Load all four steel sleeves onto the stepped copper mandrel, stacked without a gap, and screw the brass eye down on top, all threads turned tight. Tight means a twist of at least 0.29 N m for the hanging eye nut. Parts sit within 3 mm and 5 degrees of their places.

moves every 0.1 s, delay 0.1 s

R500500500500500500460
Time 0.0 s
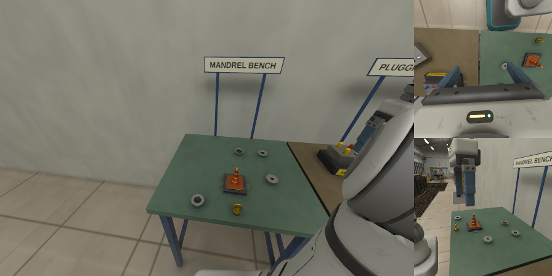C532 R611557323500600501400500500110e541520267

R498502503
R494505509501500500500
R488511517
R482516525502500500500
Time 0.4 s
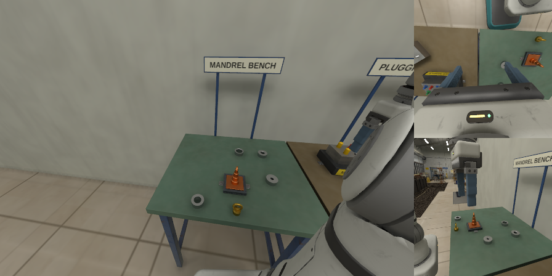C532 R609559327500600501400500501091e540520267

R478521532504501500500
R475524536505501500500
R474525539505501500500
R473525540505500500500
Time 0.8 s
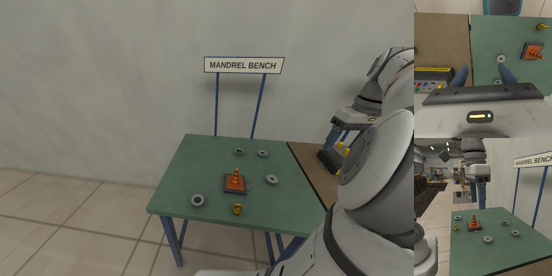C532 R598569343501600507400501502070e539520267

R474525540506500500500
R474525539506501500500
R474525539507501500500
R473525540507501500500
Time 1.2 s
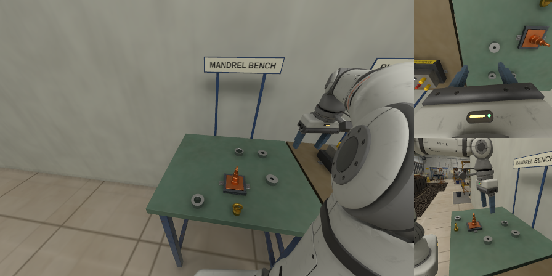C532 R586580360501599516400501503070e540520270

R473525540507501500500
R474525540507501500500
R474526540507501500500
R474525540507501500500
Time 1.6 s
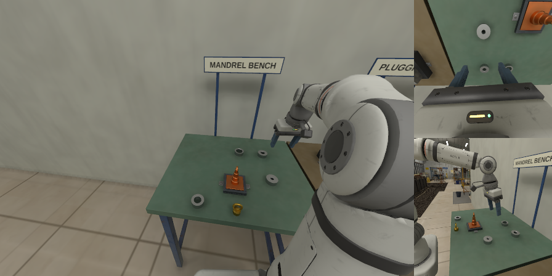C532 R575591377502597525400501504070e541521276

R474525540507501500500
R474525539507501500500
R474525539507501500500
R474525540506500500500
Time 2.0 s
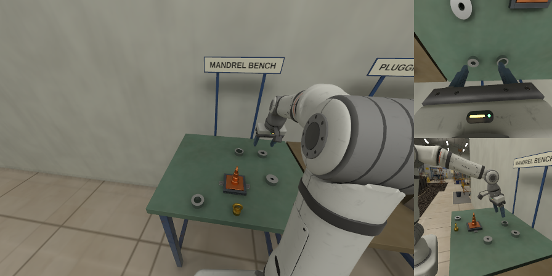C532 R563602394502594534400500506070e541523286

R475526540506500500500
R475527539505501500500
R476527535505501499500
R479526532504500499500
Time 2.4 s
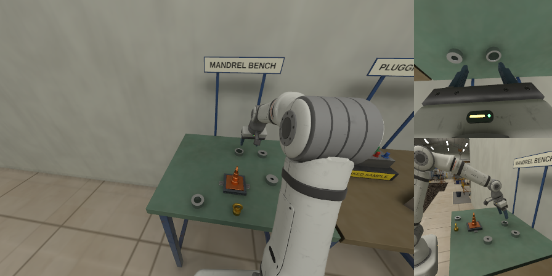C532 R552614410503591541400500507070e540527300

R485522524503500500500
R491518515
R496511507
R498505502
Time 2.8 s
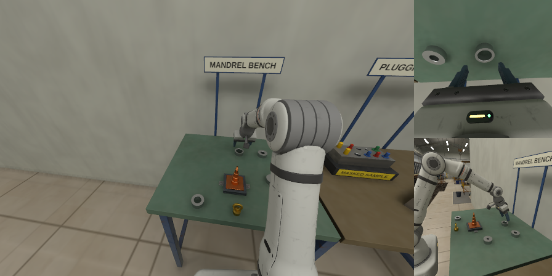C532 R547622417503590543400500507070e539531308

R500502500
hold
hold
R500500500
R499504501
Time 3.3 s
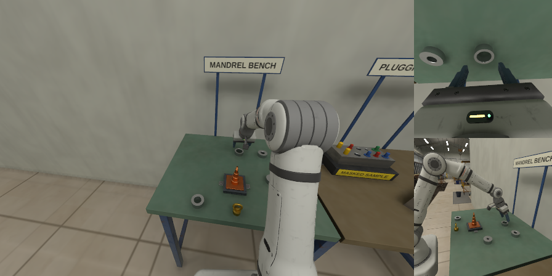C532 R547622418503590543400500507070e539531308

R498510503
R498517503
R498522502
R499520501
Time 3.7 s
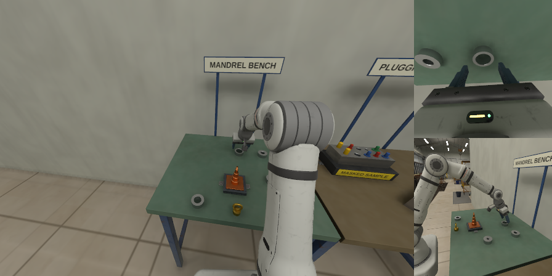C532 R546628419503590543400500507070e539533312

R500514501
R501508500
hold
R500501500
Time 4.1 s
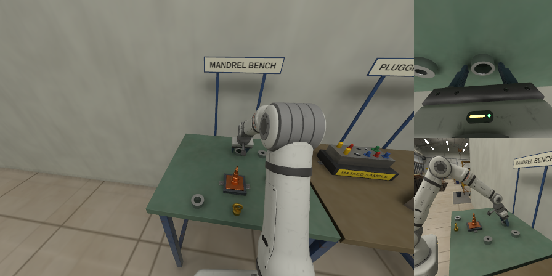C532 R546633419503590543400500507070e539534313

hold
hold
R500499499
R500499499500500500469
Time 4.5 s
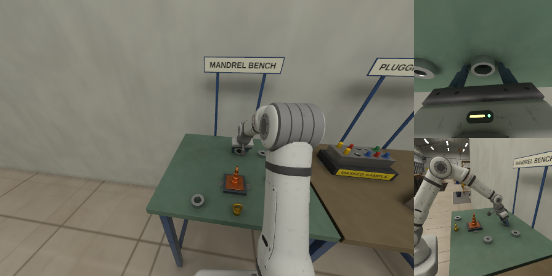C532 R546634419503590543400500507070e539534314

hold
hold
hold
hold
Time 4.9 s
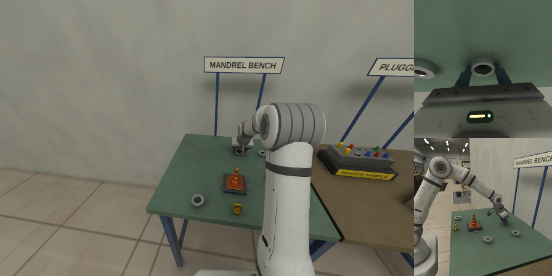C532 R546633419503590543400500507052e539534313

hold
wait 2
R500493498
R499484494
R495475484501499500500
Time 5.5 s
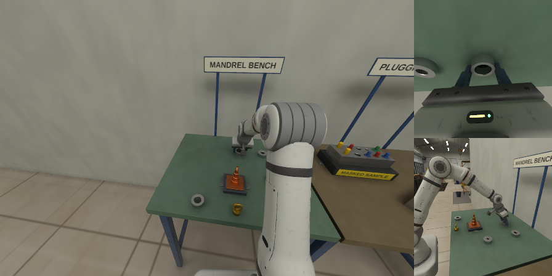C533 R546630418503590543400500507052e539533311

R492471472
R490468463500498500500
R489469458500497500500
R488471455499496500500
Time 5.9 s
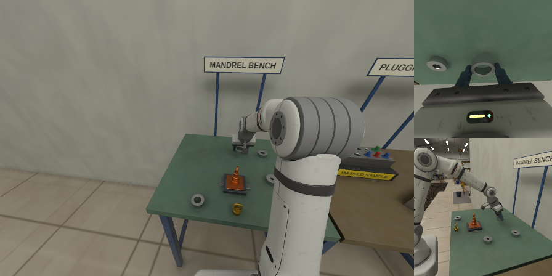C532 R542618403502590544400500504052e537525293

R487472453499496500500
R487473453500497500500
R487473453500497500500
R487474452499497500500
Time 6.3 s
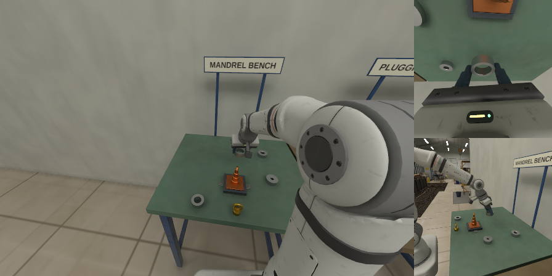C532 R537606383500590544400500499052e536520270

R486477453499497500500
R488482456500497501500
R490487462500498501500
R492496473499499500500
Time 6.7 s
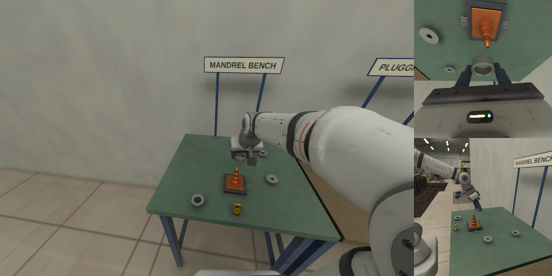C532 R531598364498590544400500495052e536521249

R495504484
R498506494
hold
R500500500
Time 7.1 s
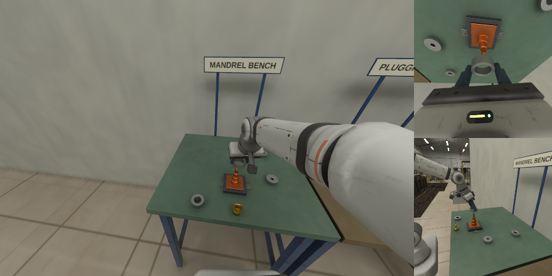C532 R530600359498590543400500495052e537521245

hold
hold
R498506501
R497513502
R497522502
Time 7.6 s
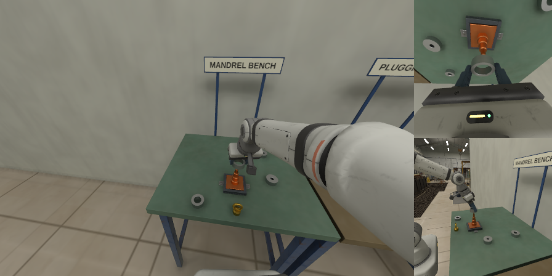C532 R530603360498590543400500495052e537521246

R499529500
R500533500
R500533500
R500529499
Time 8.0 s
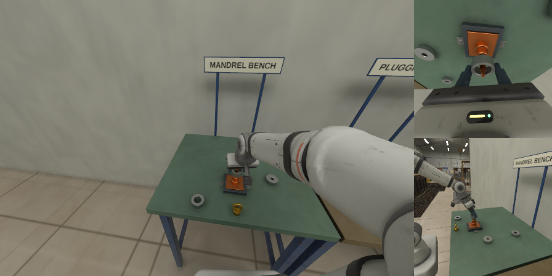C532 R529618360498590543400500495052e536520253

R500524499
R500518499
R500513500
R500511500
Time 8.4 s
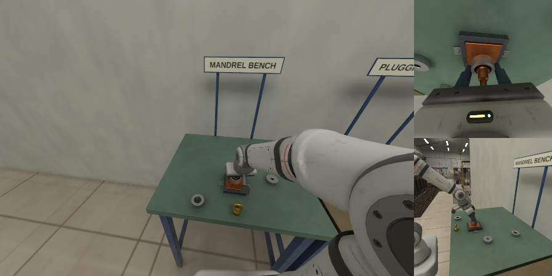C532 R529625360498590543400500495052e536520258

R500509500
R500506500
hold
hold
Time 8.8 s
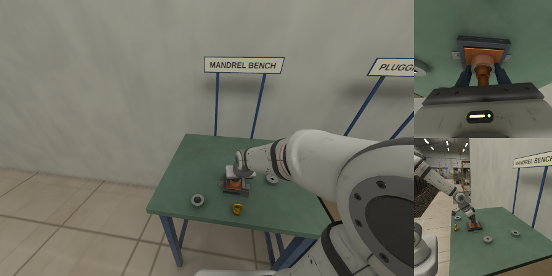C532 R529628360498590543400500495052e536520260

R500500500
hold
hold
R500500500500499500513
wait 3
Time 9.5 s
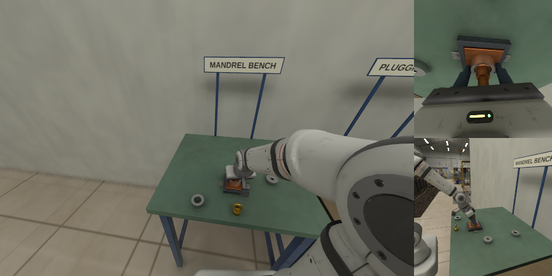C532 R529628360498590543400500494065e536520261

hold
hold
R500493500500500500505
R500484500
R499473499
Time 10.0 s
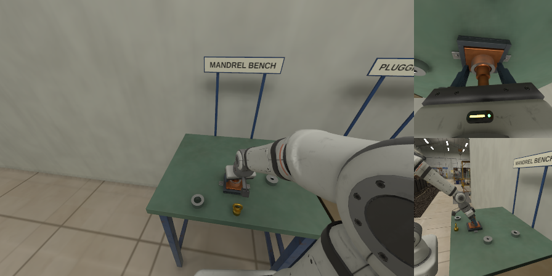C532 R529626360498590543400500494066e536520258

R498464499
R494459497500498500500
R489459494500495500500
R482468491499493500500
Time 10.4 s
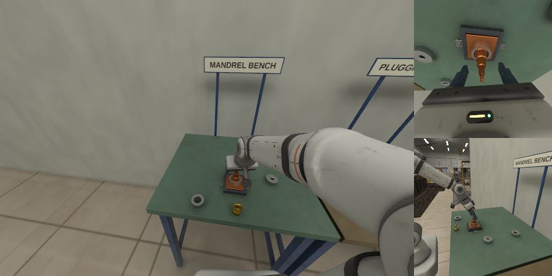C532 R527611359497590543400500492070e537521247

R477479488499491500500
R470492485499490500500
R465503481499488500500
R461513479498486500500
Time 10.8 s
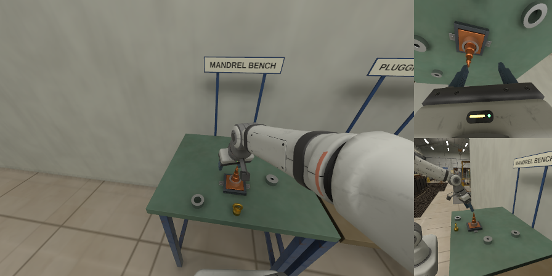C532 R516603353491591541402500478070e540522242

R459521479498484500500
R459526478498484500500
R461527478499485500500
R464527480499487500500
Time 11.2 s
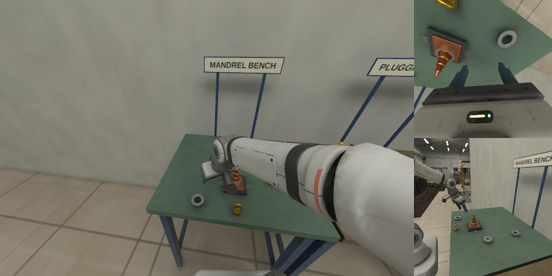C532 R499612343483592536410501457070e544522245

R468526483499490500500
R478523488499494501500
R488518493499496501500
R495511497
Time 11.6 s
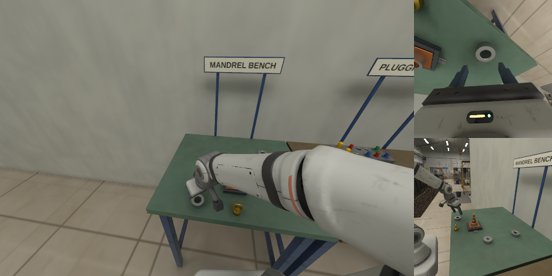C532 R487623337479592533416500446070e543521252

hold
R500501500
hold
hold
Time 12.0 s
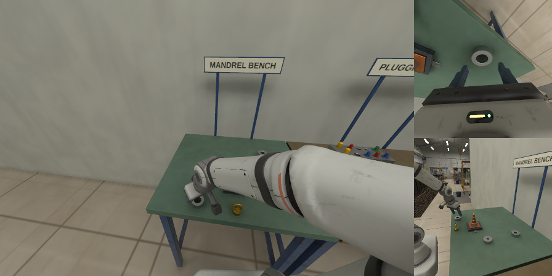C532 R486625337478592532417500445070e542521252

hold
R500504501
R500509502
R500515502
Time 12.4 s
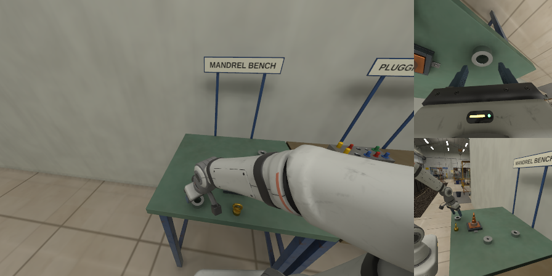C532 R486627337478592532417500445070e541520254

R500517501
R500515501
R500512500
R500507500
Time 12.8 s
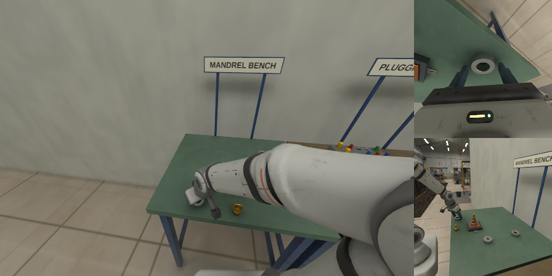C532 R486633337478592532417500445070e538520258

hold
R500500500
R500500500
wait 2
R500500500500500500469
hold
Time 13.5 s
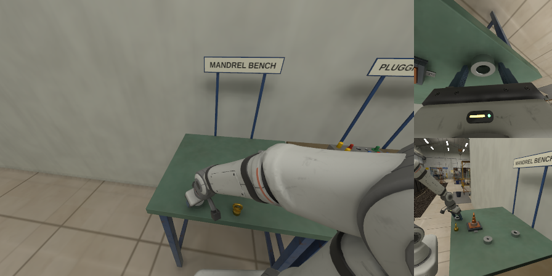C532 R486634338478592532417500445070e538520259

hold
hold
hold
hold
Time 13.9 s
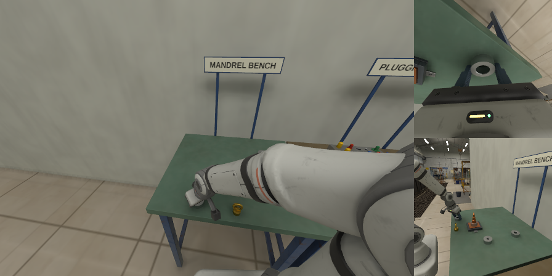C532 R486634338478592532417500445052e538520259

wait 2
R501493500
R502485501
R507475504501502500500
R513469507500505500500
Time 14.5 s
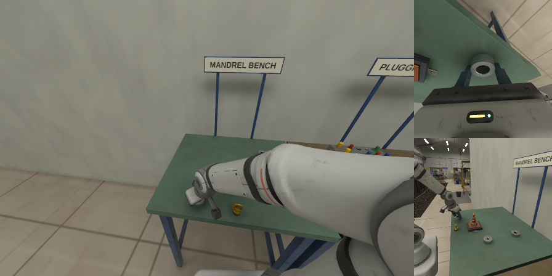C532 R487630338479592532416500445052e540520255

R522465511500508500500
R529465516500511500500
R534467519500514499500
R536470520500516499500
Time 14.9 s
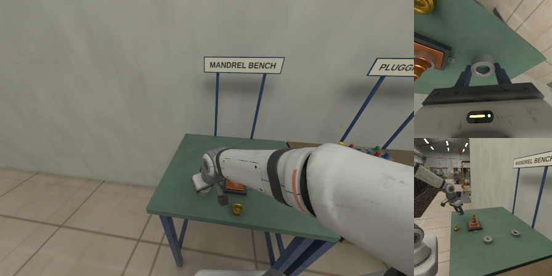C532 R497615343483592535410499457052e543521246

R538472520501516500500
R539473521501516500500
R540475521500515499500
R539479521500513499500
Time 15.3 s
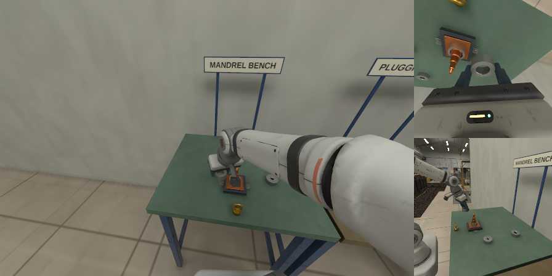C532 R514603352491592538402499479052e540522244

R535484519500510500500
R529491515500507500500
R519500510500505499500
R510505505
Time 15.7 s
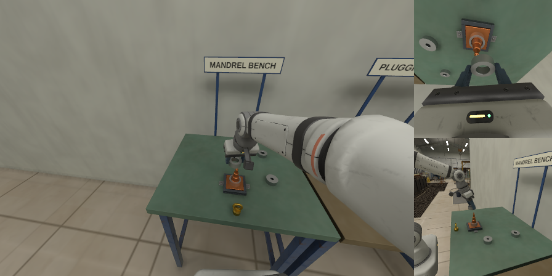C532 R528598359496592538400499492052e537521247

R503505502
R501503501
R500501500
hold
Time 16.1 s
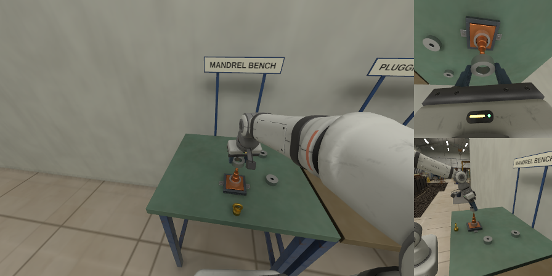C532 R529600361498592539400500493052e536521249

hold
R500505500
R500511499
R500518499
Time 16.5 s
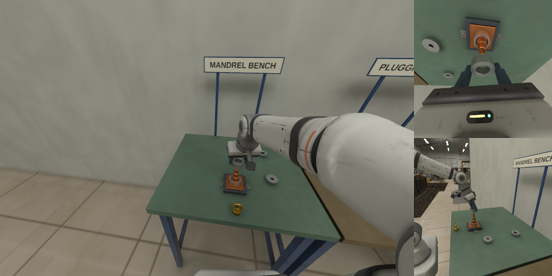C532 R529602360498592538400500493052e536521249

R500524499
R500528500
R500528500
R500522500
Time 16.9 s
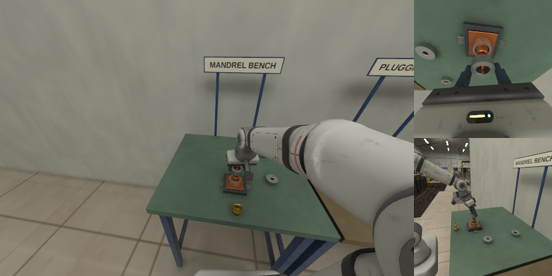C532 R529614360498592538400500493052e536520254

R500516500
R500513499
R500511499
R500509500
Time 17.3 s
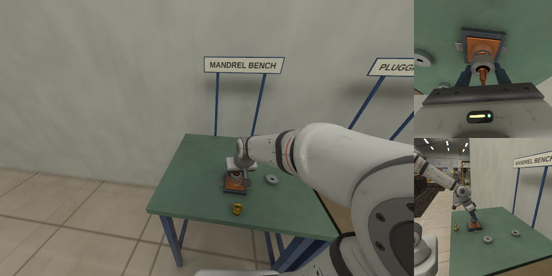C532 R529620360498592539400500493052e536520257

R500508500
R500505500
R500502500
hold
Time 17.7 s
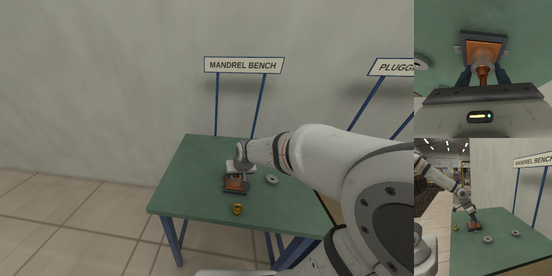C532 R529623361498592539400500493052e536520259

R500500499
hold
hold
R500500500500500500513
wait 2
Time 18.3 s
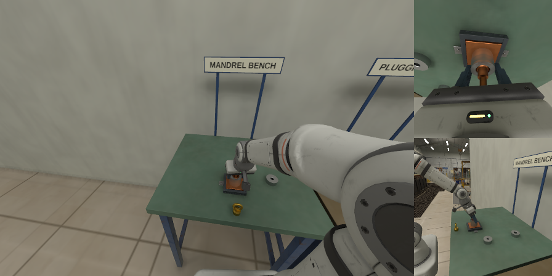C532 R529623360498592539400500493058e536520259

hold
hold
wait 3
R500492500500500500505
R501483500
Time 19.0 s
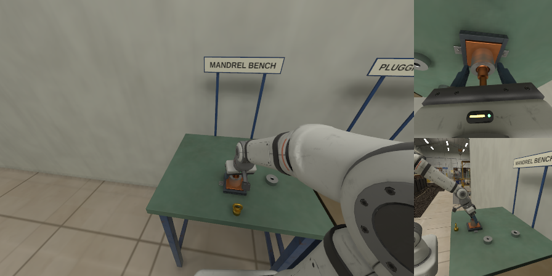C532 R529623360498592539400500493065e536520258

R504474503500501500500
R509470509500502500500
R518475520500503500500
R527483529500504500500
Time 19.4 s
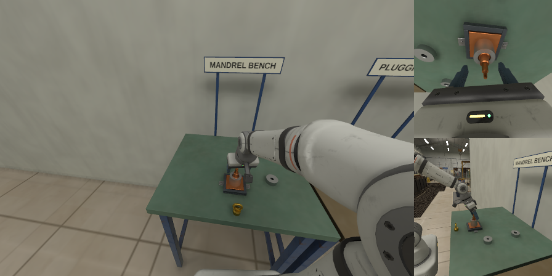C532 R532612363498592539400500495070e536520257

R534494537500506500500
R537501540500508500500
R538506541500508500500
R539509540500509500500
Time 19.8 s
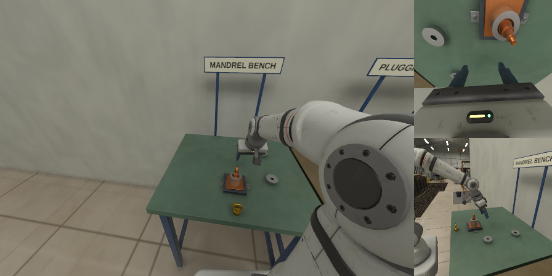C532 R547609379502592538400500505070e537520274

R539512540501509499500
R538513540501509499500
R537514540501509500500
R537515539500508500500
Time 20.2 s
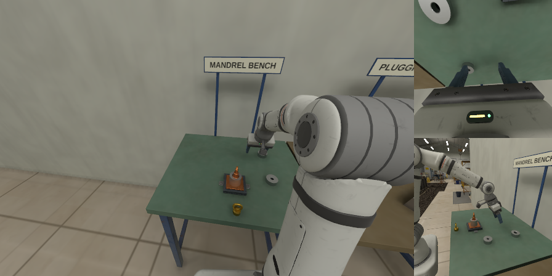C532 R563614397507592538402500518070e543525293

R535516537500507499500
R531516533501505499500
R523516524501503500500
R514514514501502500500
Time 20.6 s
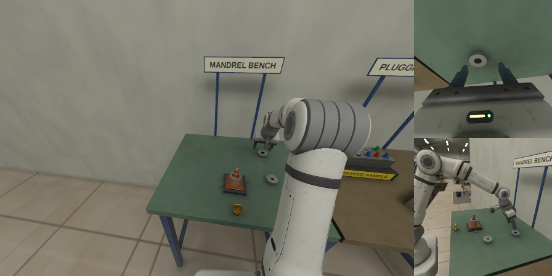C532 R578622413510592537404500527070e549532308

R506509506
R501503502
hold
hold
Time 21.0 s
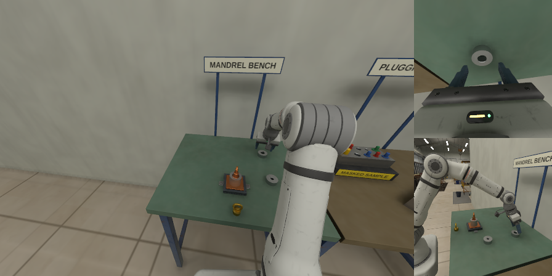C532 R580625415511592538404500528070e550534311

hold
R500504500
R501509501
R501515501
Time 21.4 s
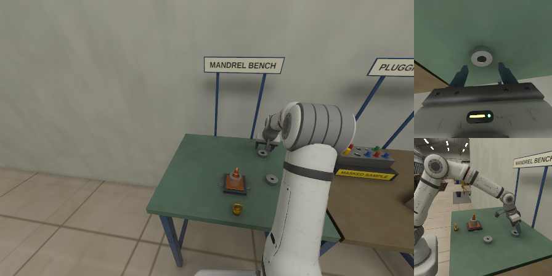C532 R580627415511592538404500528070e550534312

R501518500
R500516500
R500512500
R500506500
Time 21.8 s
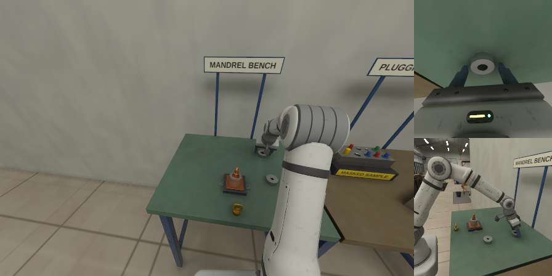C532 R580633415511592538404500528070e551536314

R500502500
hold
hold
R500500500500500500469
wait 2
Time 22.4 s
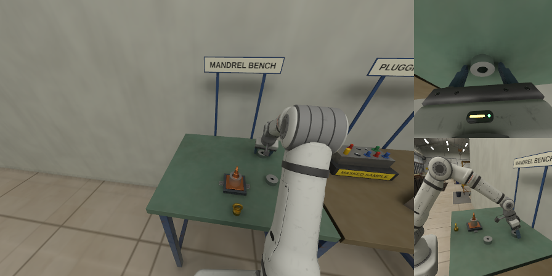C532 R580634415511592538404500528067e551536314

hold
hold
hold
hold
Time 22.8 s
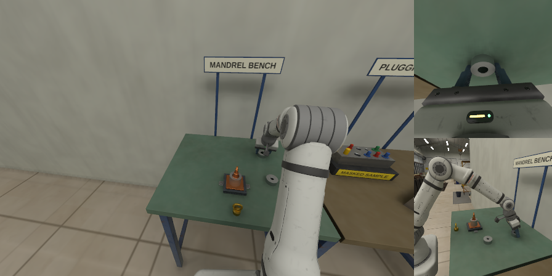C532 R580634415511592538404500528052e551536314

hold
R498493498
R495485495
R488476487500498500500
R480472478500497500500
R473470470500495500500
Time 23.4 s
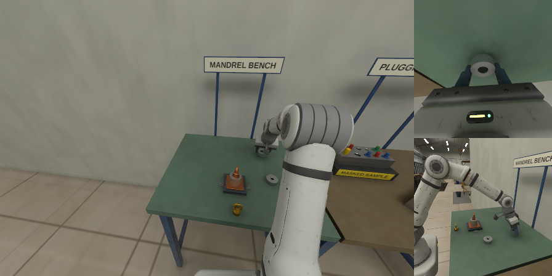C533 R577627411510592538403500526052e548531306

R468471466500494500500
R466473465499493500500
R466475465499492500500
R466476464500492500500
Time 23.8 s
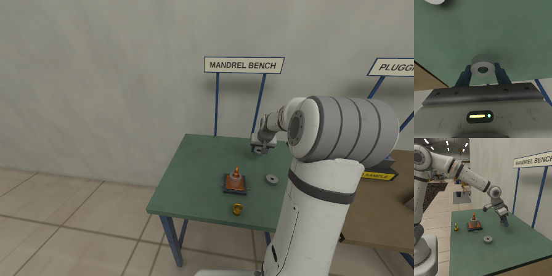C532 R563615397507592538401500517052e541523288

R465476463500492500500
R465477463500491500500
R465478464500492500500
R465479463499493501500
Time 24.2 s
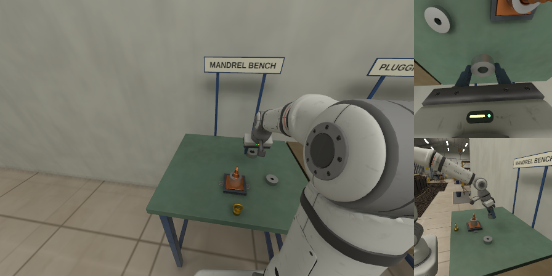C532 R546605379502592539400501504052e536520268

R465480463499493501500
R467484466500494500500
R471490470500495500500
R480498479
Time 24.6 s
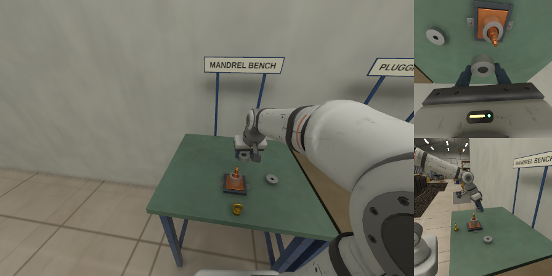C532 R534598365499592539400501496052e536520251

R488504488
R494505495
R498502498500499500500
hold
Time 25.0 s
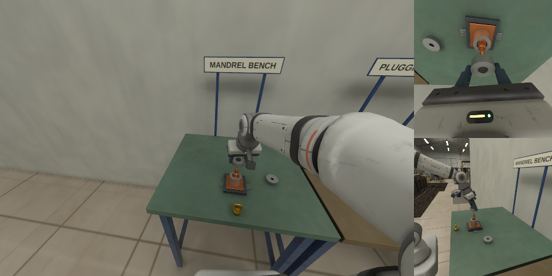C532 R529600361498592539400500494052e537521248

hold
hold
R500505500
R501512499
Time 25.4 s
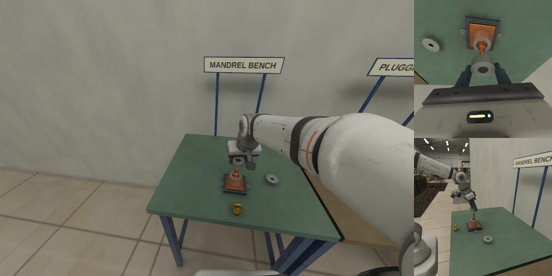C532 R529601361498592539400500494052e536521249

R501519499
R500523499
R500522499
R500519499
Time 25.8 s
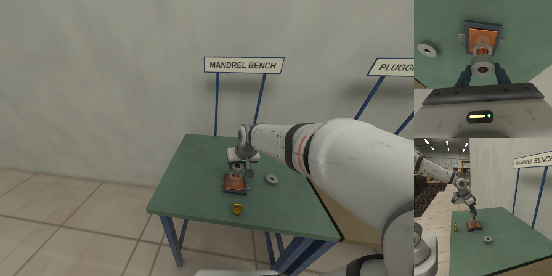C532 R529610360498592539400500494052e536520252

R500514499
R500511500
R500510499
R500509499
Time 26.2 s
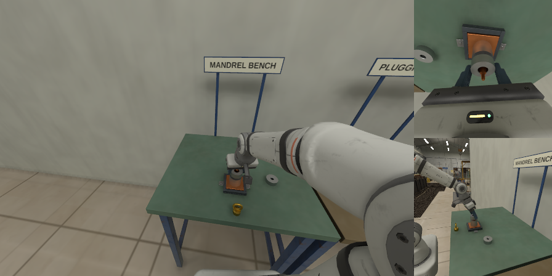C532 R529616360498592539400500494052e536520255

R500505499
R500502500
hold
hold
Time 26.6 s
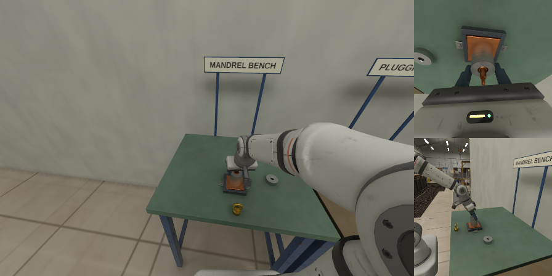C532 R529618360498592539400500494052e536520256

R500501500500500500513
hold
hold
R500500500
hold
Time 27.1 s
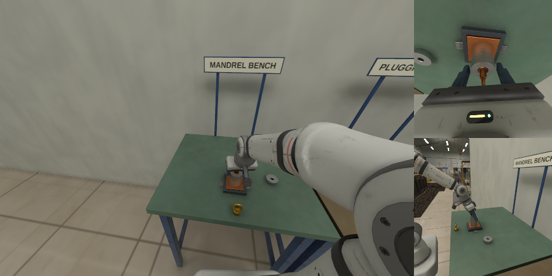C532 R529618360498592539400500494065e536520256

hold
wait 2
R500492500500500500505
R500483500
R502472500500501500500
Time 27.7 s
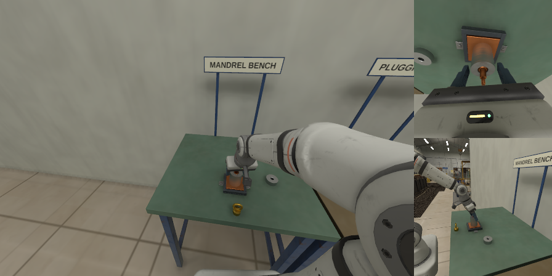C532 R529616360498592539400500494065e536520254

R506467500500502500500
R514469501500503500500
R522478503500505500500
R531491504500508500500
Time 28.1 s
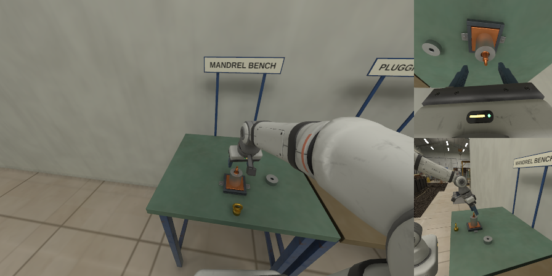C532 R535602361499592539400500498070e536521250

R539504504500510500500
R545515505500512500500
R548523505500514499500
R548527505500515499500
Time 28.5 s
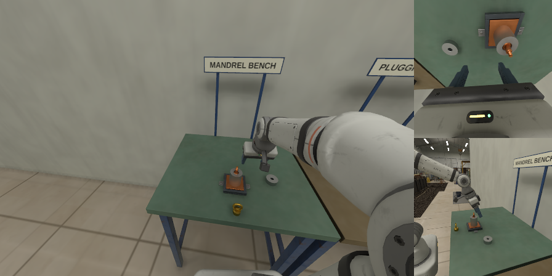C532 R551606363505592539401499513070e534520255

R547529504500514500500
R543529504500512500500
R536528503500510499500
R524524502500506499500
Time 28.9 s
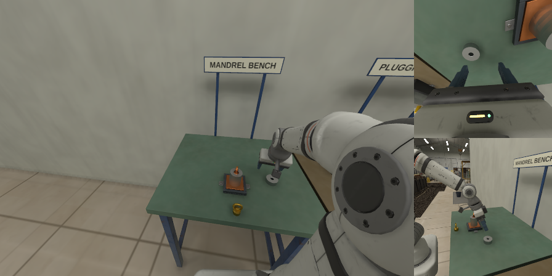C532 R570618365512592537405499532070e537520267

R513518501500503499500
R505510500
R501504500
hold
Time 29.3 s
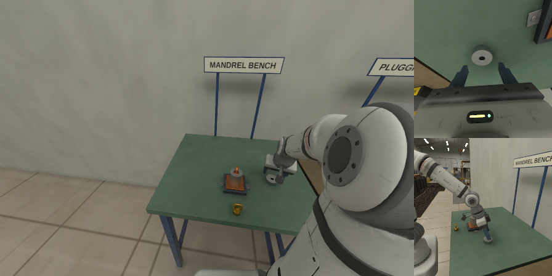C532 R576625365514592536407500536070e539520271

hold
R500504500
R501509501
R501515501
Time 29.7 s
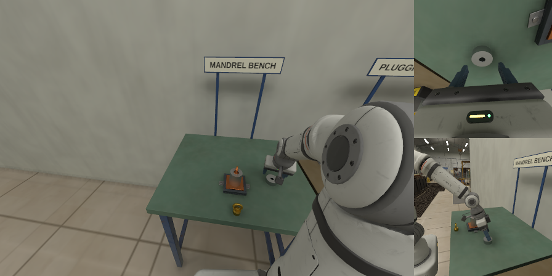C532 R576627366514592536407500536070e540520272

R501518501
R501516500
R500512500
R500507500
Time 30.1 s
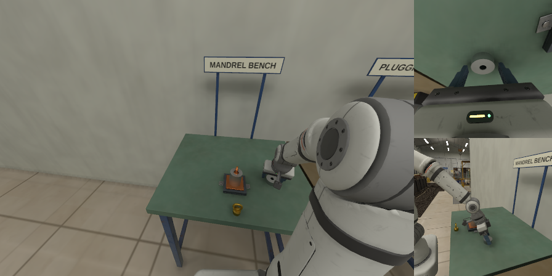C532 R576633366514592536407500536070e541521277

R500503500
hold
hold
R500500500500500500469
hold
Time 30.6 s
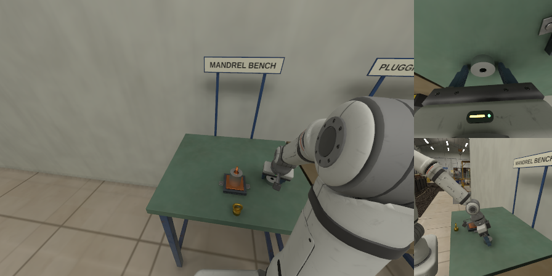C532 R576634366514592536407500536069e542521278

hold
hold
hold
hold
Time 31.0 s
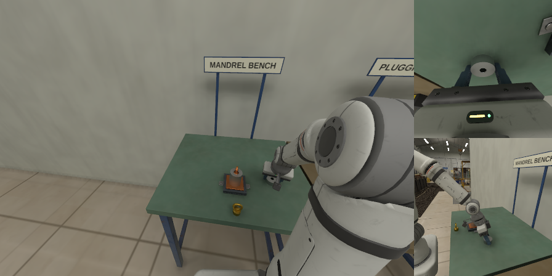C532 R576634366514592536407500536052e542521278

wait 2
R499492500
R497482500
R489470499500497500500
R479461498500494500500
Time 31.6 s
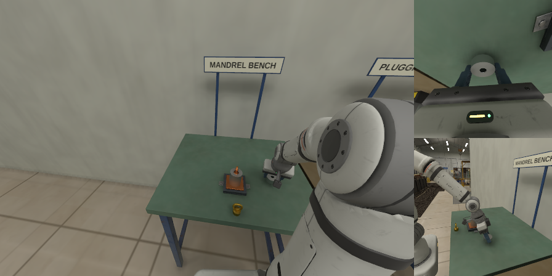C532 R574627366514592536406500534052e539520272

R468459496500491500500
R460461496500488500500
R455465495500486501500
R453467495500485501500
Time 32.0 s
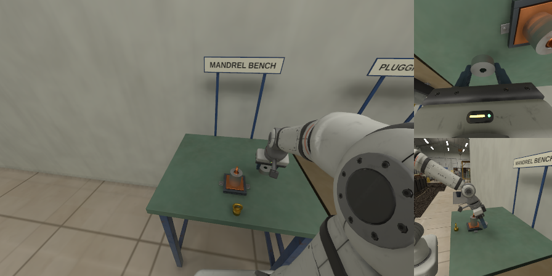C532 R558611364507592538402500518052e535520258

R451469495500485500500
R451472495500486500500
R455478495500489501500
R461486496500492501500
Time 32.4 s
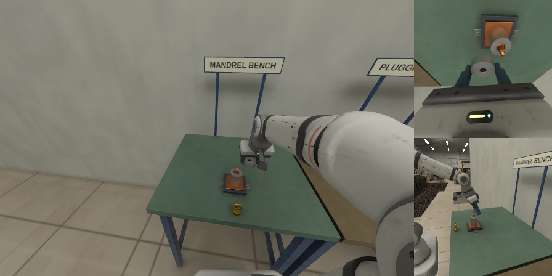C532 R537599361500592539400501499052e535521249

R473497497500495501500
R485504499501497500500
R494505500
R498503500
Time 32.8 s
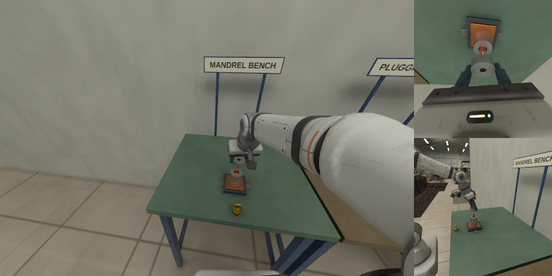C532 R529600360498592539400501494052e537521248

hold
hold
hold
R500505499
R500511499
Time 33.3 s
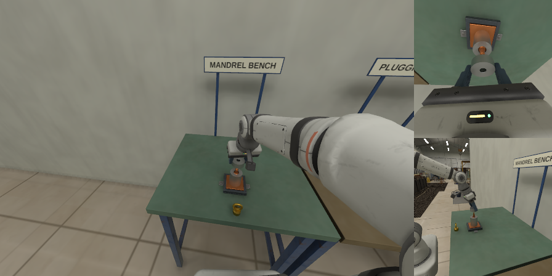C532 R529600361498592539400500494052e536521249

R500515500
R500517500
R500515500
R500512499
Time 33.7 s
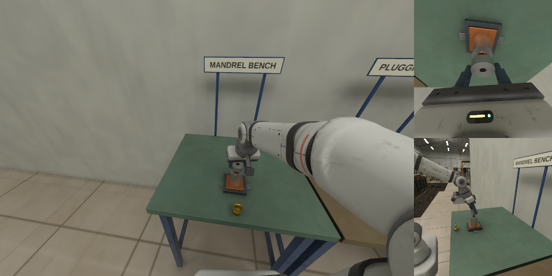C532 R529608360498592539400500494052e536520251

R500510499
R500509499
R500505500
R500501500
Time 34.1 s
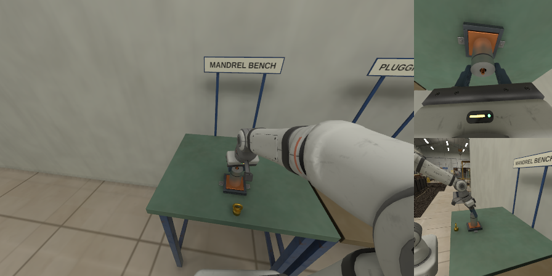C532 R529612360498592539400500494052e536520253

R500500500
hold
hold
R500501500500500500513
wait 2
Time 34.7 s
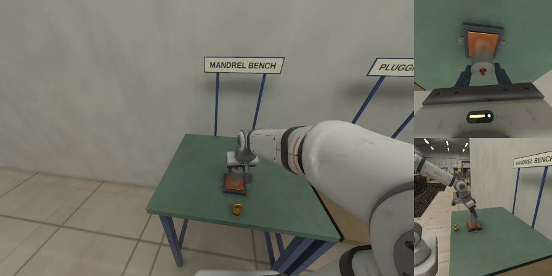C532 R529613361498592539400500494055e536520253

hold
hold
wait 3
R500492500500500500505
R500484499500499500500
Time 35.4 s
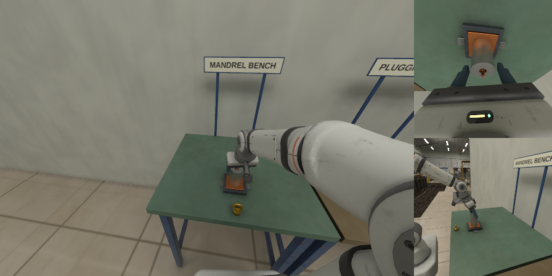C532 R529612360498592539400500494065e536520253

R499481496499495500500
R498483492497489500500
R497488485495481500500
R496494477494475499500
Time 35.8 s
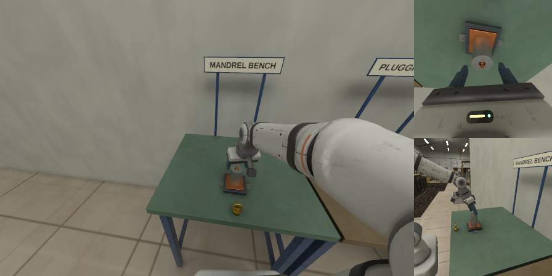C532 R529605358494593536402500482070e536521248

R496498474494470498500
R496500474494467497482
R497501476494467496500
R497502477494467495500
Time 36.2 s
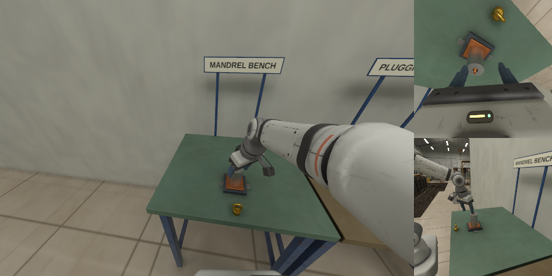C532 R527604347484596522420500440065e535521245

R498503478495467495500
R499503478495467494500
R499505478496466493500
R499507479497466493500
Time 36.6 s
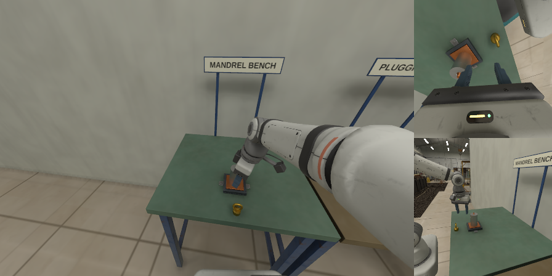C532 R526605337485599507458500409052e536522244

R500510479498467493500
R500512481499468493500
R500517484500470494500
R501520489500473495500
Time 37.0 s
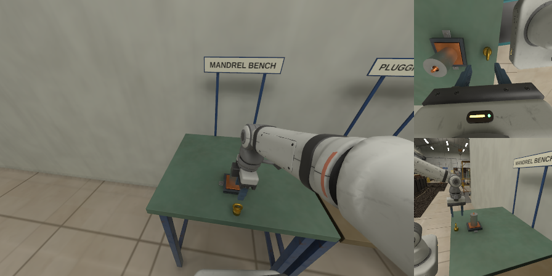C532 R526610329495600500507500400052e538522241

R501519494500481496500
R500515498501489497500
R500509499501495499500
R500504499
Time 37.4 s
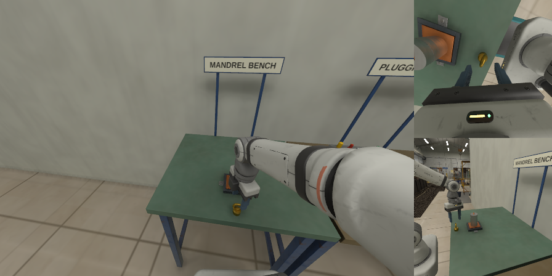C532 R526618326500600500532500405052e539522242

hold
hold
hold
R500505501
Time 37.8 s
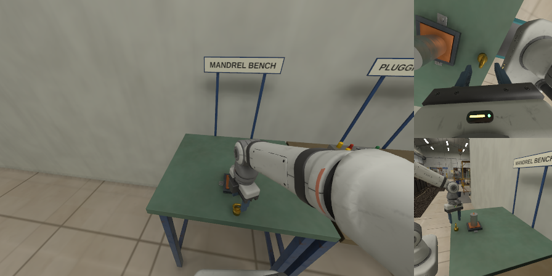C532 R526619326500600500532500405052e538522242

R499511501
R499517501
R499522500
R500525500
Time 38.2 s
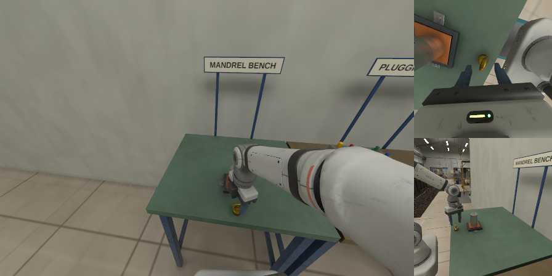C532 R526626326500600500532500405052e538521246

R500524500500501500500
R500519500
R500514500500500500500
R500508500
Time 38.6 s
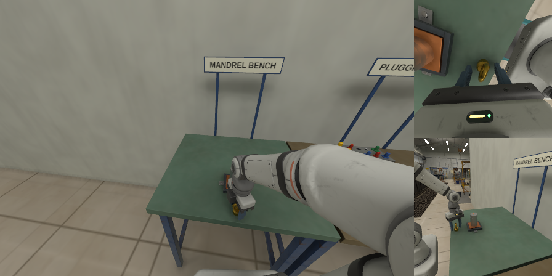C532 R526634326500600500531500405052e537520253

R500503500
hold
R500500500
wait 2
R500500500500500500466
hold
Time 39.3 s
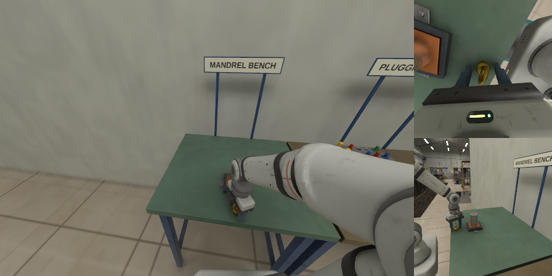C532 R526635326500600500531500405052e537520253

hold
hold
hold
hold
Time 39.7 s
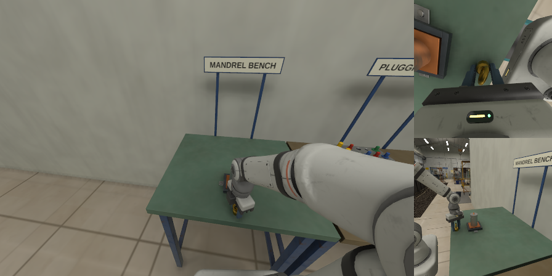C532 R526635326500600500531500405030e537520253

hold
hold
R500493501
R500485503500498500500
R501475509500492500500
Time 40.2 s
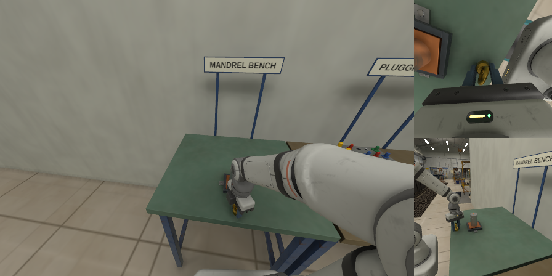C532 R526633327500600500532500405030e537520251

R502468515500486500500
R503463522500478500500
R503461526500472500500
R503463528500470500500
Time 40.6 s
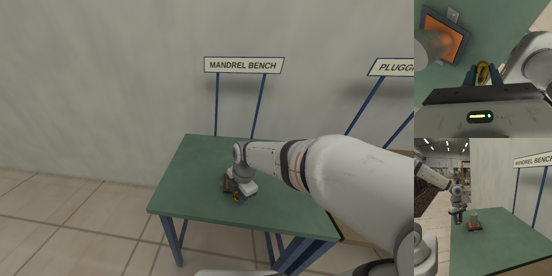C532 R527619334500600500555500417030e537520251

R503465527500469500500
R503466527500468500500
R503466528500469500500
R503467530500471500500
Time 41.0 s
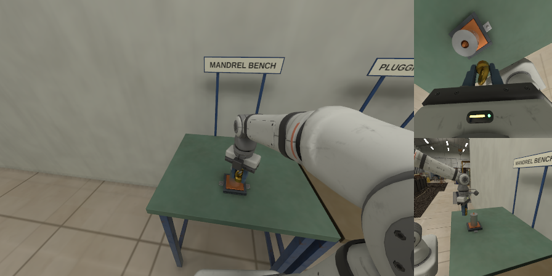C532 R528604346500600500587500451030e536520258

R503469529500474500500
R502475524500481500500
R502484518500488500500
R502496511500493500500
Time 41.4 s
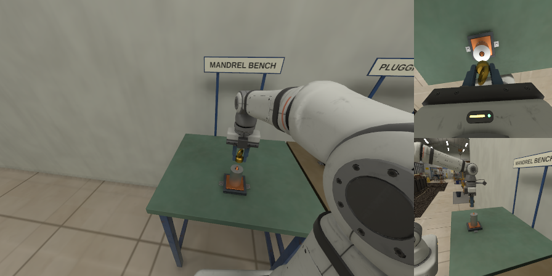C532 R529592357500600500598500483030e535520266

R501505505
R500506501500499500500
R500503500
hold
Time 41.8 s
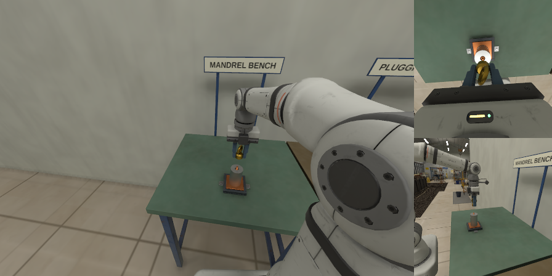C532 R529593359500600500599500488030e535520268

hold
hold
R499505499
R499510498
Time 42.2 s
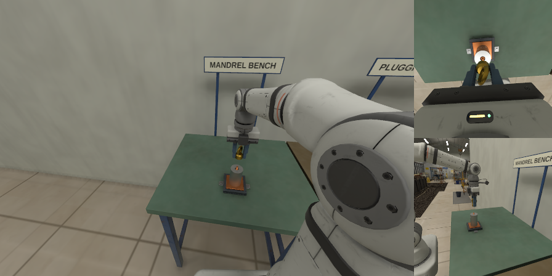C532 R529594359500600500599500487030e535520268

R500516498
R500520498
R500519498
R500516499
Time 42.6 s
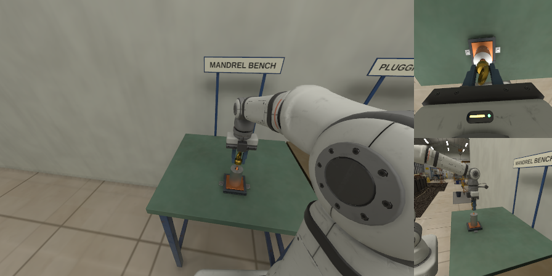C532 R529603358500600500599500487030e535520269

R500512500
R500508500
R500506500
R500506500
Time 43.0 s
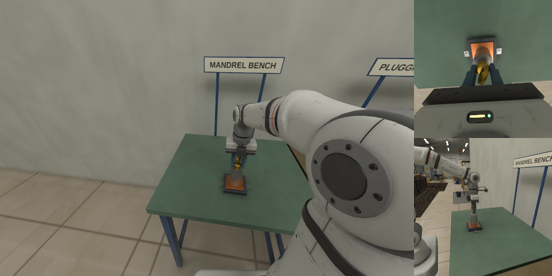C532 R529606359500600500599500487030e535520270

R500504500
R500502500
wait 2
R500502500500514500500
R500502500500529500500
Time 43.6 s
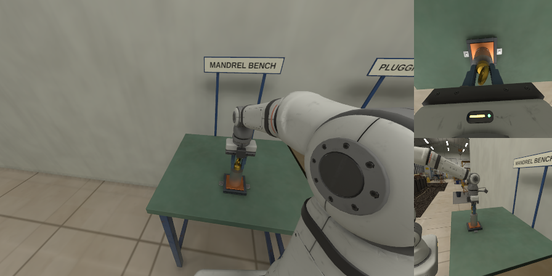C532 R529607359500600500599500485030e535520270

R500502500501542500500
R500502500501551500500
R500502499500555500500
R500502499500556500500
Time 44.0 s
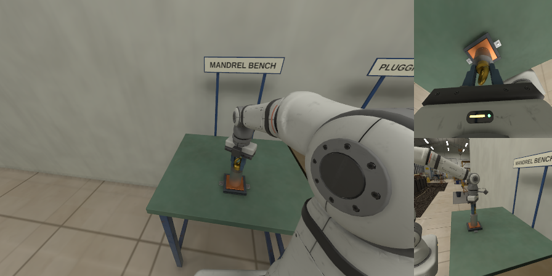C532 R529607359500600500569500428030e535520270

R499502499500556499500
R499502499500556499500
R499502499500556500500
R499502499500556500500
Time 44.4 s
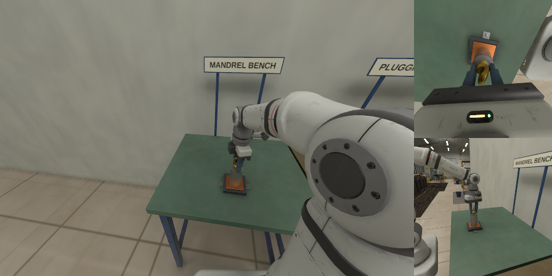C532 R529607359500600500493500400030e535520270

R499502499500556500500
R499502499500556499500
R499502499500556499500
R499502499500556499500
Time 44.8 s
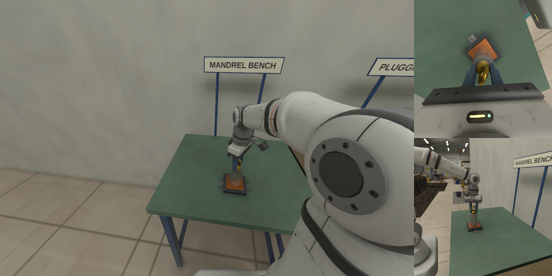C532 R529607359500600500422500437030e535520270

R498502499500556499500
R498502499500556499500
R498502499500556499500
R499502499500556499500
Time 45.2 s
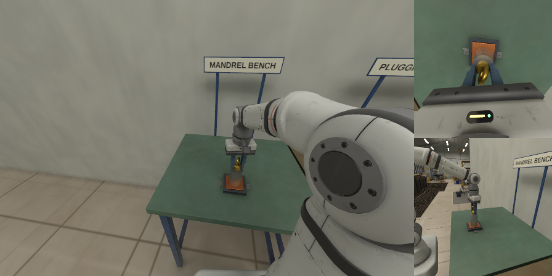C532 R529607359500600500401500515030e535520271

R499502499500556500500
R499502499500556499500
R498502500499556499500
R498502500499556499500
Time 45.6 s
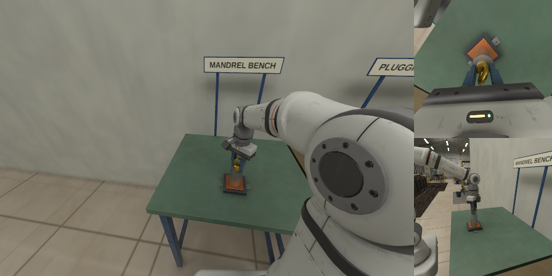C532 R529607359500600501445499583030e535520271

R499502500499556499500
R499502500499556500500
R499502500499556500500
R499502500499556500500
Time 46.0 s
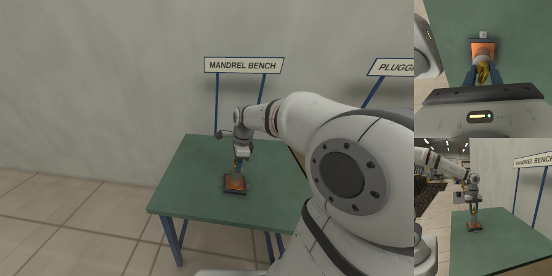C532 R529607359500600501524499597030e535520270

R499502500499556500500
R499502500499555500500
R499502500499547500500
R499502500499536500500
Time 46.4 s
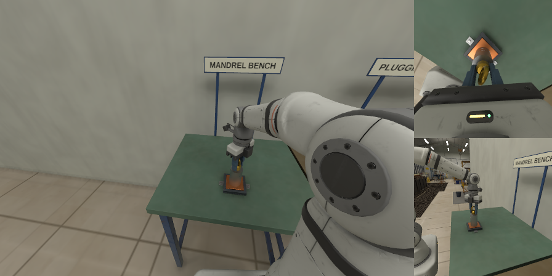C532 R529607359500600501590500543030e535520270

R499502500499521500500
hold
hold
hold
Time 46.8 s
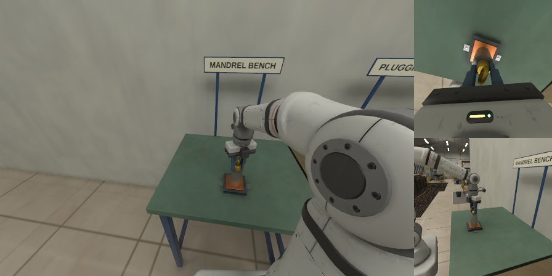C532 R529607358500600501597500526030e535520270

R500500500500500500500
hold
hold
hold
R500500500500500500519
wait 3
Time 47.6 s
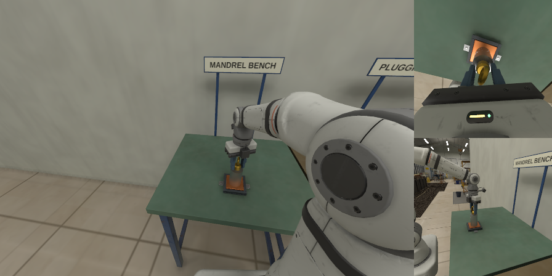C532 R529607358500600501597500526044e535520270

hold
hold
R500500500500495500500
R500500500499483500500
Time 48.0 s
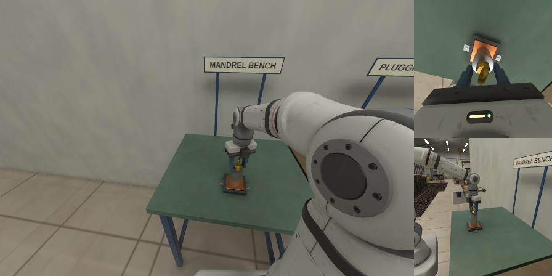C532 R529607358500600501596500529049e535520270

R499500500499469500500
R499500501500456500500
R500499500500448501500
R500499500500445501500
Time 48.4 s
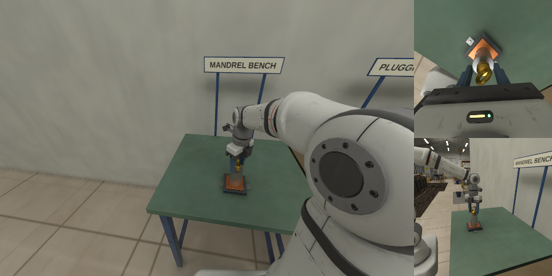C532 R529607359500600500562500579049e535520270

R500499500500445500500
R500500500500445500500
R500500500500445501500
R500500500499445501500
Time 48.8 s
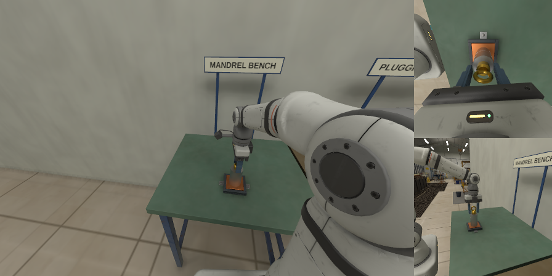C532 R529607359500600500484500599049e535520270

R500500500500445500500
R500500500500444500500
R500500500500444500500
R500500500500445500500
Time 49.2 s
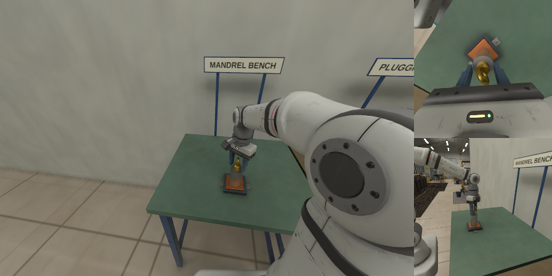C532 R529607359500600500416500554049e535520270

R500500500500445500500
R500499500499445500500
R500500500499445500500
R500500500500445501500
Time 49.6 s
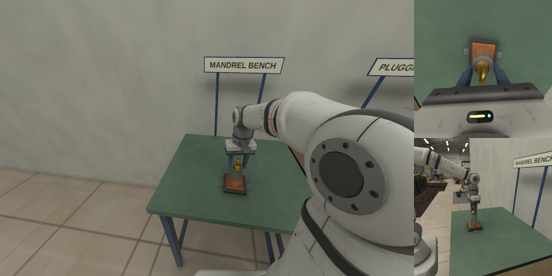C532 R529607359500600500403500475049e535520270

R501500500500445501500
R501500500500445500500
R500500500500445500500
R499499500500445500500
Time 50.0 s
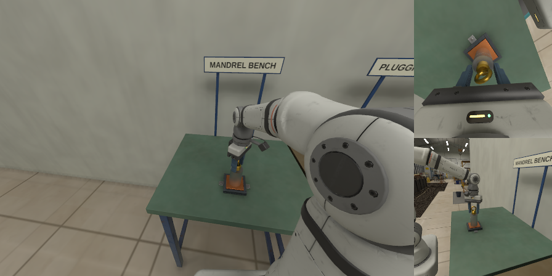C532 R529607359500600500453500412049e535520270

R500499500500445500500
R500500500500445500500
R500500500500445501500
R500500500499445501500
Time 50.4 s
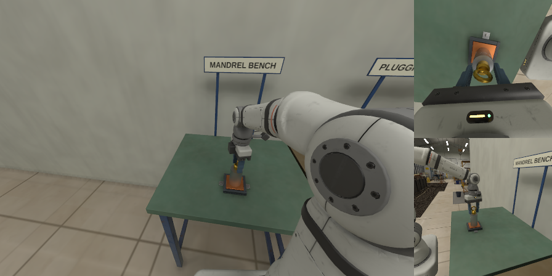C532 R529607359500600500533500406049e535520270

R500500500500445500500
R500500500500444500500
R500500499500448500500
R500500500500457500500
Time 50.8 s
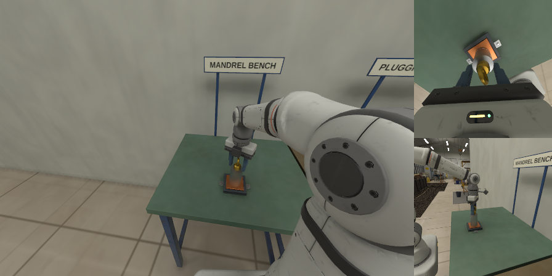C532 R529607359500600500591500459049e535520270

R500500500500469500500
R500500500500484501500
hold
R500500500500500500500
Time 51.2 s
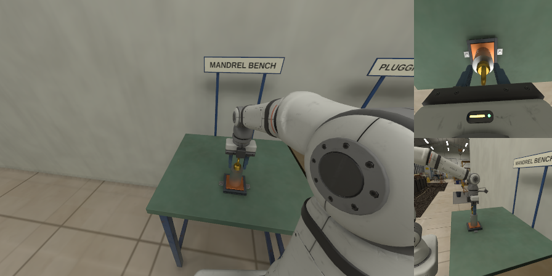C532 R529607359500600500599500487049e535520270

R500499500500501500477
hold
hold
hold
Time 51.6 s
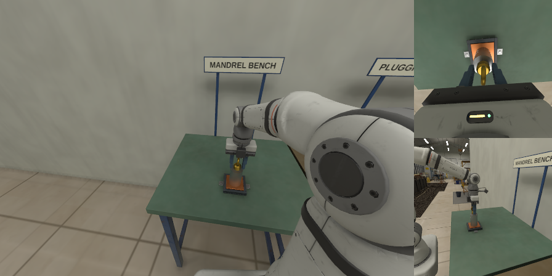C532 R529607359500600500599500487031e535520270

hold
hold
R500500500500505500492
R500500500500518499500
R500500500500532499500
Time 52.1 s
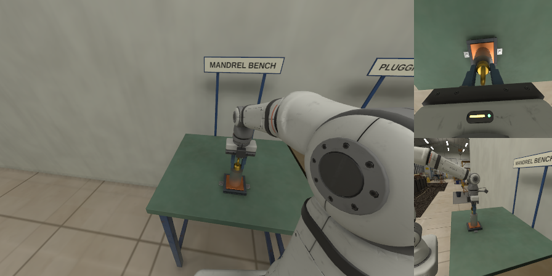C532 R529607359500600500598500480030e535520270

R500500500500544500500
R500500500500552499500
R500500500500555499500
R500500500500555499500
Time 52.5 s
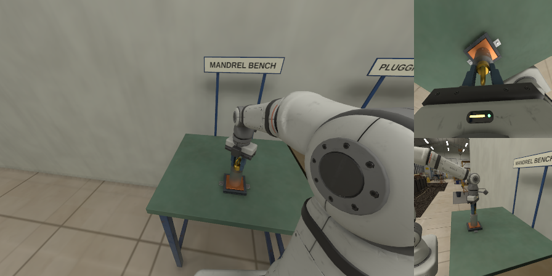C532 R529607359500600500564501423030e535520270

R500500500500555499500
R500500500500555499500
R500500500500555499500
R500500500500556499500
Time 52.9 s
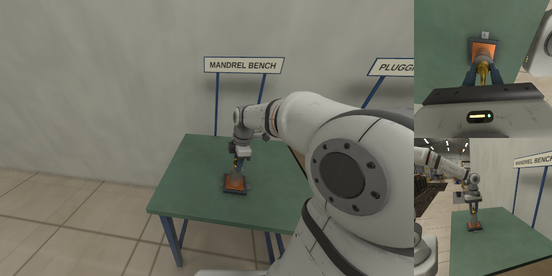C532 R529607359500600500486500401030e535520270

R500500500500556499500
R500500500500555499500
R500500500500555499500
R500500500500555499500
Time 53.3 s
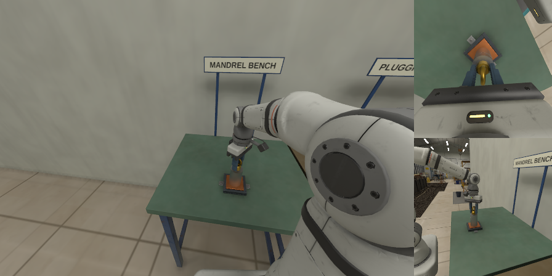C532 R529607359500600500417500444030e535520270

R500500500500555499500
R500500500500556499500
R500500500500556499500
R500500500499555499500
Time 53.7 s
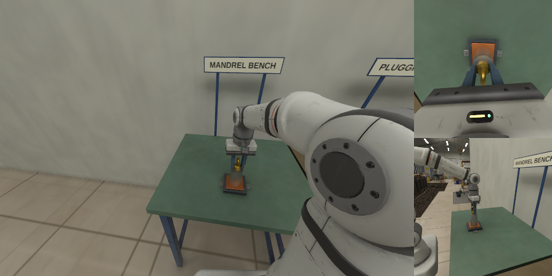C532 R529607359500600500403499523030e535520270

R500500500499555499500
R500500500500555499500
R500500500500555499500
R500500500499555499500
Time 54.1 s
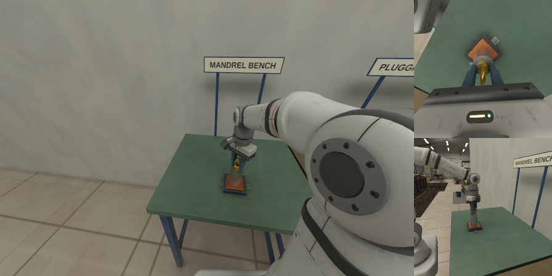C532 R529607359499600501451499587030e535520270

R500500500499556499500
R499500500499556499500
R499500500499555499500
R499500500500555500500
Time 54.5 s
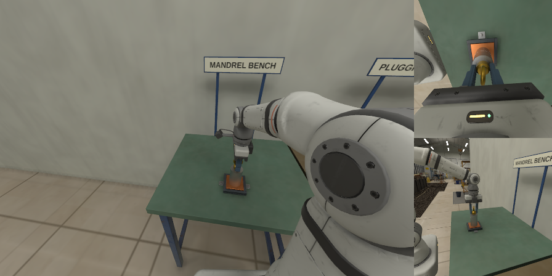C532 R529607359500600500532500595030e535520270

R499500500500555500500
R499500500500552500500
R500500500500544500500
R500500500500531500500
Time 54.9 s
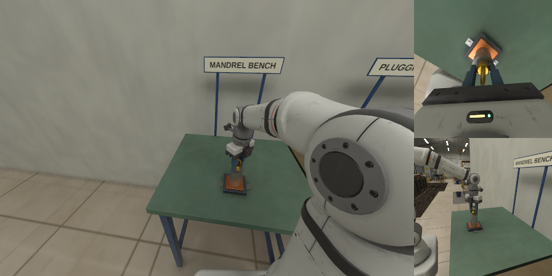C532 R529607359500600500590500544030e535520270

R500500500500516500500
hold
hold
R500500500500499500519
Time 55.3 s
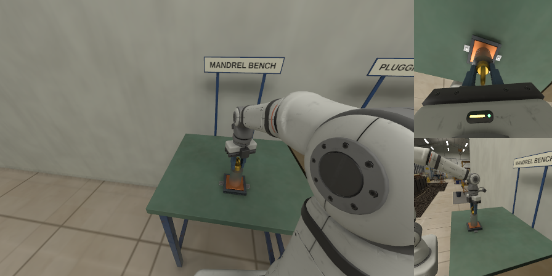C532 R529607359500600500597500524030e535520270

hold
hold
hold
hold
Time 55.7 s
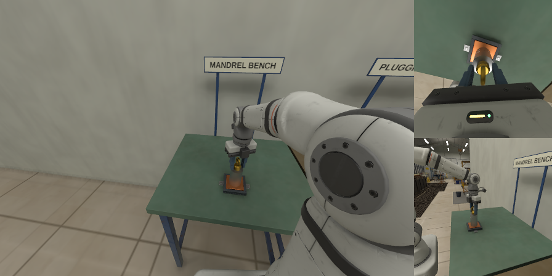C532 R529607359500600500597500525049e535520270

hold
hold
R500500500500489500500
R500500500500475500500
R500500500500461500500
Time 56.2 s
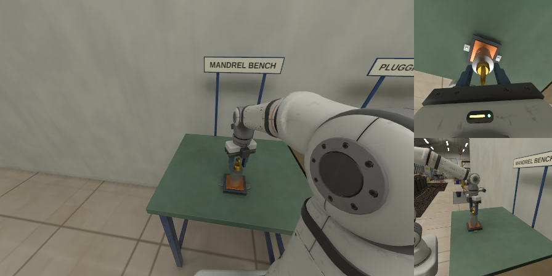C532 R529607359500600500593500536049e535520270

R500500500500451500500
R500500500500446500500
R500500500500445500500
R500499499499445501500
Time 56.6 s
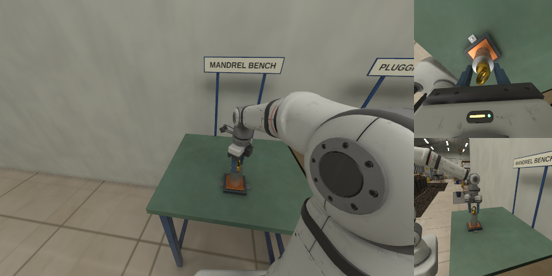C532 R529607359500600500545500589049e535520270

R500499499499445501500
R500500500500445500500
R500500500500444500500
R500500500500444501500
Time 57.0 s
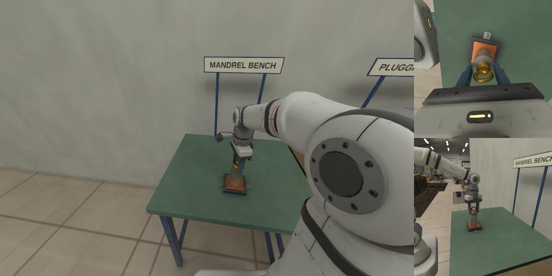C532 R529607359500600500464500593049e535520270

R500500501500445501500
R500500500500445500500
R500500500500445500500
R500500500500445500500
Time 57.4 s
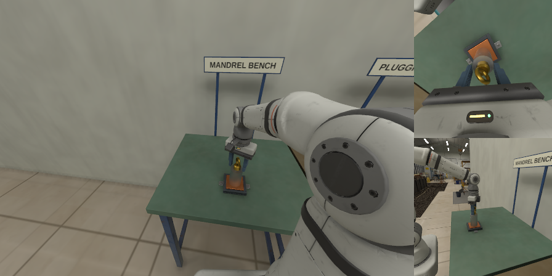C532 R529607359500600500407500536049e535520270

R500500500500445500500
R500500500499445500500
R500499500499444500500
R500500500500444500500
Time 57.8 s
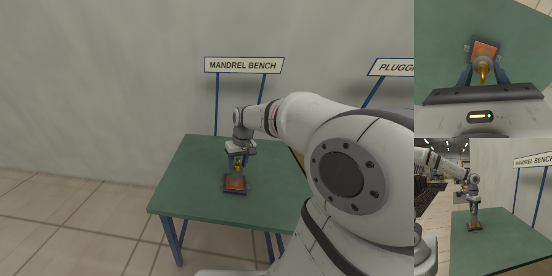C532 R529607359500600500410500456049e535520271

R500500499500445501500
R500500500500445501500
R500500501500445500500
R500500500500445500500
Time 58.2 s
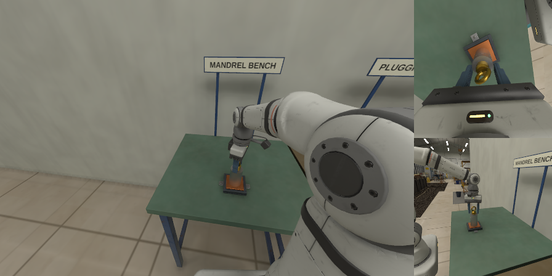C532 R529607359500600500473500404049e535520270

R500499499500445500500
R500499500500445500500
R500500500500444500500
R500500500500444501500
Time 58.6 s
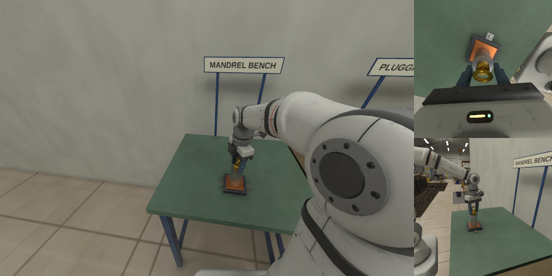C532 R529607359500600500561500421049e535520270

R500500500499445501500
R500500500500453500500
R500500500500462500500
R500499499500477500500
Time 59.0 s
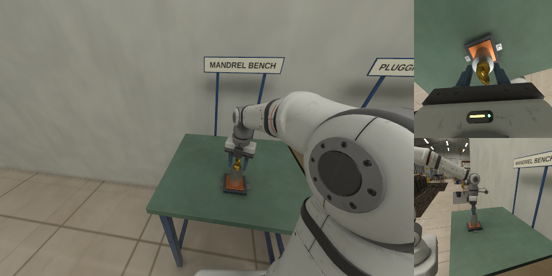C532 R529607359500600500597500474049e535520270

R500500500500491500500
hold
R500500500500500500476
hold
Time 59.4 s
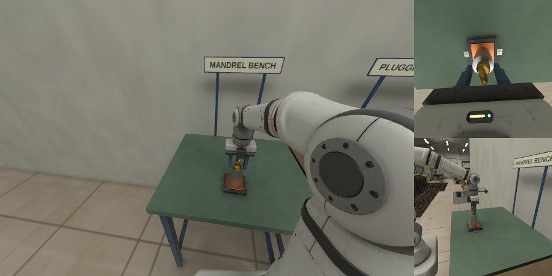C532 R529607359500600500599500488049e535520270

hold
hold
hold
hold
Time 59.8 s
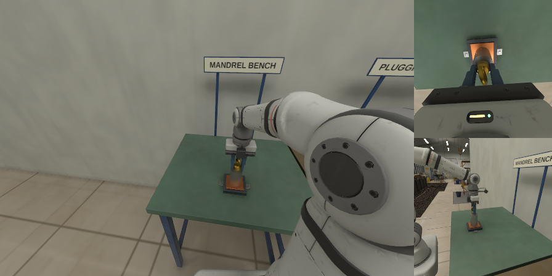C532 R529607359500600500599500488030e535520270

R500500500500501500493
R500500500500512500504
R500500500500525500500
R500500500500539500500
R500500500500549500500
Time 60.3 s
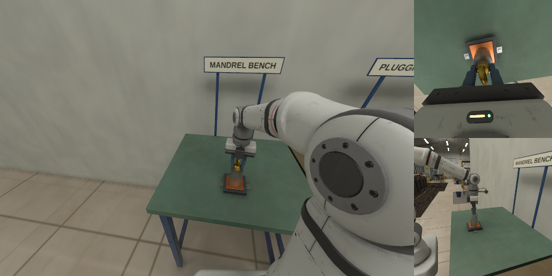C532 R529607359500600500593500463030e535520270

R500500500500554500500
R500500500500555499500
R500500500500555499500
R500500500500555499500
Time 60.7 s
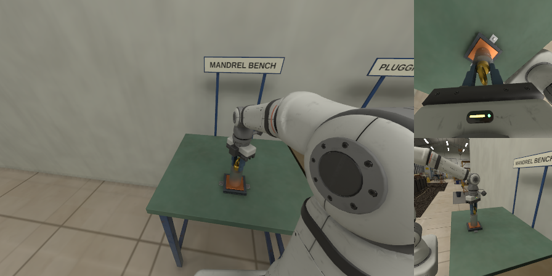C532 R529607359500600500538500407030e535520270

R500500500500556499500
R500500500500556499500
R500500500500555499500
R500500500500555499500
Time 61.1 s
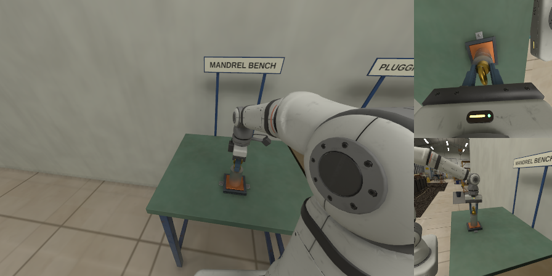C532 R529607359500600500457500410030e535520271

R500500499500555499500
R500500499500555499500
R500500499500555499500
R500500499500556499500
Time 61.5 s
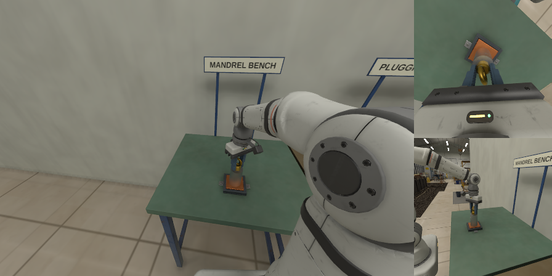C532 R529607359500600500404500471030e535520271

R500500499500556499500
R500500499500555499500
R500500499500555499500
R499500499500555498500
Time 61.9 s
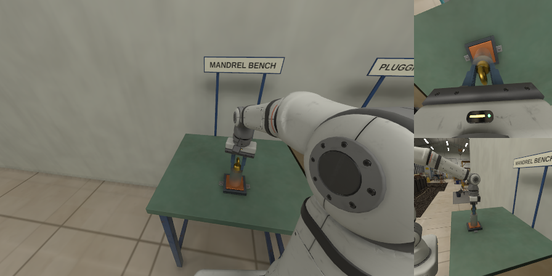C532 R529607359499600500414499551030e535520270

R499500499500555498500
R499500499499555499500
R499500499499556500500
R499500499499556500500
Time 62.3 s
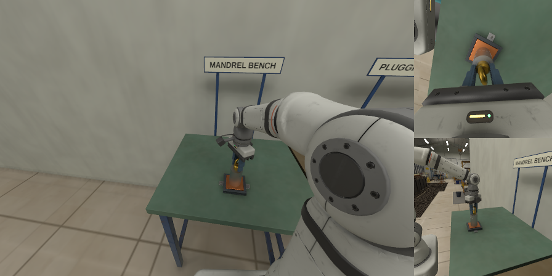C532 R529607359500600501480499598030e535520270

R499500500499555500500
R499500500500555500500
R499500500500555500500
R499500500500555500500
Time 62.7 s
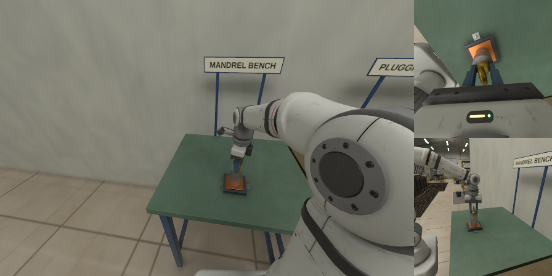C532 R529607359500600500567500574030e535520270

R499500500500548500500
R499500500500538500500
R499500500500523500500
R499500500500509500500
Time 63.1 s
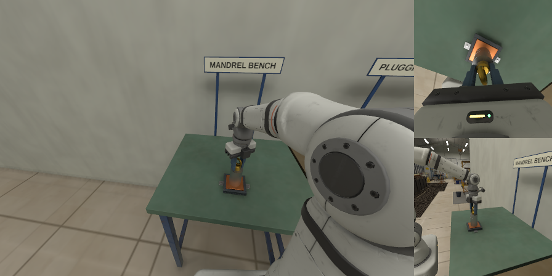C532 R529607359500600500596500527030e535520270

hold
hold
R500500500500500500519
hold
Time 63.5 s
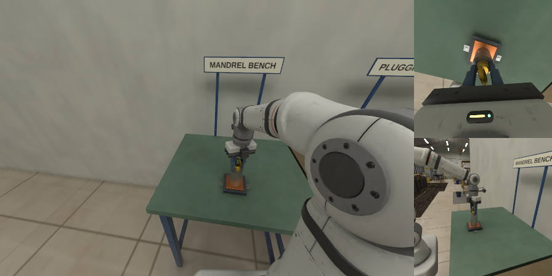C532 R529607359500600500597500525030e535520270

hold
hold
hold
hold
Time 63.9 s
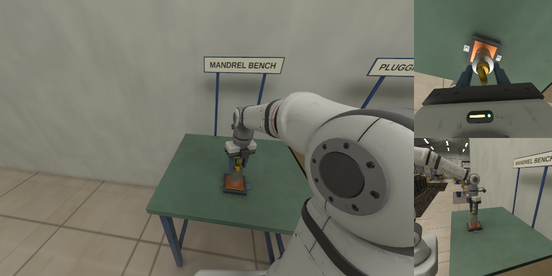C532 R529607359500600500597500525049e535520270

R500500500500494500500
R500500500500482500500
R500499500499468500500
R500499500499455500500
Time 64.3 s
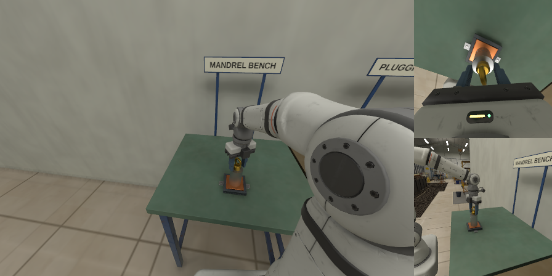C532 R529607359500600500587500549049e535520271

R500500500500448500500
R500500500500445501500
R500500500500445501500
R500500500500445500500
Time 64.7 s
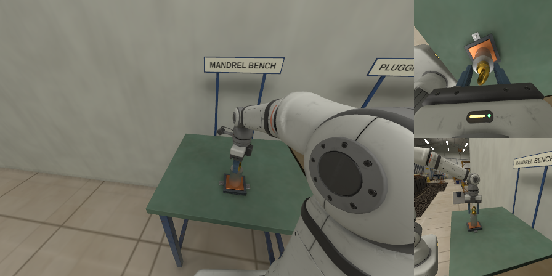C532 R529607359500600500525500597049e535520271

R500500500500445500500
R500500500500445501500
R500500500500445501500
R500499500500445500500
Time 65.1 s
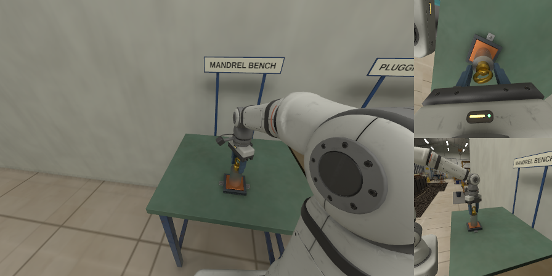C532 R529608359500600500445500584049e535520270

R500499500500444500500
R500500500499444500500
R500500500499445500500
R500500500500445500500
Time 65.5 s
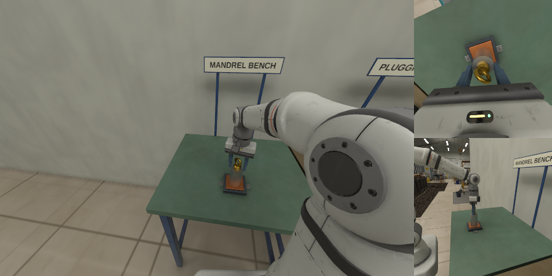C532 R529607359500600500401500516049e535520271

R500500500500445501500
R500500500500445501500
R500500500500445500500
R500500499500445500500
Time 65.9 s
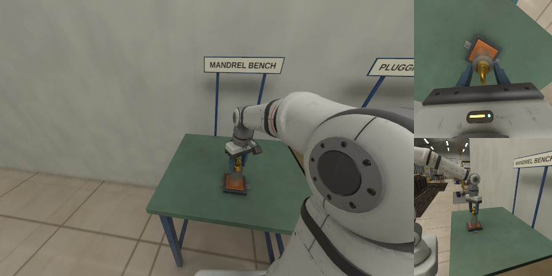C532 R529607359500600500422500438049e535520271

R500500500500445500500
R500500500500445500500
R500499500500444500500
R500499500500444500500
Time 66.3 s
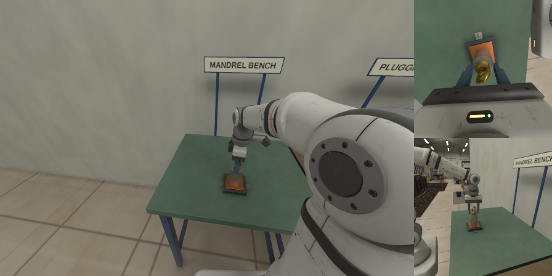C532 R529607359500600500494500400049e535520270

R500500500500445501500
R500500500500445501500
R500500500500445500500
R500500500500445500500
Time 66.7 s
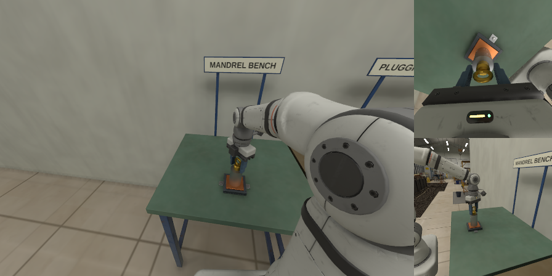C532 R529607359500600500569500428049e535520270

R500500500500448500500
R500500500500457500500
R500500500500469500500
R500500500500484500500
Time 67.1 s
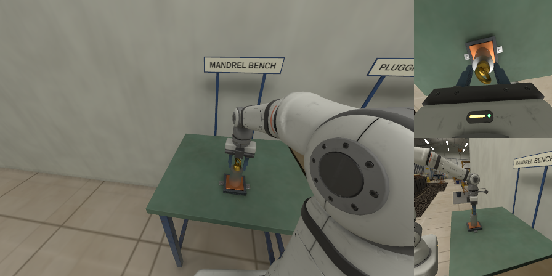C532 R529607359500600500599500484049e535520270

hold
hold
R500500500500501500476
hold
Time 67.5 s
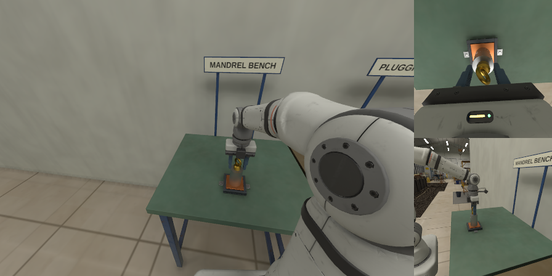C532 R529607359500600500599500488049e535520270

hold
hold
hold
hold
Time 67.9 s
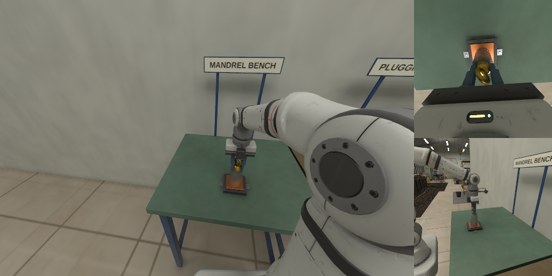C532 R529608359500600500599500488030e535520270

R500499500500505500500
R500499500500518500493
R500500500500532500500
R500499500500544500500
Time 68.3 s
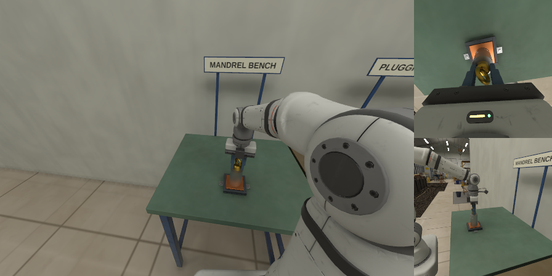C532 R529608359500600500593500463030e535520270

R500499500500552500500
R500499500500555500500
R500499500500555500504
R500500500500555499500
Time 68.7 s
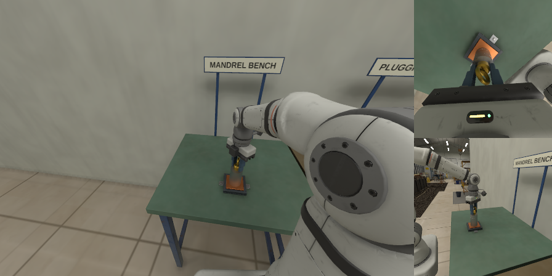C532 R529608359500600500538500407030e535520270

R500500500500555499500
R500500500500556499500
R500500500500556499500
R500500500500555499500
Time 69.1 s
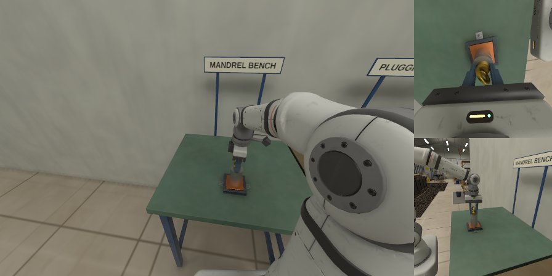C532 R529608359500600500457500410030e535520271

R500500500500555499500
R500499500500555499500
R500499500500555499500
R500499500501555499500
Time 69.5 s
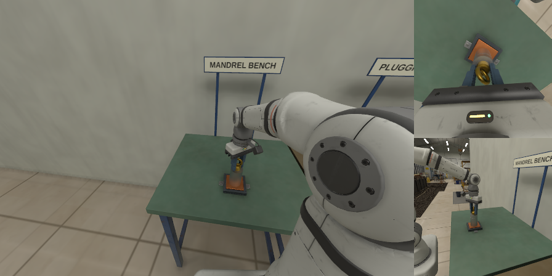C532 R529608359500600500404499471030e535520271

R500499500500556499500
R500500500500556499500
R500500500500555499500
R500500500500555499500
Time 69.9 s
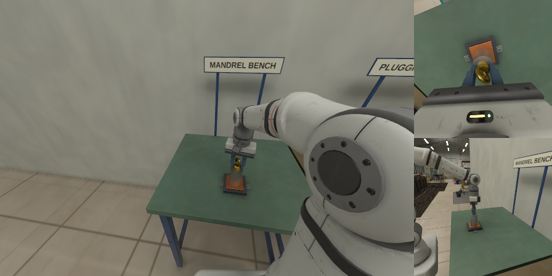C532 R529608359499600500414499551030e535520271

R500500500500555499500
R500500500500555499500
R500500500499555499500
R500500500499556499500
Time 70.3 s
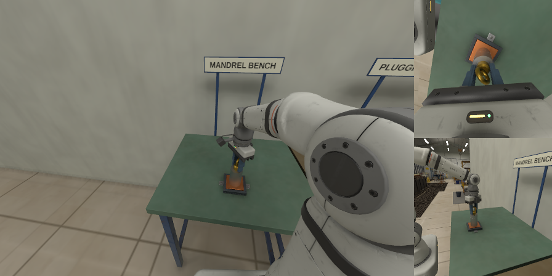C532 R529608359499600501480499598030e535520270

R500499500499556499500
R499499500499555499500
R499499500499555500500
R499500500500555500500
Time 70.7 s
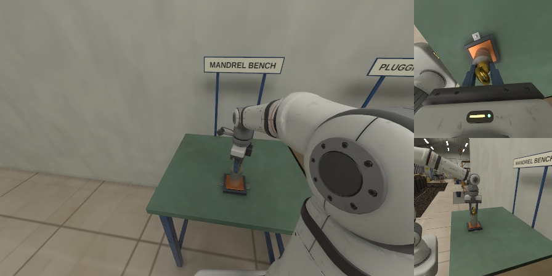C532 R529608359500600500559500581030e535520271

R499500500500552500500
R500500500500544500500
R500500500500531500500
R500499500500516500500
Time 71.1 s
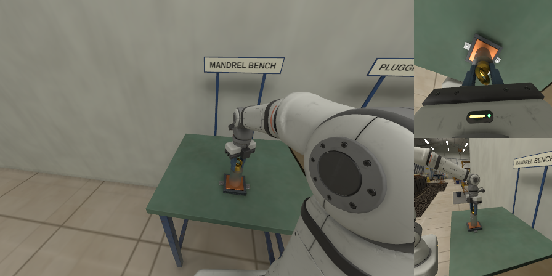C532 R529608359500600500596500530030e535520271

hold
hold
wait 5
R500498500500500500519
hold
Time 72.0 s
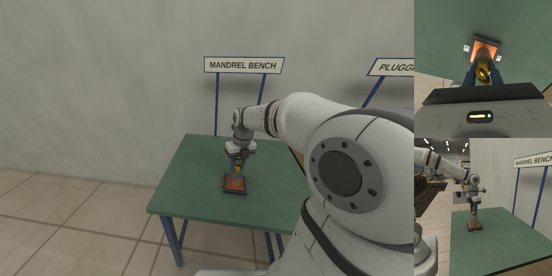C532 R529608359500600500597500525030e535520270

hold
hold
hold
hold
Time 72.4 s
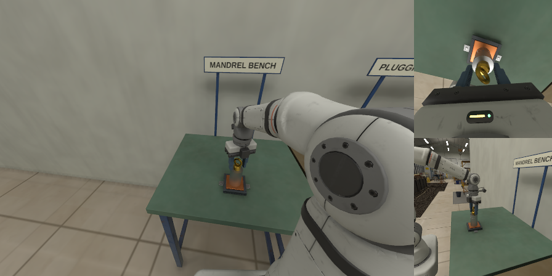C532 R529607359500600500597500525049e535520270

R500500500500495500500
R500500500500482500500
R500500500500469500500
R500500500500457500500
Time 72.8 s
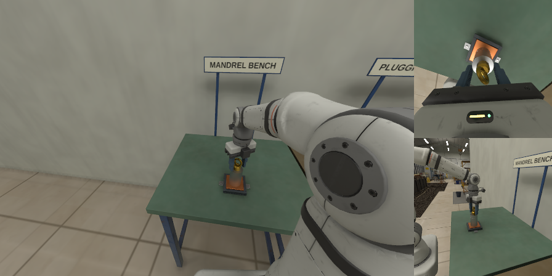C532 R529607359500600500587500549049e535520270

R500500500500450500500
R500500500500447500500
R500500500500446500500
R500500499499447500500
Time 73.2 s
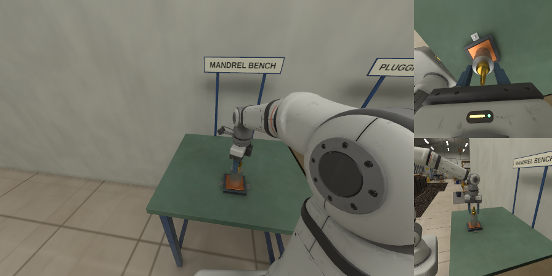C532 R529607359500600500528500596049e535520270

R500500499499447501500
R500500500500447501500
R500500500500447500500
R500499500500446500500
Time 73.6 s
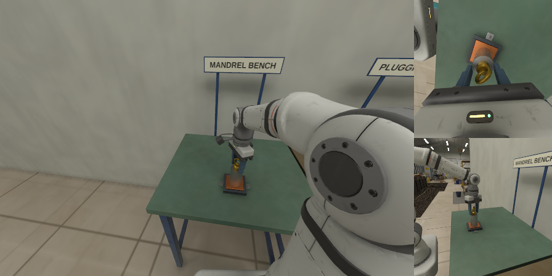C532 R529608359500600500451500587049e535520270

R500500500500446501500
R500500500500447501500
R500500500500447500500
R500500500500447500500
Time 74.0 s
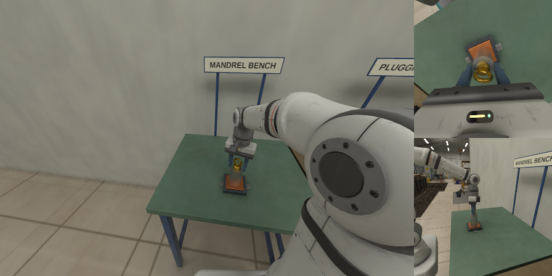C532 R529608359500600500401500515049e535520270

R500500500500447500500
R500499500500446500500
R500499500500446500500
R500500500499447500500
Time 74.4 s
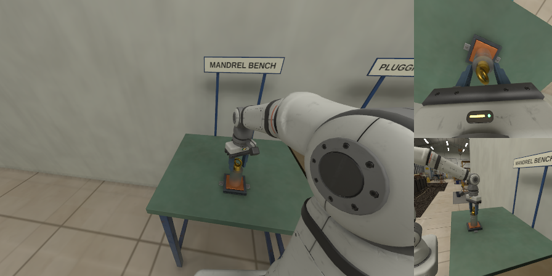C532 R529607359500600500415500447049e535520270

R500500500499447500500
R500500500500447500500
R500500500500450500500
R500500500500458500500
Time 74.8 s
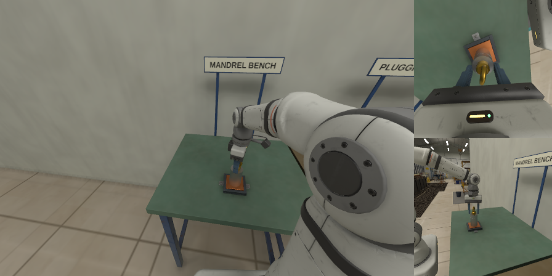C532 R529607359500600500477500403049e535520271

R500500500500470501500
R500499500500485501500
hold
R500500500
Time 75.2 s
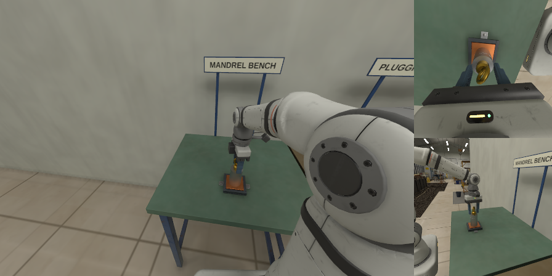C532 R529607359500600500505500400049e535520271

R500500500500500500476
R500500500
hold
hold
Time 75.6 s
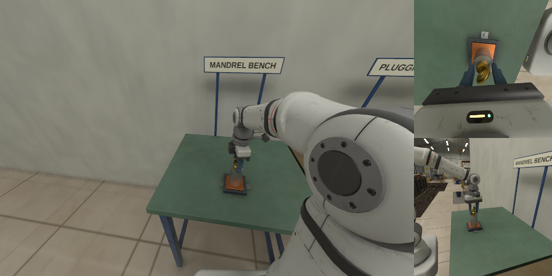C532 R529607359500600500505500400031e535520271

hold
hold
R500500500500505500492
R500500500500518499500
R500500500500531499500
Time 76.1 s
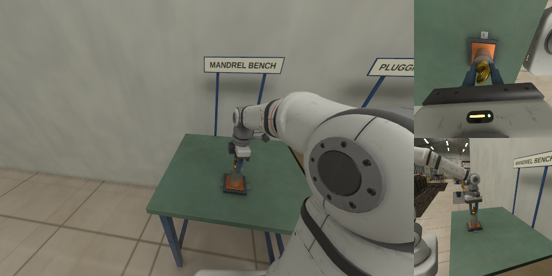C532 R529607359500600500498500400031e535520271

R500500500500543499500
R500500500500550499500
R500500499500553499500
R500500499500554499500
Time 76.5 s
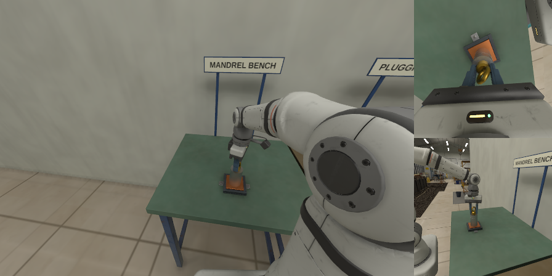C532 R529608359500600500437500422030e535520271

R500500499500554499500
R500500499500553499500
R500500499500553499500
R500500499500553499500
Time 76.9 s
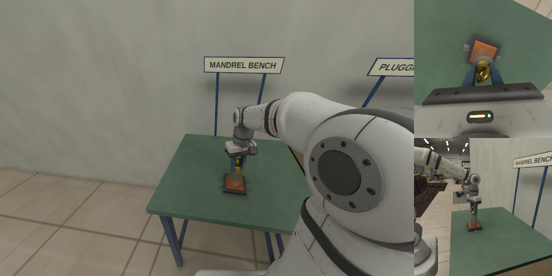C532 R529608359499600500400499491030e535520271

R500500499500554498500
R500500499500554498500
R499500499499553499500
R499500499499553499500
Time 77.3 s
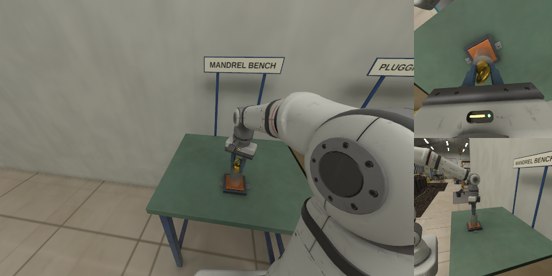C532 R529608359499600501425499566030e535520270

R499500499499553499500
R499500499499553499500
R499500499499554499500
R499500500499554499500
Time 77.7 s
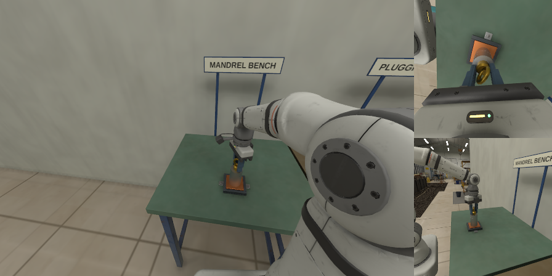C532 R529608359500600501505499600030e535520270

R499500500499553500500
R499500500499553500500
R499500500499553500500
R499500500500550500500
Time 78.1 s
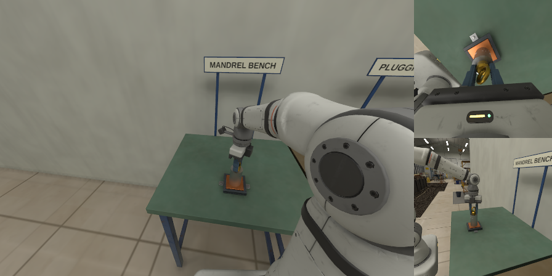C532 R529608359500600501568500573030e535520270

R499500500500542500500
R499500500500530500500
R499500500500515500500
hold
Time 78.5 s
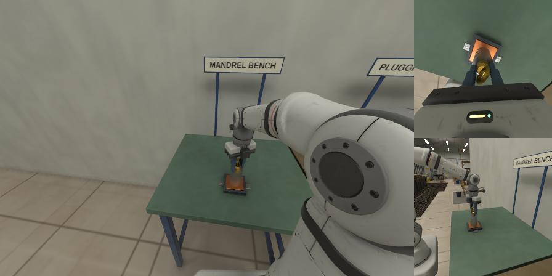C532 R529608359500600500596500527030e535520270

hold
R499500500500500500519
hold
hold
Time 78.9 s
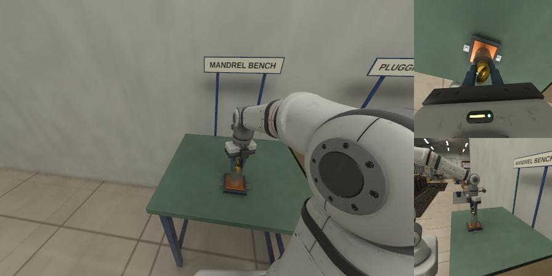C532 R529608359500600500597500525038e535520270

hold
R501500500500499500500
R500500500500489500500
R500500500500476500500
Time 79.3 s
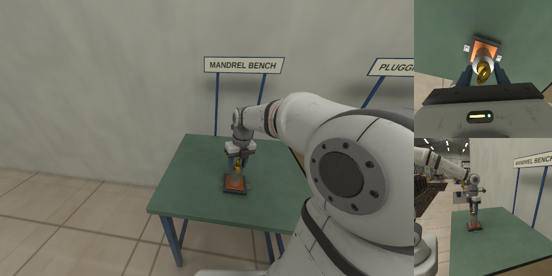C532 R529608359500600500596500528049e535520270

R500500500499463500500
R500499500499453500500
R500499500500449501500
R500500500500448501500
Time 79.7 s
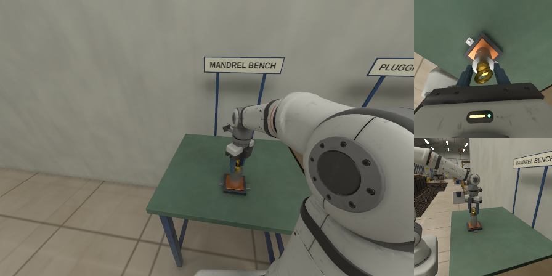C532 R529608359500600500564500577049e535520270

R500500500500448500500
R500500500500447500500
R500500500500447501500
R500500500500448501500
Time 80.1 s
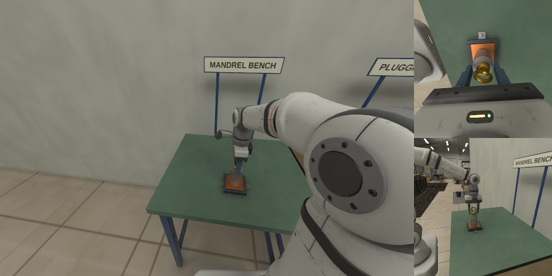C532 R529608359500600500490500600049e535520271

R500500500500448500500
R500499500500447500500
R500499500499447500500
R500500500499448500500
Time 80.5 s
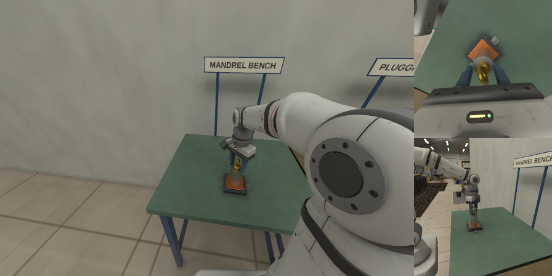C532 R529608359500600500423500563049e535520271

R500500500500448500500
R500500500500447501500
R500500500500447501500
R501500500500448500500
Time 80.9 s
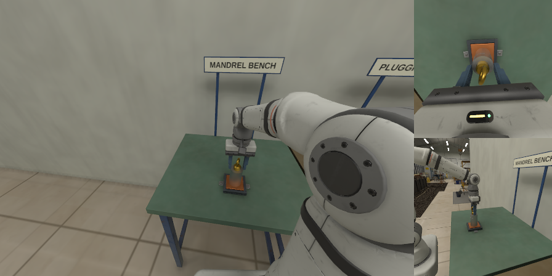C532 R529608359500600500402500480049e535520271

R500500499500448500500
R500500500500447500500
R500500500500447500500
R500500500500448500500
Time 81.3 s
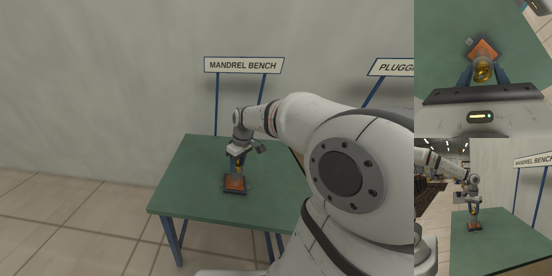C532 R529608359500600500438500422049e535520270

R500499500500448500500
R500500500500448500500
R500500500500455500500
R500500500499464500500
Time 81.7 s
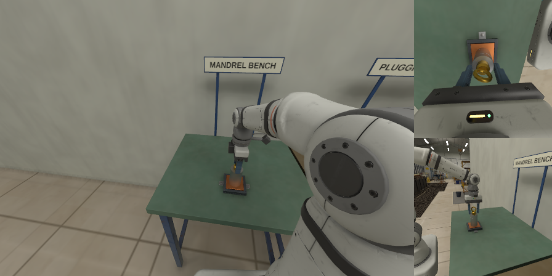C532 R529608359500600500510500400049e535520270

R500499500500478500500
R500500500500491500500
hold
R500500500500501500468
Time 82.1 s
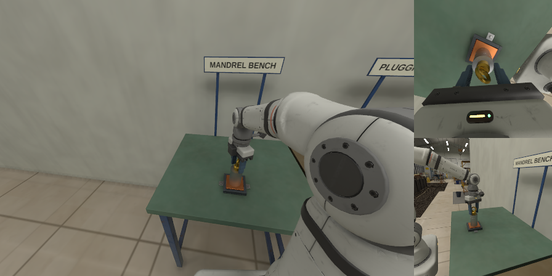C532 R529608359500600500537500407049e535520271

hold
hold
hold
hold
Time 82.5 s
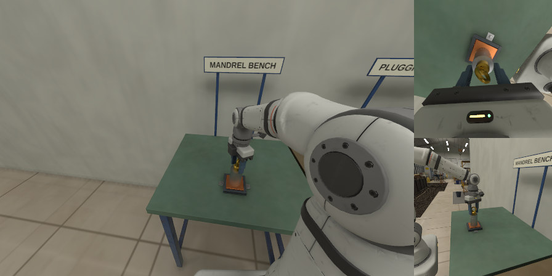C532 R529608359500600500536500407049e535520270

hold
hold
hold
hold
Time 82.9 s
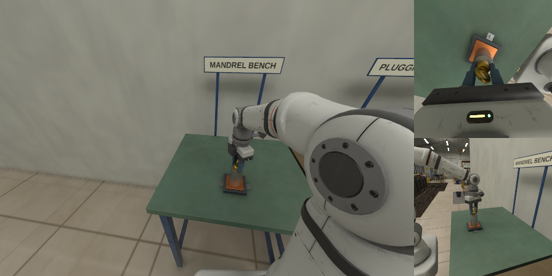C532 R529608359500600500536500407030e535520270

R500500500500510500500
R500500500500524500500
R500500500500537500500
R500500500500546500500
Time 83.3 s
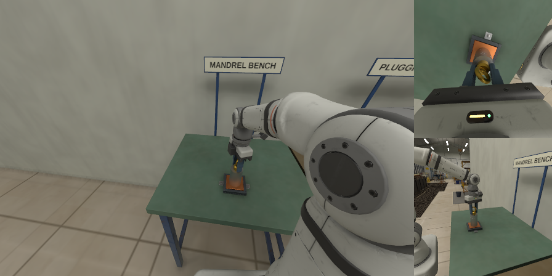C532 R529608359500600500512500401030e535520271

R500500500500551500500
R500500500500552500500
R500500499500552500500
R500500499500552499500
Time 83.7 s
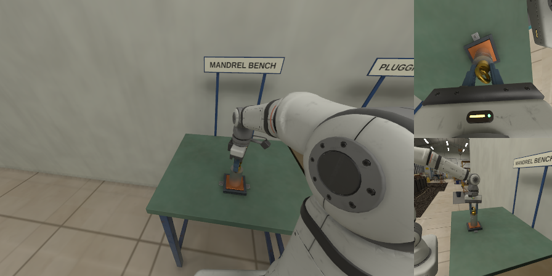C532 R529608359500600500441500420030e535520271

R500500499500552499500
R500500499500552499500
R500500499500552499500
R500500499500552499500
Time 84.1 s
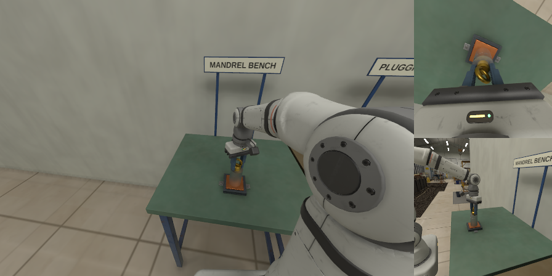C532 R529608359499600500400499494030e535520271

R500500499500548499500
R500500499500542499500
R499500499499535499500
R499500499499530499500
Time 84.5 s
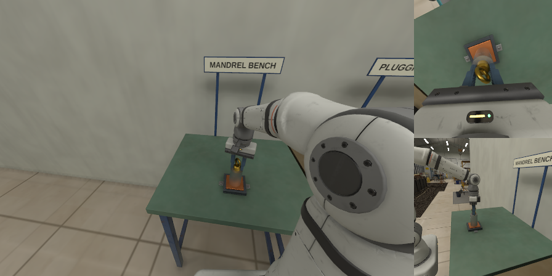C532 R529608359499600500413499550030e535520271

R499500499499523499500
R499500499499517499500
R499500499500511499500
hold
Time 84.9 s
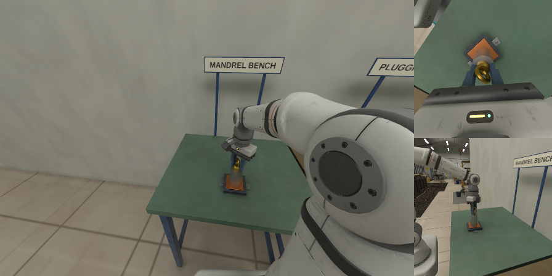C532 R529608359499600500431499573030e535520270

hold
R500500500500500500500
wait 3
R500500500500500500529
hold
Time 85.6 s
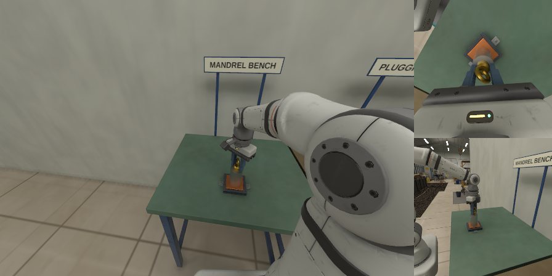C532 R529608359500600501433499574030e535520270

hold
hold
hold
hold
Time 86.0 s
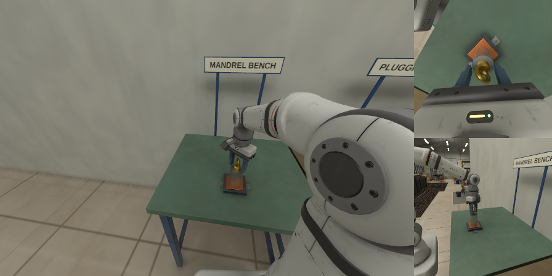C532 R529608359500600501433499574059e535520270

hold
R500495500499501500500
R499488499
R499476499
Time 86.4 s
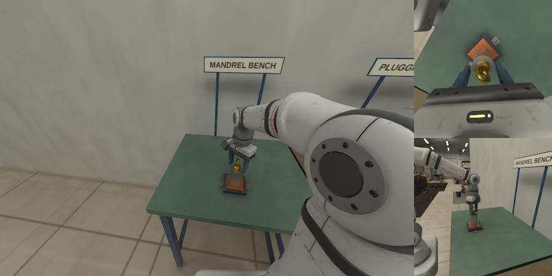C532 R529605359500600500433500574059e535520270

R500464500
R500458501
R500456500
R500463499
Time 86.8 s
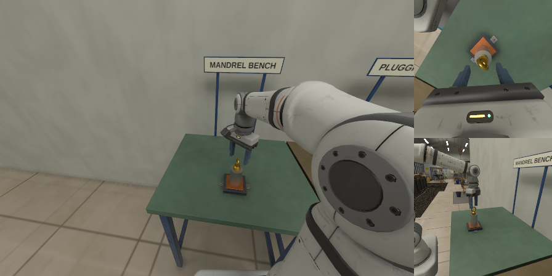C532 R529591359500600500433500574059e535520267

R500473500
R500485501
R500493500
hold
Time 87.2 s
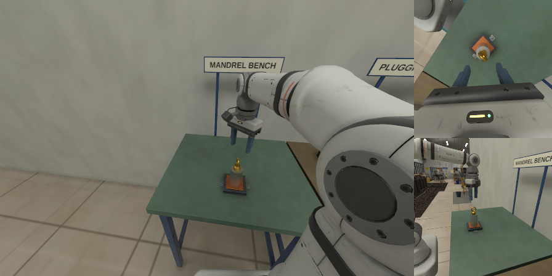C532 R529581359500600500433500574059e535520266

hold
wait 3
R500501501
hold
hold
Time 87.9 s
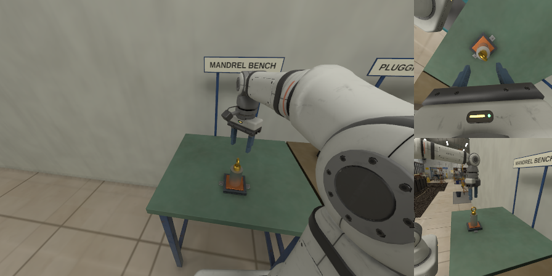C532 R529581359500600500433500574059e535520266

hold
hold
hold
hold
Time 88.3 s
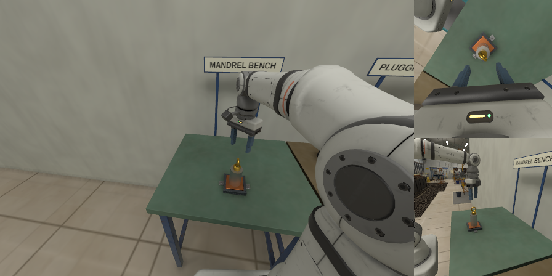C532 R529581359500600500433500574059e535520266

hold
hold
hold
hold
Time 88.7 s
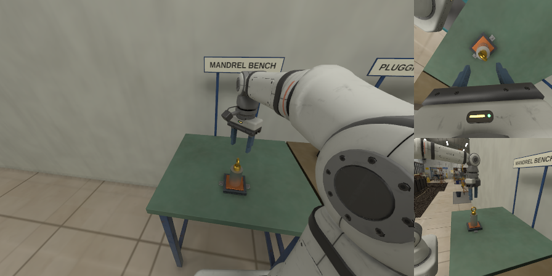C532 R529581359500600500433500574059e535520266

done
